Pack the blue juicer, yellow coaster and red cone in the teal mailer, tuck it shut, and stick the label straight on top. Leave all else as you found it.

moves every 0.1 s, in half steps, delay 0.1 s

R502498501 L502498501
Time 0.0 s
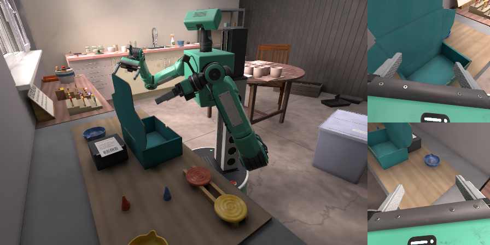C525 R410560533482548414404473505110e426598646 L479560427411545505517524596110e568617415

B499502501
B496509505
B491519510
B486528515
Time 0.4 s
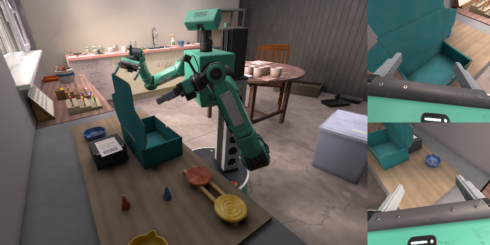C525 R411560530483547414404473504110e427598644 L481560425411545504516524596110e570617414

B482536519
B478544523
B474551526
B472555529
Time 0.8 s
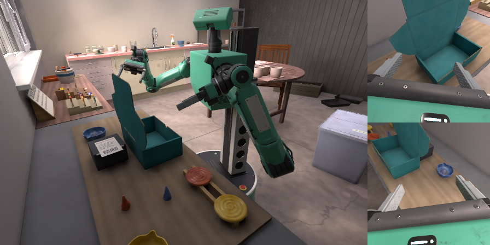C525 R425560509488547413404473498110e433598626 L501560408411545499511524597110e588617404

B470559532
B468563534
B467564534
B467564534
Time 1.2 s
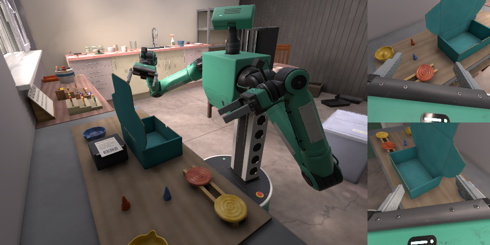C525 R449560478496548412404473489110e445598596 L534560384411545491502523597110e620617389

B468562533
B470559531
B472555529
B476549526
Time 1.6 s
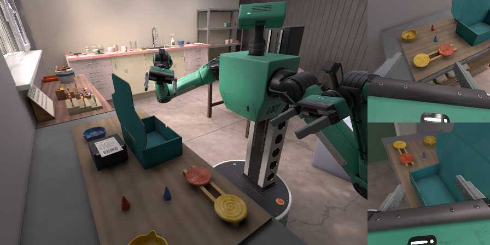C525 R477560448504548412406473481110e462598565 L570560363412545483493523597110e655617376

B479543523
B483534519
B487526514
B491517509
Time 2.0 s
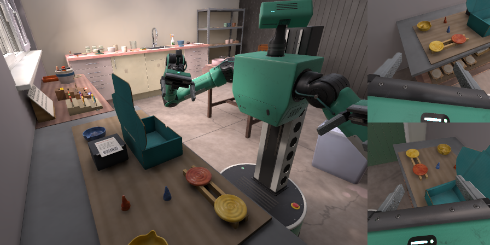C525 R496560430510548413407473475110e475598545 L594560351414545477487523596110e681617369

hold
hold
hold
L500498503
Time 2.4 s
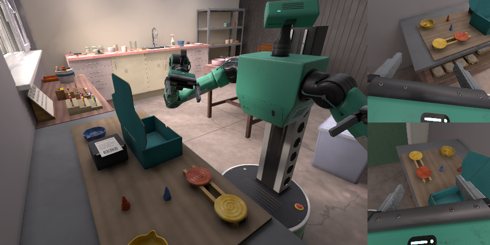C525 R499560428511548413407473474110e479598540 L598560350414545476486523596110e687617367

hold
hold
hold
hold
Le491504498
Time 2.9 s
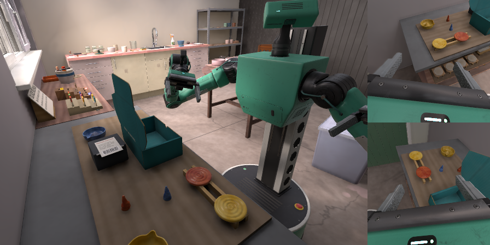C525 R499560428511548413407473474110e478598540 L598560350414545476485523596110e687617367

Le472514491
L502498501e454520488
L502498501e447522487
Le444520487
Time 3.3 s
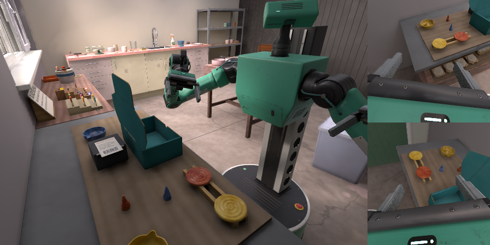C525 R499560428511548413407473474110e478598540 L598560350414545476486523596110e682620366

Le443520486
R494502508503502500460 L493500502501500498460
R477508523508506496460 L470504500503502492460e513476483
R456516542514512491460 L444510497505504486460e535450471
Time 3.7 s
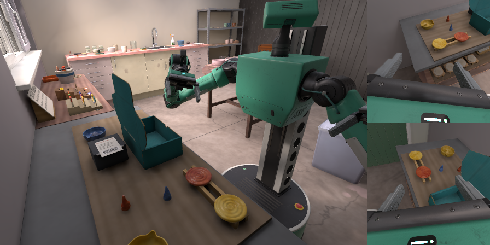C525 R499560428511548413407473474097e478598540 L598560349414545476486523596099e672623364

R432526556521518489460 L421516498508504483472e528432453
R414532563523522487469 L405520495509504482500e515416441
R407536562521526486500 L396522494510504480500e504402432
R405536558519530485500 L395522495509504482500e483404434
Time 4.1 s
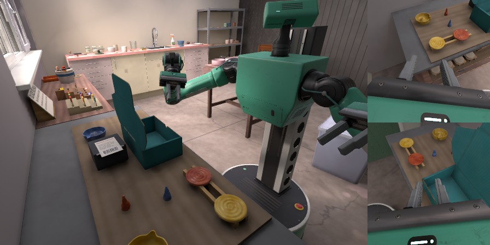C525 R486565438505559419403483482026e478595551 L582564348419556482491519598050e677610355

R404536553517532485500 L398522498508504483500e467410437
R399536549515532484500 L400522499508502486500e450424444
R402538546512532484500 L402524500506500489500e430450454
R404536543509532484500 L402524503506500492500e402488467
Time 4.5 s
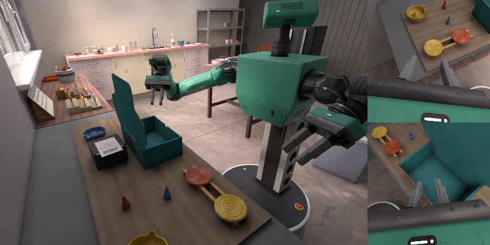C525 R466573449495568427400496503026e480593561 L561569347427567488496514599050e671591342

R403536541509532484500 L398524508505498494500e384512477
R400536542511532483500 L394524510506498495500e376524488
R400536542511532483500 L394526510505498496500e377530499
R400534539509532484500 L396524508505498496500
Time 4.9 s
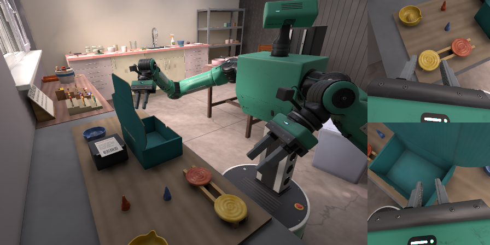C525 R445581458489574434403507525026e481592565 L540574348431572490496510599050e649591337

R399530533509532484500 L397524509502498497500
R395528528509534484500 L397524509502500497500
R394526520511534486500 L398526508502500497500
R392522516511534486500 L397526507504498498500
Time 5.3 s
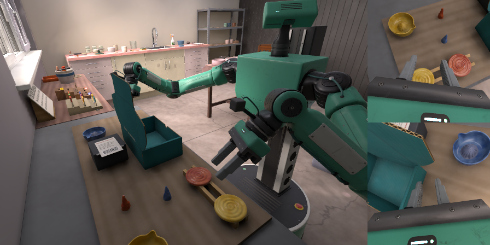C525 R424588465484580443413516547026e479589562 L518580350433574491495508600050e626595338

R391518510511534489500 L397526507504498498500
R391514507510536490500 L397526507502500497500
R394512504512536491500 L397524507502500497500
R402510500512532491500 L397526507504498498500
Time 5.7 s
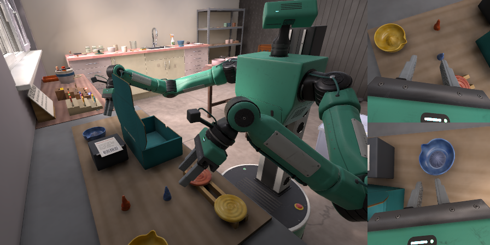C525 R401593468479586454430520568026e474584551 L496586351436576493495505600050e607596343

R423506499509524492500 L398526505
R450502497505516496500 L398526505503498500500
R477498497503508500500 L401524505504498498500e416486547
L411522505
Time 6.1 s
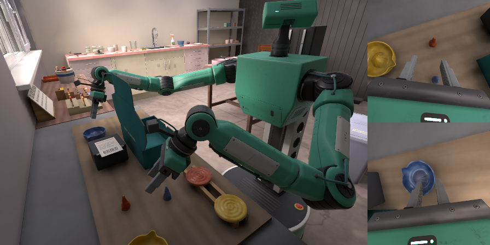C525 R384596468478590463444519581026e471575536 L474592353438578494494503600050e590593350

R503496500 L431518505503500500500
L453512502503500500500
L478502499
hold
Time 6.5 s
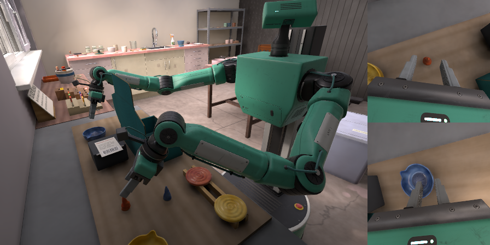C525 R383596468477591464445519582026e470574535 L458596354439579496494501600050e578590358

hold
L503498500
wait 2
R506494499
L506496499
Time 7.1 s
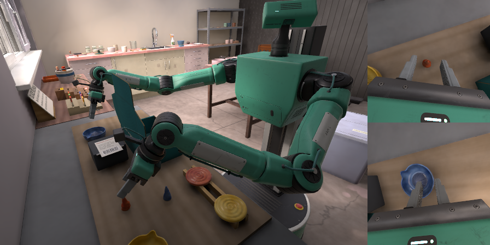C525 R383596468477590464445519582026e470574535 L457597354439579496494500600050e577590358

hold
hold
hold
R501518496 L493518500
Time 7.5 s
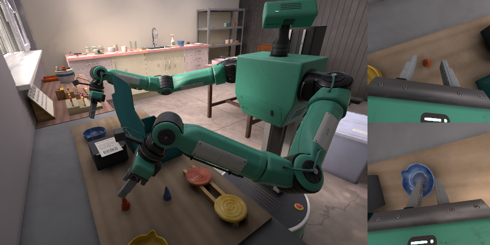C525 R383595468477590464445519581026e470574536 L458596354439579496494500600050e577590358

R497540490502502501500 L484540501502498501500
R496560489 L483562499
R497564490 L486568499
R500554497 L493556500
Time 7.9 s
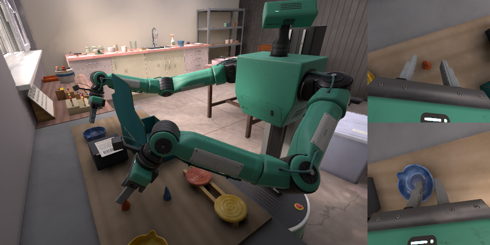C525 R382603467477591465446518582026e471577534 L455604354439579496493499600050e577592360

R501536498 L499538502
R503516500499500502500 L503518500
hold
hold
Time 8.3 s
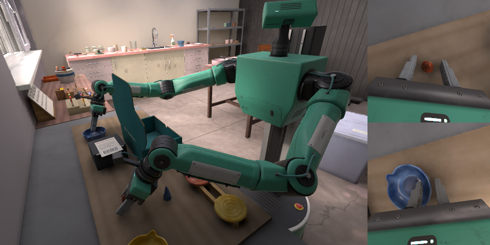C525 R382612466477591465446518582026e472581534 L454613354439579496493500600050e577596361

hold
hold
R503496500500500500474 L503498500500500500460
L503498500500500500460
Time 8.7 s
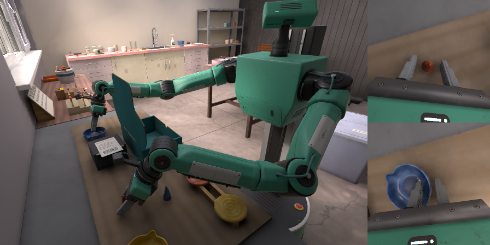C525 R382612466476590464446518582026e472581535 L454613354439579496493500600048e577596361

L503498500499500502463
hold
L503498500500500500500
hold
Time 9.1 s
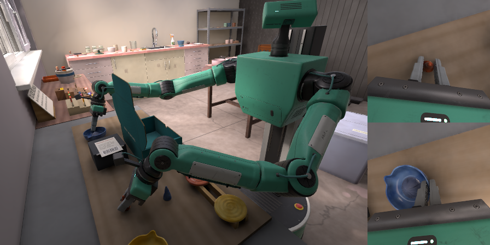C525 R382612466476591465446518582005e472581534 L454613354438578496493500600022e578596361

hold
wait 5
L509480504
L519460512
R504494501 L536442525500498503500e513502490
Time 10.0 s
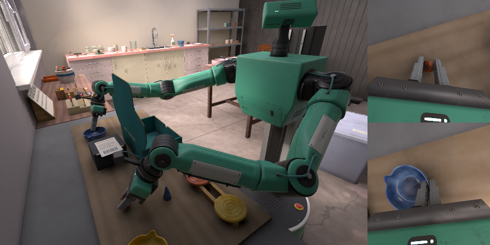C525 R382612466476591465446518582005e472581534 L454611354438579496493500600022e578596361

L552436540500496503500e523510487
L564438551502494501500
L569442558502494501500
L565446570502492501500
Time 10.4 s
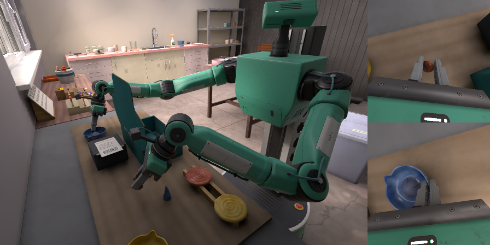C525 R382612466476591465446518582005e472581535 L465599363437578494490499599022e582597357

L556452578499490502500
L542462590499488502500
L529470598499486502500
L511476601499482502500e454490530
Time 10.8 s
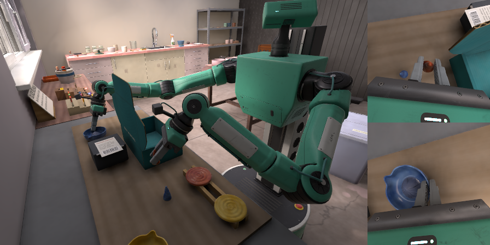C525 R382612466476591465446518582005e472581535 L475590379437577489482500598022e584598357

L495478602499480504500e449460521
L482482599501478506500e446436514
L473486598501478506500e441422518
R503496500 L462494592501478506500e434416530
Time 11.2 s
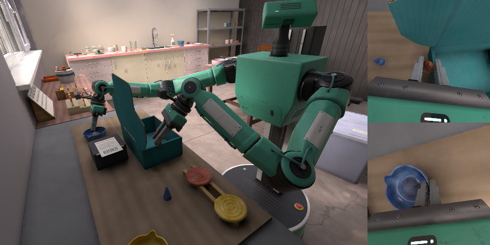C525 R382612466476591465446518582005e472581534 L473586400437575478467500594022e574591361

L452502586500478503500e430412542
L440516575503478500500e428430561
L431528563502480497500
L425542548505484494500
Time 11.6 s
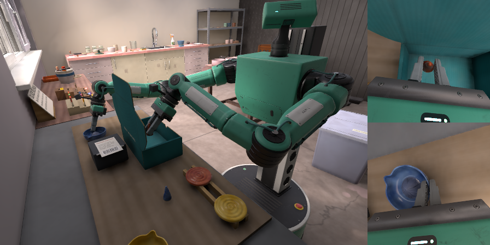C525 R382612466476591465446518582005e472581534 L462588417441574468452499588022e560574369

L425552538506488492500
L439560527505490494500
L458566518502494497500e477508550
L481566508e491506521
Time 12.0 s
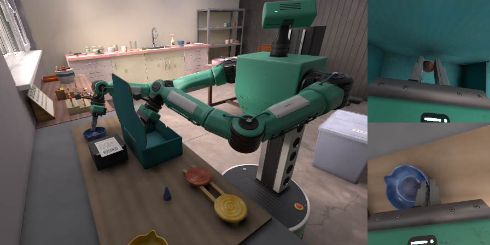C525 R382612466476591465446518582005e472581534 L448600425448578465444500583022e550573386

L494560501e500514507
L502546497
L504532498
L504514501
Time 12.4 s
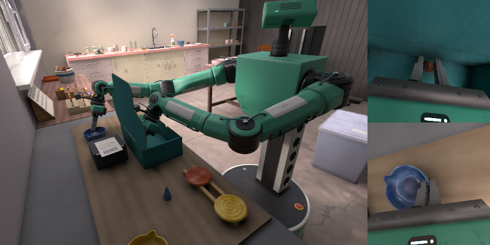C525 R382612466476591465446518582005e472581534 L446611426448578466444500583022e549576389

hold
L503500500
hold
R504492501 L501500498501500498515
R510476507
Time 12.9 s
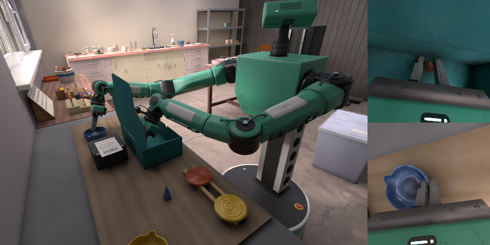C525 R382612466476591465446518582005e472581534 L446612426448578466444500583022e549577389

R516454515e498496509 L500496500
R528430529
R540414543 L504488501
R547408554501500498500 L506472499
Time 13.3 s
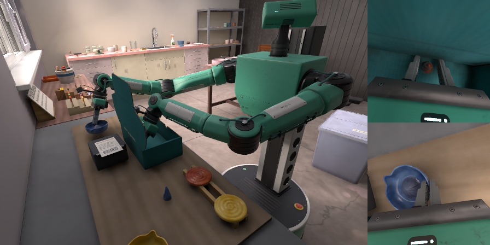C525 R385602470476591465446518582005e472580538 L445612426449579466444500583037e549577389

R550406556 L506450499
R552408557 L515428497500502500500
R555408557500498497500 L528416493500504500500
R561410555 L543416483501508498500
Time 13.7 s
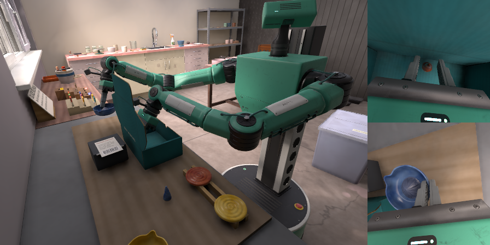C525 R395584482477591465446517582005e472576551 L447601426449579466445500584037e549572388

R568414547 L559428472502512497500
R579420535499500502500 L572448452502518494500
R589430518e512480550 L580464438502520494500
R600454491497500500500e511486541 L584476426503522492500
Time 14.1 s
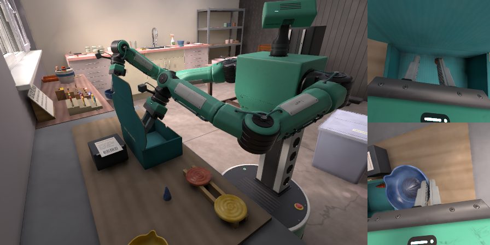C525 R409567491476591465445517582005e474572562 L459588418448581472454500589037e555567376

R604478466496500502500e510486536 L584484423503522492500
R601502444496500502500e507500518 L581490421503524492500
R594510433496502502500e499508494 L580496422503524492500
R591518424 L581498421503526492500
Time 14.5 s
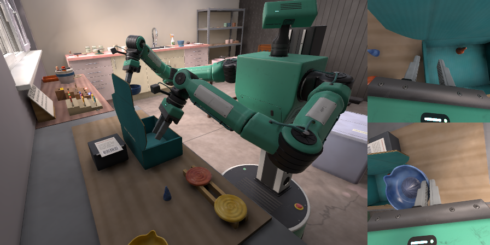C525 R429564483474589463445518582005e477569570 L476585403448583483469500595037e571568357

R586522417497502498500 L582500422502526491500
R576526414498502496500 L582500422500528493500
R567530410499500494500 L581504424500528493500
R555540409501500496500 L580508422501530496500
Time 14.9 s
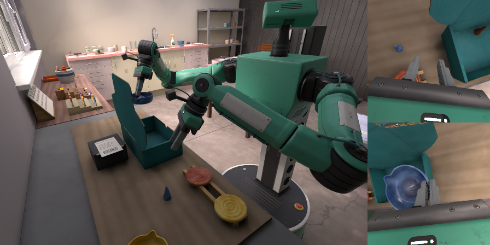C525 R445569466475589463447519583005e474573562 L492585386450586494488501599037e591570343

R545552408 L580510422501532496500
R535560411501498498500 L582512422501532496500
R531564413 L581512424501532496500
R529568416500498500500 L580514425498532496500
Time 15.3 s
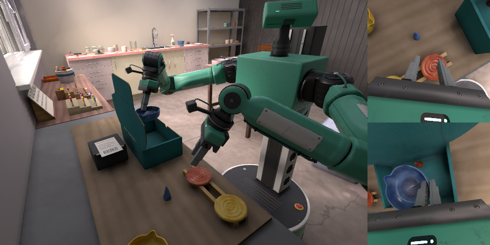C525 R454581447477590464447519582005e472578547 L509588370452588505511500599037e613572334

R525572421 L578516424498532496500
R521574433500498500500 L579516427499532494500
R516574449 L575516429499532494500
R509572472 L559512442498526496500
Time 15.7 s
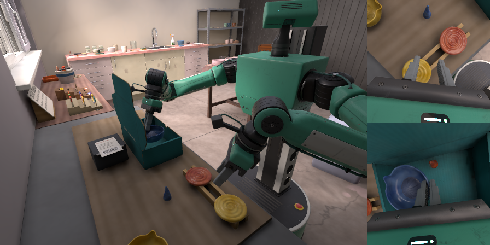C525 R458597431477591465446518582005e473585535 L525591354457589516533500594037e634572331

R503566492499500502500 L543508460498518499500
R500548503 L521502483498510499500
R502532504 L508498496
R500514503
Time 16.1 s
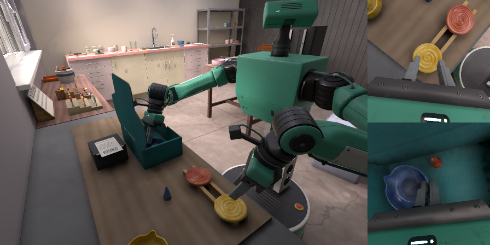C525 R459609429476591465446517582005e475591535 L532593346460590520544500590037e644572331

hold
R502496501498500499500
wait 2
R500496503
R499496504 L500498503
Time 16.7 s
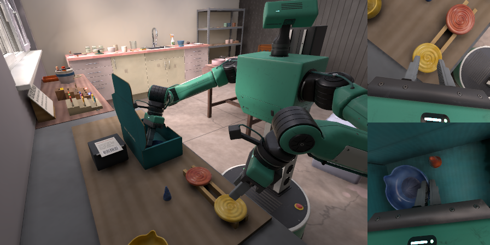C525 R459611429476591465446518582005e476592535 L532593346460590520544500590037e643572331

R498498506 L499498504
hold
hold
hold
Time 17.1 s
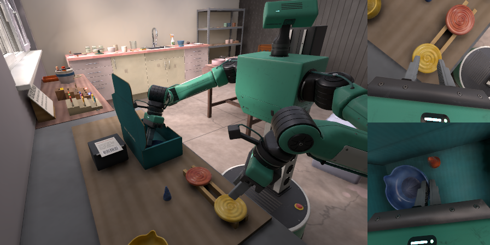C525 R459611429476590465446518582005e476592536 L532593347460590519544500590037e643572331

R499498502500500500516 L500496503500500500540
L500496503500500500540
R500500500 L500498503500500500540
R502500501 L502498501500500500540
L502498501500500500527
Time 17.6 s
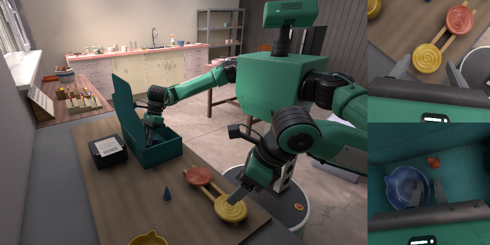C525 R458611429476591465446518582021e476592536 L532593347460590520544500590083e643572331

hold
L499506504
L494526505
L490546507
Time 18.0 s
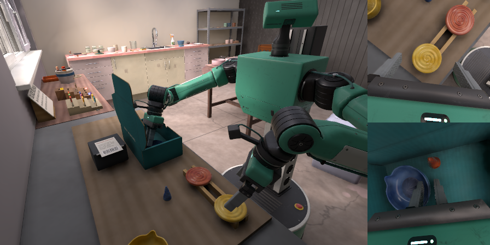C525 R458611429477591465446518582021e476592536 L532594347460590520544500590110e643572331

L490564507
L490566507498500499500
L495554506
L500532503
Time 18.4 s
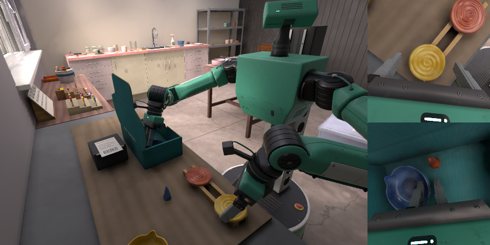C525 R458611429477591465446518582021e476593536 L530606348461590520544500590110e643576332

L502514501
hold
hold
hold
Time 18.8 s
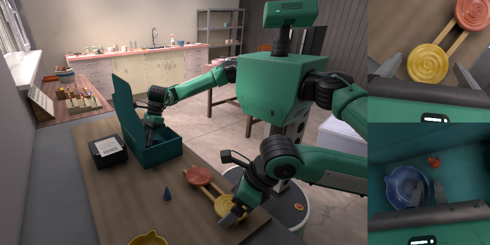C525 R458611429477591465446518582021e476592536 L529610348461590519544500590110e643578332

hold
hold
R502500501
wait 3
L502498501500500500460
L502498501500500500460
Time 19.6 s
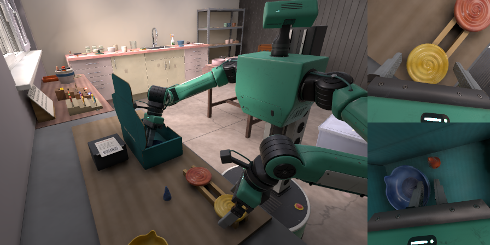C525 R458611429476591465446518582021e476593536 L529610348461590519544500590110e643578332

L502498501500498500460
L500498503500500500490
L500498503500500500490
L500498503500500500490
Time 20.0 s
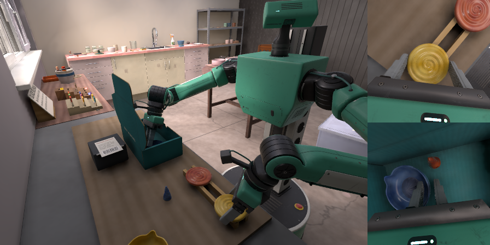C525 R458611429477591465446518582021e476593536 L529610348461590519544500590086e643578332

hold
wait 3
R502470501 L496478509
R502442504500498500500 L488458519
R504416511500490503500 L471440538500502500500
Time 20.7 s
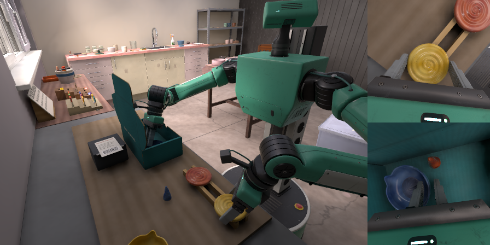C525 R459610429477591465446518582021e476592535 L529609349461590519544500590086e642578332

R506408522502480504500 L453434558500504500500
R501404531502470504500 L439438577498506499500
R495410539502464504500 L434450586498508499500
R487420543505462504500 L432462589498512499500
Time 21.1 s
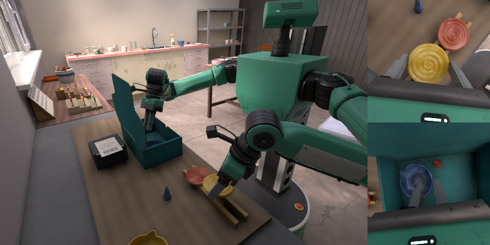C525 R459591432479590463435516574021e473583536 L520597359462590520546500589086e629575332

R480430545505460504500 L432470589498514499500e397486519
R471438548506460502500 L432476592498516499500
R465444549508460503500 L431480593498518499500
R461444548508460503500 L430482595498518499500
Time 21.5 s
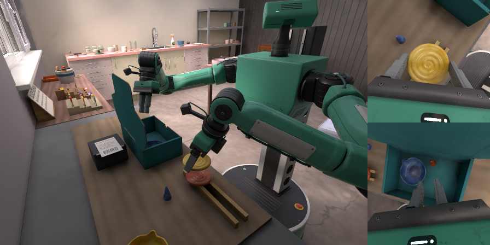C525 R455577441488591461416512554021e471575541 L506591377465591522554500584086e608573336

R459450547508462503500e495456516 L432486592498518499500
R459452544505462504500e497454520 L431490590498516499500
R460454540504462505500e496446515 L431492590499516502500
R462456536504462505500e497446510 L431492590499516502500
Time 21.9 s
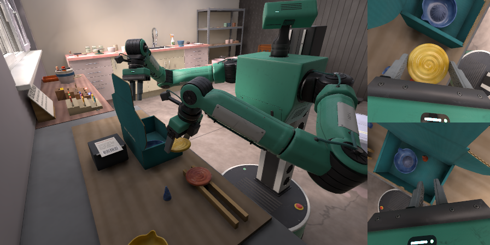C525 R446566451497593463404509528021e470566546 L491588397470592526565500576086e587570345

R463460532504460505500e498446509 L431496590500516500500
R462462526501460506500 L428498591502516501500
R462468524501462506500 L429502589502514501500
R461480518501460506500e500462490 L429510586502514501500
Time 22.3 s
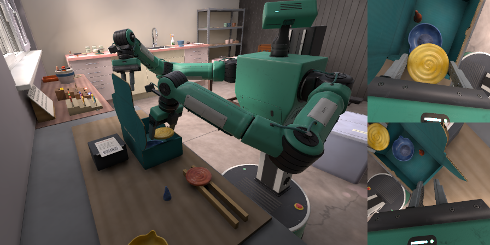C525 R437558458505593464400505500021e470555548 L476588416474592529573500568086e569568358

R458488516502460504500e501458488 L430516585500514500500
R453496515502462504500e500464480 L433530585499512502500
R453506512502462504500e499470472 L436542580499510502500
R450514509502460507500 L445562566500510503500
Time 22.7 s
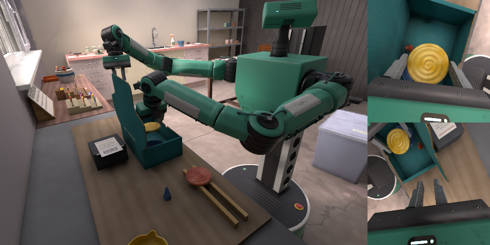C525 R428555462512594467404503473021e470548546 L461592435477592531580499560086e554566376

R450516509502462507500 L458572548500508503500
R461516505502470504500 L478576526
R475510503500480503500 L495570506500500500500
R489504501500490503500 L504554498
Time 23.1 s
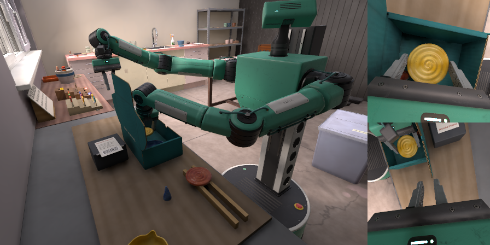C525 R417559464517594472414501449021e470544538 L452606446478592532583500556086e548570389

L504534498
L503516500
hold
hold
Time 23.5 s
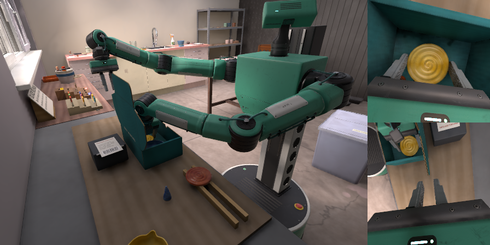C525 R416560464518595473417500445021e469544537 L452614446478592533583500556086e549574389

hold
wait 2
R502498497
R504498495
hold
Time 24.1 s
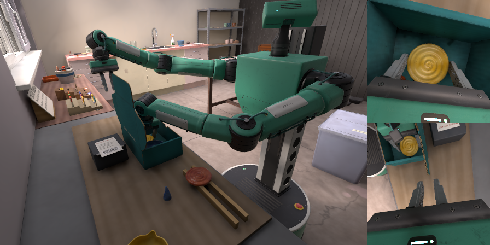C525 R416560464518595473417500445021e469544537 L452614446478592533583500556086e549574389

hold
hold
L500500500500500500514
L497498500
hold
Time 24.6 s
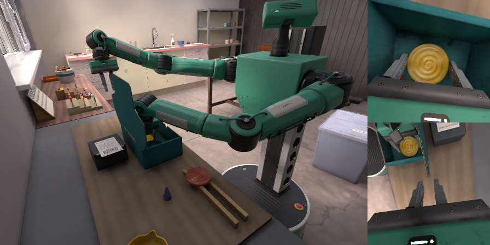C525 R416560464518595473417500445021e469544537 L452614446478592533583500556096e549574389

L502494501
L506476499
L508454499
R504496501 L511430496
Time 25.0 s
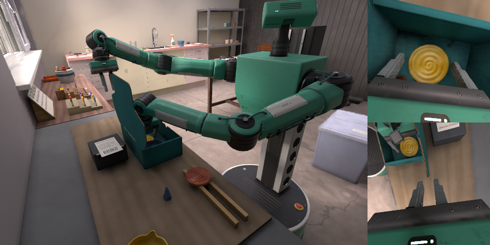C525 R416560464518595473417500445021e469544537 L451613446479592533583499556100e548573390

L516416492
L521404486500502503500
L526400482
L531396479500502503500
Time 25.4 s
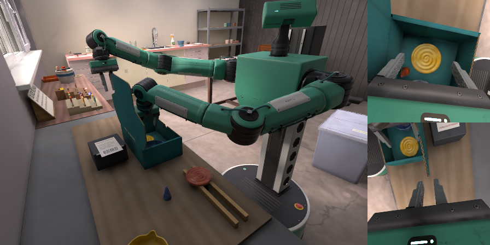C525 R416560464518595473417500445021e469544537 L454597444478592533583500556100e549566386

L534398476502502501500e510462477
L540404465503502502500
L544414456503502502500
L548422444505502504500
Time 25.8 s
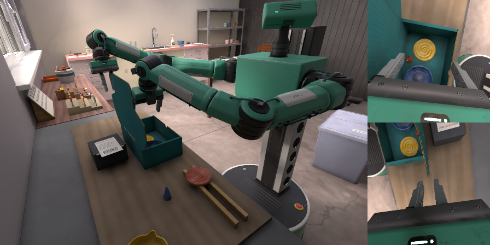C525 R416560464518595473417500445021e470544536 L460576439477591534584501555100e552557380

L554434436505502504500
L554444426505502504500
L554450420508502503500
L547458415508504503500
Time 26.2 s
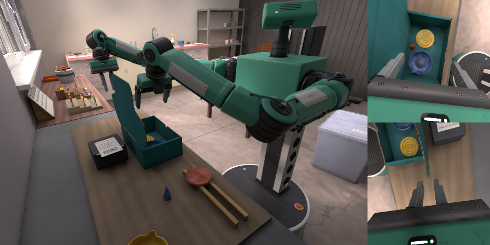C525 R416560464518595473417500445021e470544536 L470562426475589537584502554100e560553368

L544464410509504502500
L535474406509502502500
L524484400509500502500
L509504399
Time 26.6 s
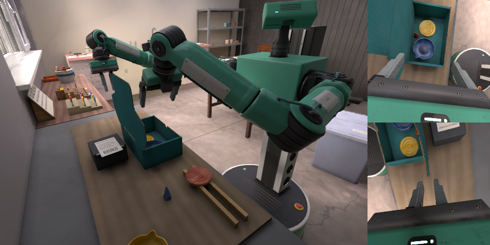C525 R416560464518595473417500445021e470544536 L478555407474586543585500552100e570554357

L497520399501498498500
L486534403498494499500
L481538413496494499500
L484534432496494499500
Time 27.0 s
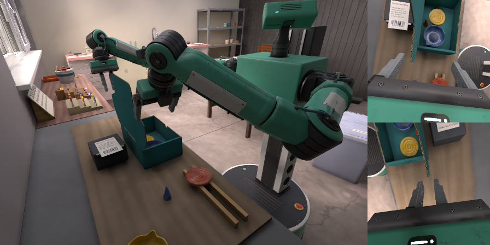C525 R416560464518595473417500445021e470544537 L478558386473586544584499554100e575555352

L487524455
L494512478
hold
L503500500
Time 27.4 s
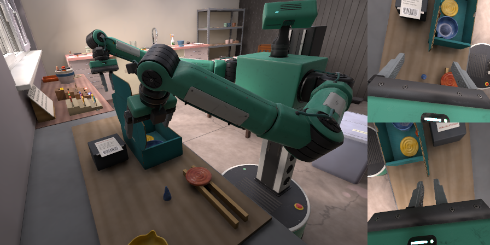C525 R416560464518595473417500445021e469544537 L474564376473586542583499556100e575555352

hold
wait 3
L506498499
hold
hold
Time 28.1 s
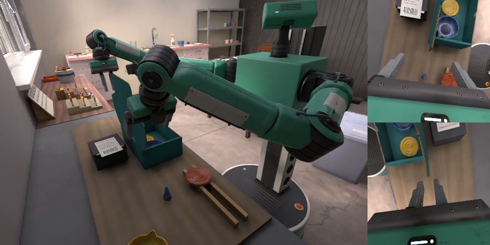C525 R416560464518595473417500445021e470544537 L475564376472587542583500556100e575556352

hold
R509510492500498500509 L496510512500500500460
R515524484 L489522524499500502460
R519538475 L482534534499500502460
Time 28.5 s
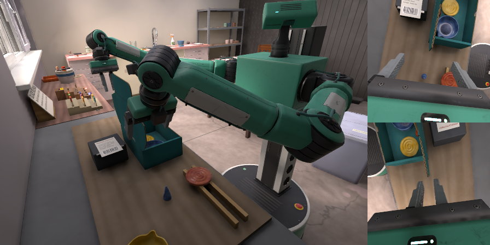C525 R416561463518595473417500445029e469545536 L474565376472587542583500556098e575556352

R522540474 L479538537499500502460
R521534476 L480532533500500500472
R516522482 L486522525
R510512490 L496510512
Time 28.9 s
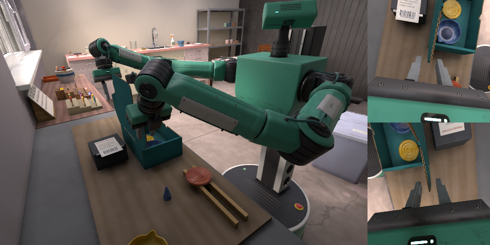C525 R420569458518595473417500444030e469550537 L470572383472587541583500556030e572560355

hold
hold
hold
hold
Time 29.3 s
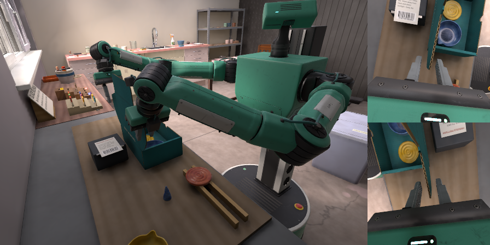C525 R421571457518595473417500444030e469551537 L469574385472587541583500556030e571561355

hold
R502496501
hold
hold
R504498501
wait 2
R503498500500500500470 L503498500500500500470
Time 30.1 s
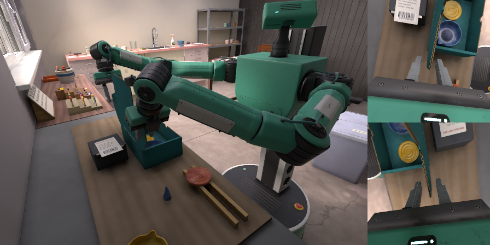C525 R421571457518595473417500444030e469551537 L469574385472587541583500556030e571561355

hold
hold
hold
hold
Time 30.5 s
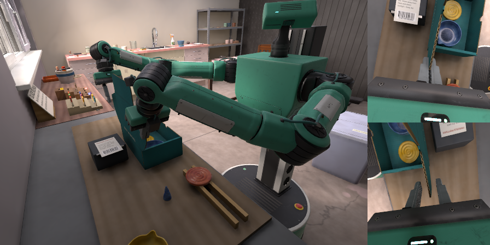C525 R421571457518595473417500444030e469551537 L469574385472587541583500556002e571561355

hold
hold
hold
hold
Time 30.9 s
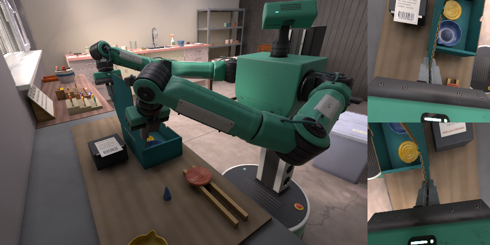C525 R421571457518595473417500444002e469551537 L469574385472587541583500555002e571561355

hold
R508496503500508500500 L505498504500490500500
R511496506500518500500 L510498507500480500500
R517496508500528500500 L514498511499470502500e518518486
R520496507498536499500 L517498513500466500500
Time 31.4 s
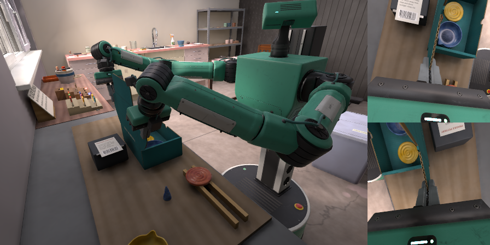C525 R421571458516595472414500450002e469551539 L470574385470587539579500561002e573561354

R522498507498538499500 L518498516500462500500
R522496504498540499500 L518498516500460500500
R522496504498540499500 L515498517500462500500
R522496501498540499500 L514498518500462500500
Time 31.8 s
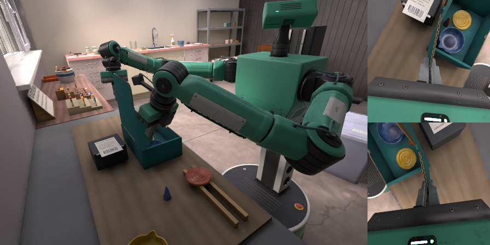C525 R425571459508595469403500474002e470553547 L473574388460587530560501580002e578564350

R522498501497540500500 L513498520500460500500
R524498501497538500500 L511498521499462502500
R524498501497538500500 L510500520499462502500
R524498498497538500500 L509500522499462502500
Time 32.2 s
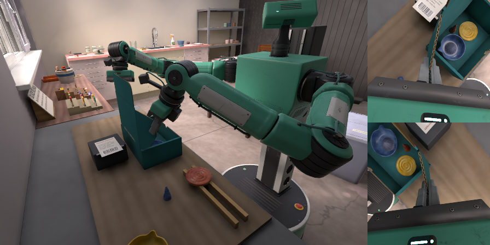C525 R429571460498594467400499503002e471554553 L475574392452586517535501594002e580564349

R524498495497538500500 L509500522499462502500
R524498495496538502500 L509500522499462502500
R525498497495538504500e503494512 L507500523499462504500
R525500497495538504500 L506502525498462506500
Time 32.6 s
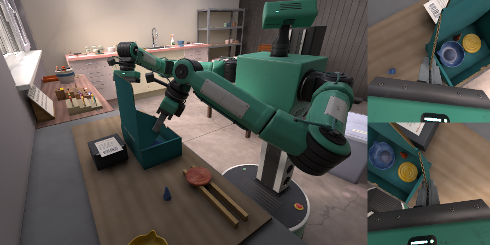C525 R433571459488594468405498530002e472554557 L476574396448585502508502600002e579563349

R525500494494538505500 L505502524498462506500
R523500493492538504500 L503502522498464506500
R523502493492536504500 L503504522498464509500
R523502493491536506500 L502506524498464509500
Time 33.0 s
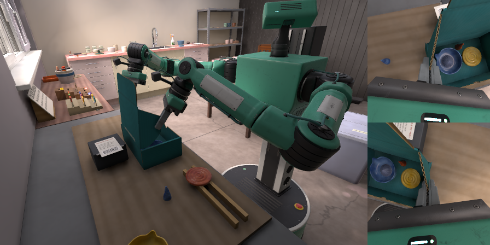C525 R437572458476592469417497556002e472553559 L477575401445582486480503598002e574562353

R523504493490536507500 L502506524497464510500
R523506493487536507500 L503508522496466512500
R526510495483532512500 L506512522494470518500
R527514498479526517500 L509516522490474523500e485502516
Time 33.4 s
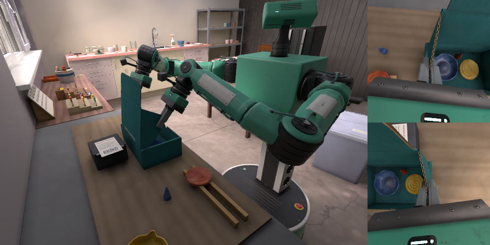C525 R441573457463588471435498576002e472554560 L477576406444577470455502589002e569562358

R526518505477514523500 L513522520487484527500e496482502
R526522509477506527500e516528545 L516524515482492529500e506464492
R523528510477502530500 L517530511480498530500
R521524509479500527500 L515526507479500527500e501468498
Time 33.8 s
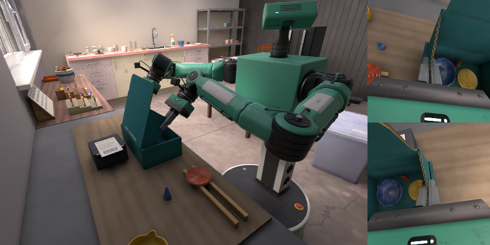C525 R446578458445575464446500584002e475559567 L479581410434561456443499582002e568560358

R518526506483498522500 L512528504483500522500e497472500
R512514504488498516500e511510519 L508516503488500516500e496476505
R509506502492498507500e507512510 L506508502
R506500499496498502500e503510502 L504504501496500502500
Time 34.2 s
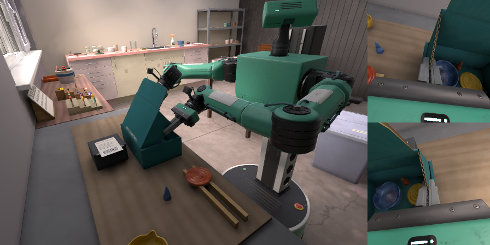C525 R449582459433560457446500584002e478563574 L481586411425543449443498582002e568554358

hold
hold
R504496498498498499540
R506496499498498499540
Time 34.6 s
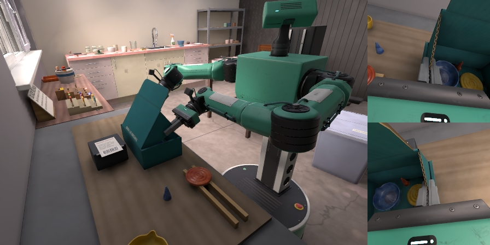C525 R449583460432559456446501584002e478564575 L481586411425542449443498582002e568554358

R504496501500498500540
R502498501500500500540
R500498500500500500532
hold
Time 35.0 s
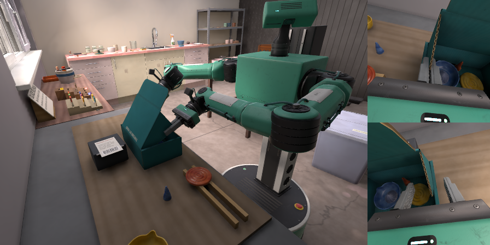C525 R449583459433559456446501584073e478564575 L481586411425542449444499583002e568554358

R504496501
R519482512
R537466524500498500500
R555448527501492498500
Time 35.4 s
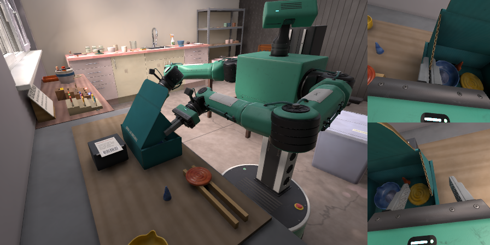C525 R450582460433559456445501584084e478563576 L481586411425542449443499582002e568554358

R563436526502486497500
R567426518503476492500
R567420514506468489500
R564418506509464489500
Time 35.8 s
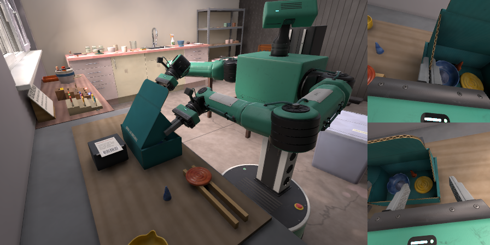C525 R462569465439561450437502578084e481558581 L481586411425542449444499583002e568554358

R557420498509464489500e502462504
R543424487507464488500
R530430480507464488500
R515434471507462488500
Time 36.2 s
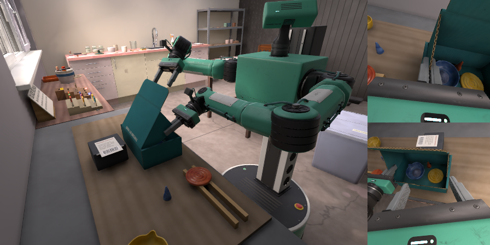C525 R474553465459568440420504560084e482551583 L481586411425542449443499582002e568554358

R505438464507464488500
R494446455508464486500
R489454446510464487500
R483462439509464489500 L501498498
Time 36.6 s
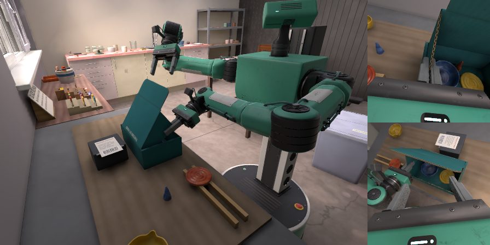C525 R475541458482574436408510537084e477547573 L481586411425542449443499582002e568554358

R480470434509466492500
R475478431509464494500
R473484427511464496500
R473488424511464496500
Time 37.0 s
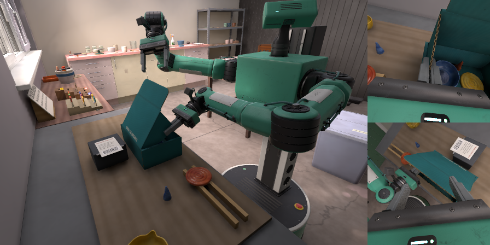C525 R470534445504579439402515513084e472543554 L481586411425542449443499582002e568554358

R471492422510464497500
R473500427510464500500
R475504431512464501500
R482510438510464503500
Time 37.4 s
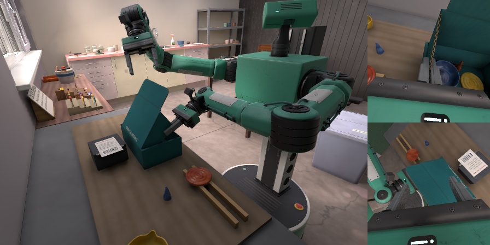C525 R463533429522583449402518487084e470540531 L481586411425542449444499583002e568554358

R486520446509464504500
R495532461510464507500
R507544475510466507500
R524558491508468509500
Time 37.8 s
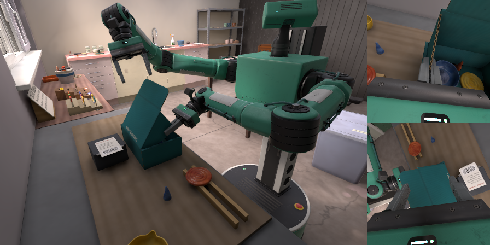C525 R460538418532587463409518463084e473537513 L481586411425542449444499583002e568554358

R538568506507470508500 L501498498500498500500
R549568522504480505500
R551566532
R547562531
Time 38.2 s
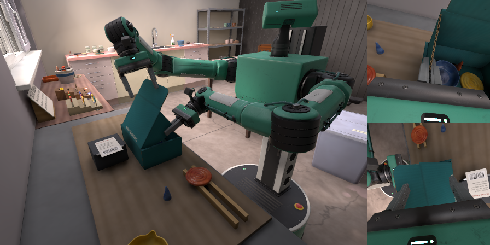C525 R467551419534590474417516446084e472543512 L481586411425542449444499583002e568554358

R535560524500500500500
R519560512
R506558502 L500498497
R495556494504498495500
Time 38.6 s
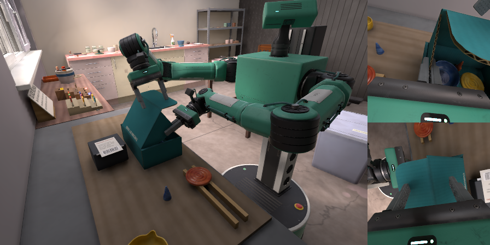C525 R473563423534590473417515446083e470552520 L481587411424540449444499583002e568554358

R486548489506500492500
R484540488510500487500
R487528490512500484500
R492520494510500487500
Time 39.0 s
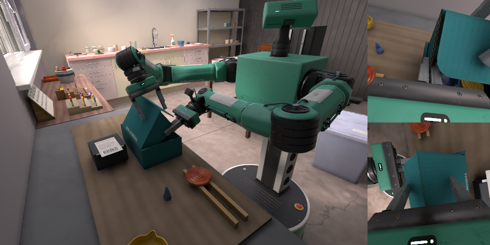C525 R471572421540589477419522446084e470556518 L481587411425541449443499582002e568554358

R495512496506500492500
R497514498
hold
hold
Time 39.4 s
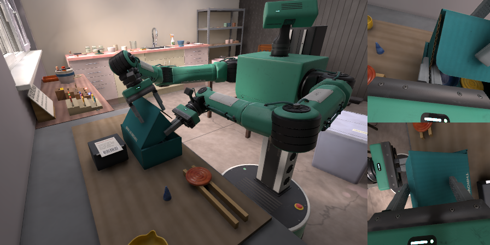C525 R470573421545587481421530447084e471557514 L481586411425542449444499583002e568554358

hold
L502498501498500499510
Le496490505
L503498502e498478503
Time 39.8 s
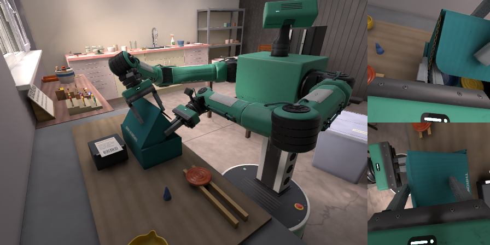C525 R470574421545587481421530447084e471557514 L481586411425542449444499583012e568554358

L516490509e497464508
Re498500496 L533482520e498450506
L551472529e499430512
L563464533502498501500e501412516
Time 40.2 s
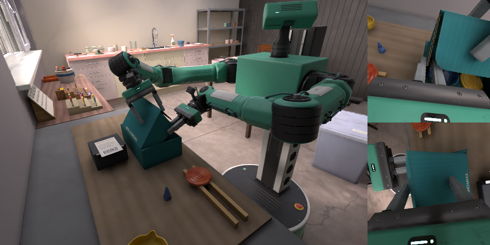C525 R470574421545587481421530447084e471557514 L484585413425542449444500583012e568547359

L572466528e508408516
L571466519e516408515
L558474509e519422512
L540484503e515452507
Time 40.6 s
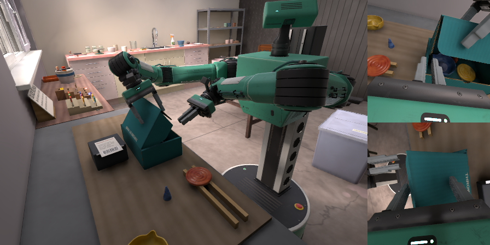C525 R470574421545587481421530447084e471556515 L498578419425541449443499582012e569528362

L521492499e510482497
hold
hold
hold
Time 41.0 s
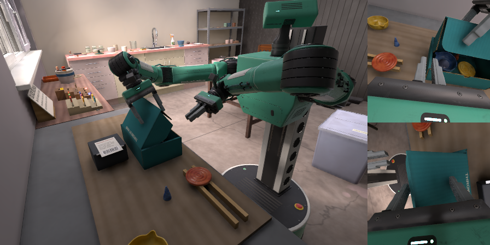C525 R470574421545587481421530447084e471556515 L503576419425542449443499582012e571522363

hold
hold
L500500500
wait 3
R504512501499502504490
R508518503493502512500
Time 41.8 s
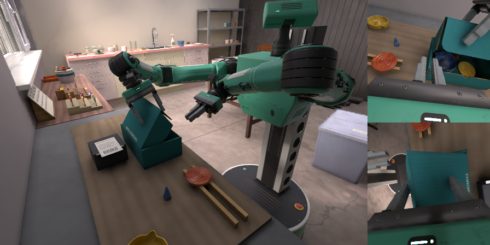C525 R470574421545587481421530447084e471556515 L503576419425542448443499582012e571522363

R514524508488502519500 L500498500
R517528511485502523500
R516532509483500525500
R514534508483500525500
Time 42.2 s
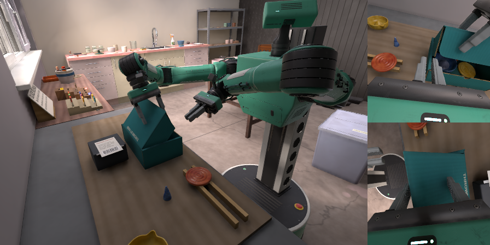C525 R472578422533590473417514445075e469559522 L503576419425542448443499582012e571522363

R512536507483500525500
R512536507482500527500
R509536504483500525500
R508534503485500523500
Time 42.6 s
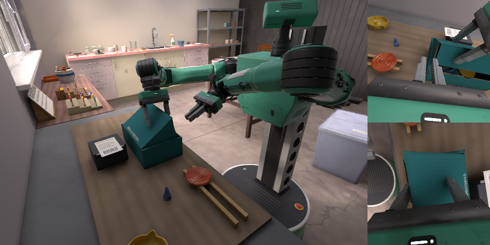C525 R474584424515591461417490445075e469563533 L503576419425542448443499582012e571522363

R505528504489500517500
R503520502493500512500
hold
R500506500
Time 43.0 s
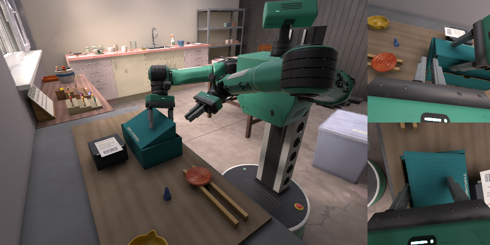C525 R475589424501588452420472447075e469566539 L503576419425542448443499582012e571522363

hold
hold
R504504501506500492535 L503500500500500500540
R508502503511500483500 L503500500500500500540
R509502504514500475500 L503498500500500500540
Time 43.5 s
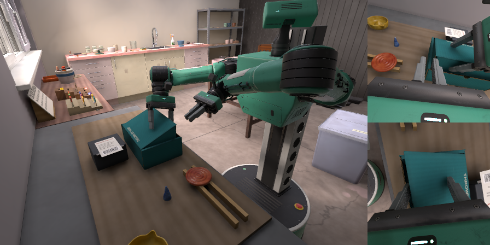C525 R476589424502588452420473447077e469566539 L503576419425542448443499582024e571522363

R509498504517500475500
R511498506516500479500 L503498500
R511502506513502483500
R508510503513502483500
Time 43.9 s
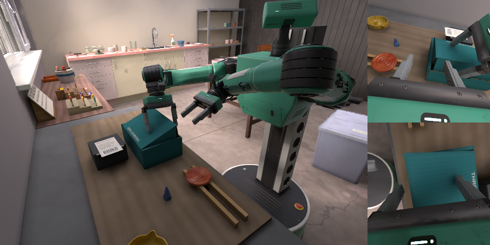C525 R477589425516591461417491445110e469566535 L503576419425542448443499582064e571522363

R505514504513500483500 L502498501
R503518502511500486500
R503518500507500490500
hold
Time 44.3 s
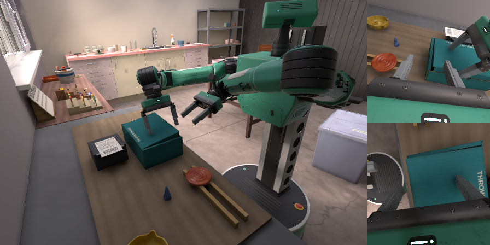C525 R478591426526591468417505445110e469566532 L503576419425542448443499582064e571522363

R500502500
R499480502501506498500
R495454506501512498500
R489432514500522500500
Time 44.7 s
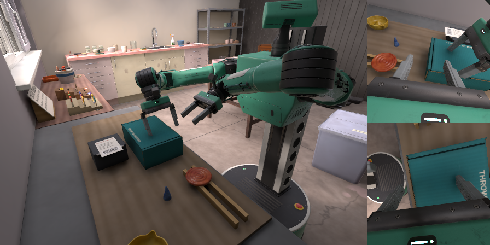C525 R478591426528591469416507446110e469566532 L503576419425542448443499582064e571522363

R484426521498530499500
R483436522498536499500
R480448523498538499500 L498498499
R481460521497538500500 L483498492508502499500
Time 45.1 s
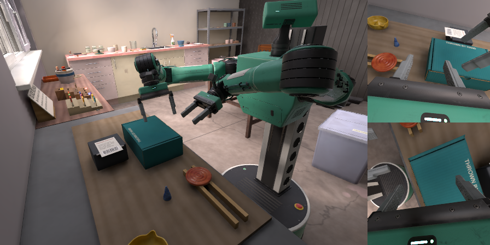C525 R474578430522591464407508464110e469560536 L503576419425542448443499582064e571522363

R481470521497538500500 L465496486517504498500
R483480519497538500500 L444494477526506499500
R481488518496536502500e503488532 L429494474531508499500e529530462
R481492518496536505500 L422496470534508498500e527530465
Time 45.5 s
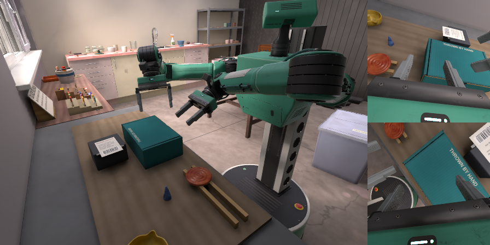C525 R470572434511590458401507491110e469557543 L495576416425548455445491583064e574525359

R479494521496538505500 L418498472537510498500e520536470
R480498523498538503500 L417500474537510498500e515540474
R477498523499536504500 L419504474536510500500e506544482
R473496525499536504500 L418506475536512500500e500546487
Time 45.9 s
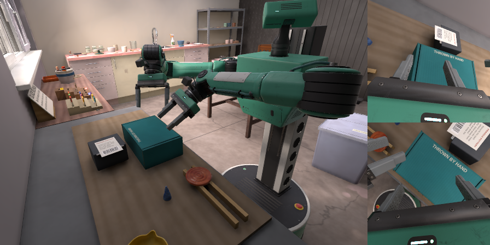C525 R465571438496589454402505517110e470555550 L478576411424559473449472581064e578532353

R471496528499538504500 L420510476536512500500e492548494
R470498530499538504500 L421516478535512497500e488548499
R468498531499536504500 L427522480535512497500e484544505
R467498533499536504500 L430526479534510498500e481548508
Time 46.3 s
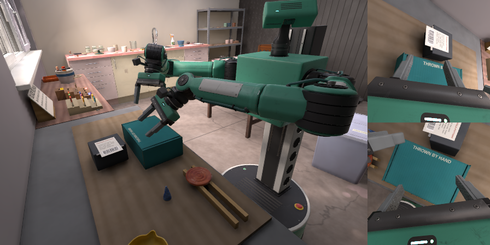C525 R459571444481588457410502543110e471553555 L461578406424564495455453575064e577541351

R469496534499538504500 L434530477534510498500
R469496534498538506500 L440536479535510497500
R470496532499534504500 L449536481532510497500
R477496527499528504500 L464532485527508498500
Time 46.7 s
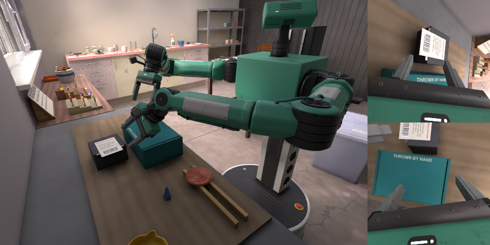C525 R452570451468587463424500566110e472552559 L447585402426565516458436565064e573551354

R484496521500520503500 L479524491518504499500
R494498511 L491512496510502500500
hold
R503498500500500500500
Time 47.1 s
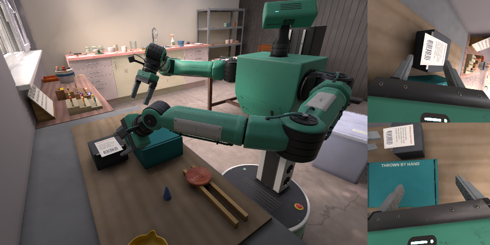C525 R448570456461586468435499576110e473552561 L441591399428563528459428556064e571559356

hold
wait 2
R504498498 L506496499
hold
R504498498
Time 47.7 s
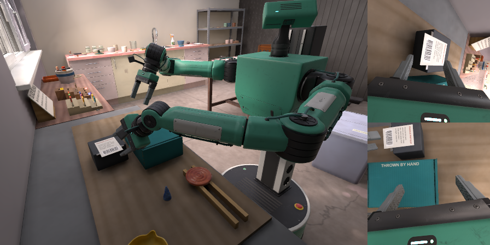C525 R448570456461586468435499576110e473552561 L441590399428563529460428556064e571559356

hold
hold
L490504507
L476510512
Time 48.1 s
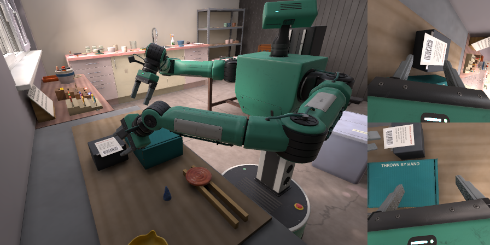C525 R448570455461586468435499576110e473552560 L441590399428563529460428556064e571559356

L468514516
L470510512
L480498510
L490486507
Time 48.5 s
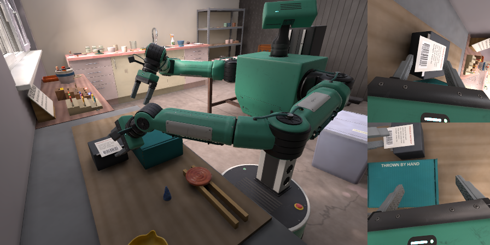C525 R448570455461586468435499576110e473552560 L434593402428563529460428556064e565561361

L498486503
hold
hold
hold
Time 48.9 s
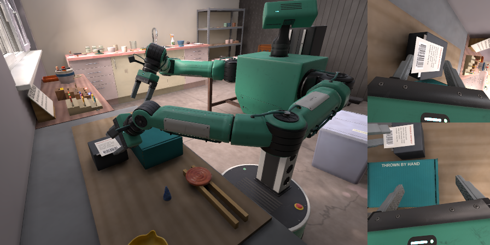C525 R448570455461586468435499576110e472552560 L433591403428563528459428556065e564560363

L504504498500500500460
L506512495500500500460
L504508498500500503460
L497506508500500503467
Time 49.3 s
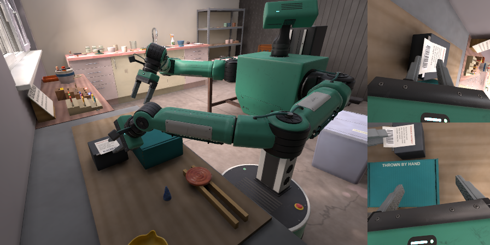C525 R449570455461586468435499576110e472552560 L435592400428564528459429557022e565560362

hold
hold
hold
hold
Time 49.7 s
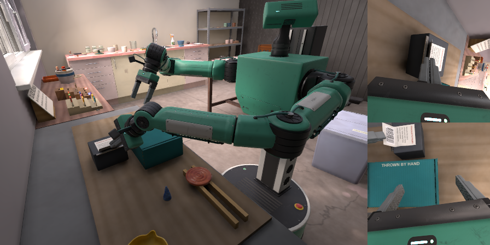C525 R448570455461586468435499576110e473552560 L434591401427563528460428556000e565560361

R511512489500508500460 L497490508
R523526477498516499460 L498464509
R529530472498518499460 L500426510
R528520476498516499460 L511406509
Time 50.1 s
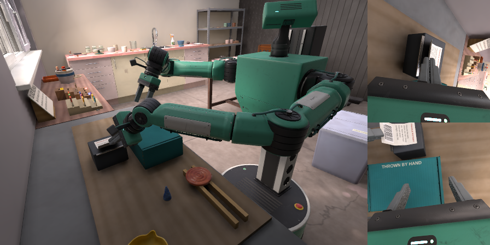C525 R450574452460587471441500581071e472553558 L433587402428563528459428557000e564559362

R519510485500510500466 L527398523
L544408538
L557428557500502500500
R502498501 L567450567
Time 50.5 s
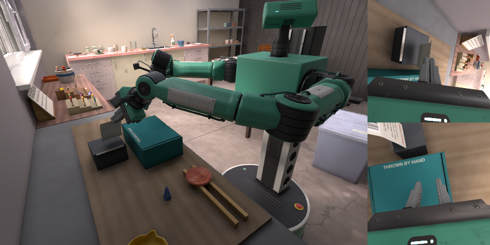C525 R453576450458587473446500584030e471554553 L439568408427563528459428557000e566548361

L577476574502504501500e527472478
L580496576502506501500
L577510577501506498500
L571516575
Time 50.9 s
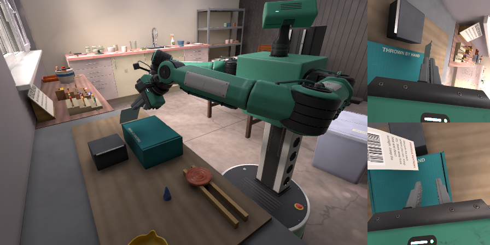C525 R453576450458587473446500584030e471554553 L455564423428562530462428558000e572541356

L558514559
L544512541500504500500
L524506521
hold
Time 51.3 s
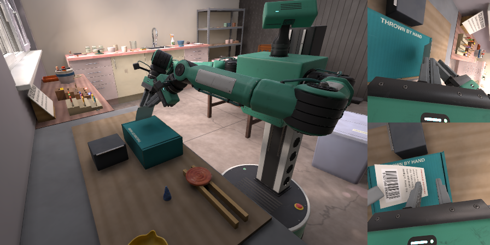C525 R453576450458587473446500584030e471554553 L466567434429563532462428558000e574541354

hold
L506518502500498500500
L509534502e498514499
L512538494e506514492
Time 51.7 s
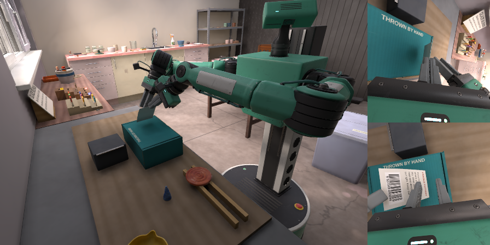C525 R453576450458587473446500584030e471554553 L466570435429563531462428558000e574541354

L517528485500500500500
L521534476
L522544471
L518550473
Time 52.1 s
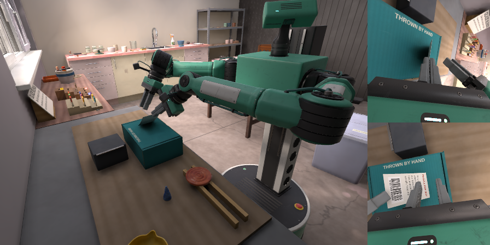C525 R453576450458587473446500584030e471554553 L469577431429563531462428558000e577544351

L515550481
L510542490
L505530496
L503514500
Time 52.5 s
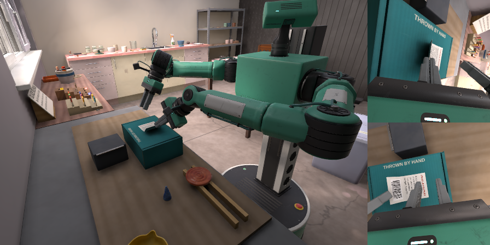C525 R453576450458587473446500584030e471554553 L471587428429563531462428558000e580551348

L502504501
hold
hold
R511514479 L502496501500500500516
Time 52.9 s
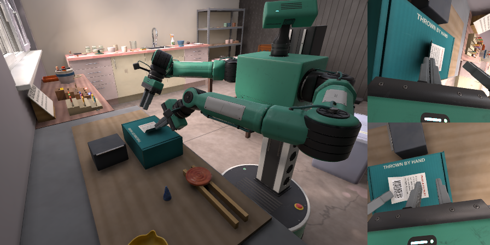C525 R453576450458587473446500584030e471554553 L471588428429563531462428558000e580553348

R522530459 L502492501e499486502
R529548442500498500500 L502490501e499486502
R532552442 Le500496500
R524554458 L503496500
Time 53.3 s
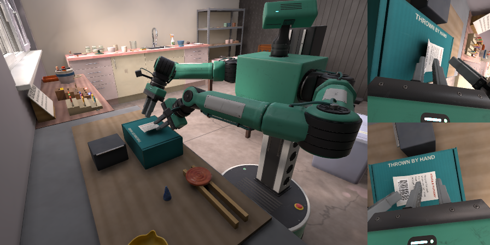C525 R457584441458587473445500584030e470556547 L471587428429563531462428558016e580551348

R513548480 L504496498
R504538495 L516488489
R503528500 L531476479
R502516501 L550462458
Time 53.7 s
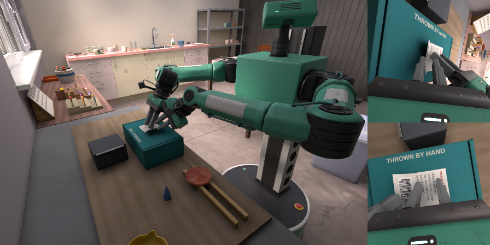C525 R460593436458587472445500583030e469561542 L473586427429563531462428558016e581551347

R502504501 L561452443
R504490498 L559446437e574474463
R507478490 L553440440e568470471
R518472476 L540446455
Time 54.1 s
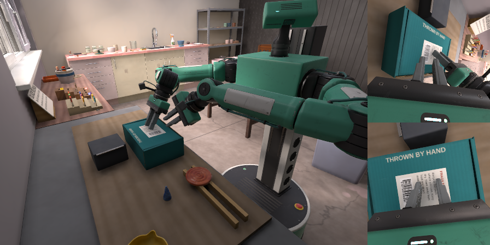C525 R460593436458587473445500584030e469561542 L484576415429563531462428558016e595547340

R526482467 L529460469
R524502468e499498462 L514480485
R515518477e499500474
R510522487e500508487
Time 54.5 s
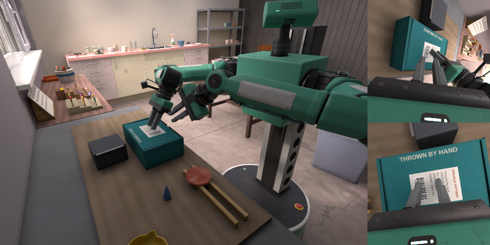C525 R464591430458587473445500584030e469560535 L489569409429563531462428558016e603543337

R505520496
L502496501
R503506502
hold
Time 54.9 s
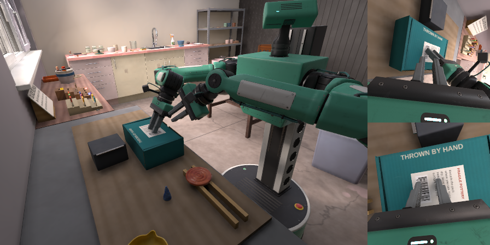C525 R465594429458586473445500584030e469560533 L489569409429563531462428558016e603543337

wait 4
L499500502
hold
hold
hold
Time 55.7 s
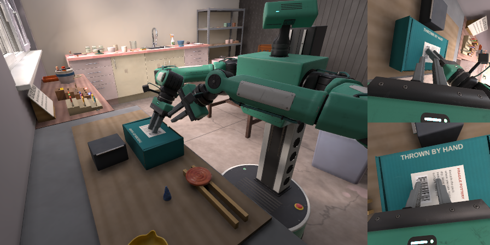C525 R465594429457586473445500584030e469561533 L488570409429563531462428558016e603543337

R504482505 L502498501500500500534
R506456509
R505422519
R508406529
R509400537
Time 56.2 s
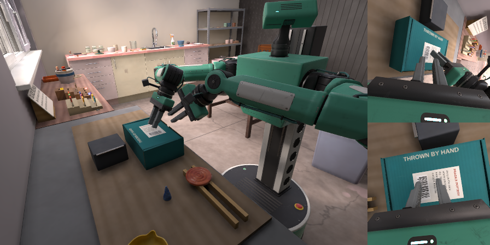C525 R465586430458587473445500583030e469557534 L488570409429563531462428558016e603543337

R510408540
R507428533
R505450524
R503474512
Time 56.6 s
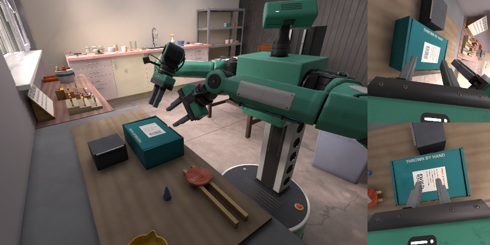C525 R467567438458587472445500583030e469549538 L489570409429563531462428558050e603543337

hold
hold
R502498501
hold
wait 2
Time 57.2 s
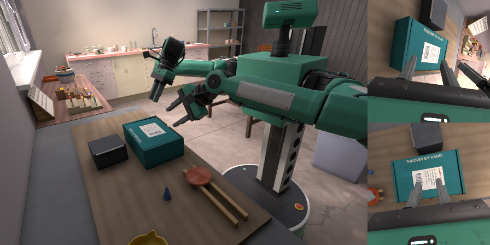C525 R467564439458587473445500583030e469547539 L488570409429563531462428558050e603543337

R500498503
hold
hold
hold
hold
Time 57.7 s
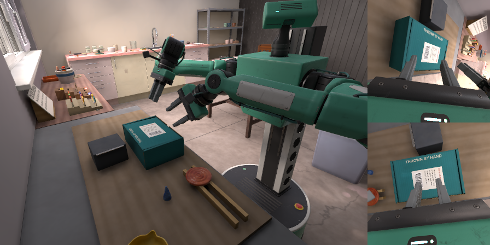C525 R467564439458587473445500584030e469547539 L488570409429563531462428558050e603543337

hold
hold
hold
hold
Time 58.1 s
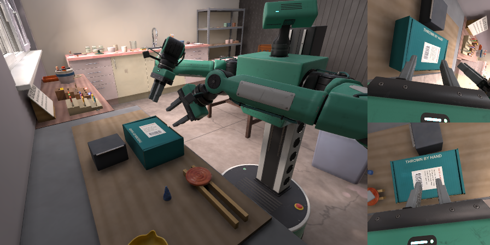C525 R467564439458587473445500584030e469547539 L488570409429563531462428558050e603543337

hold
hold
hold
hold
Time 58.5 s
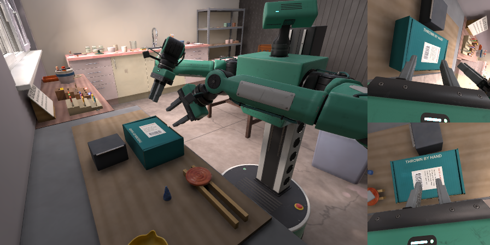C525 R467564439458587473445500584030e469547539 L488570409429563531462428558050e603543337

done
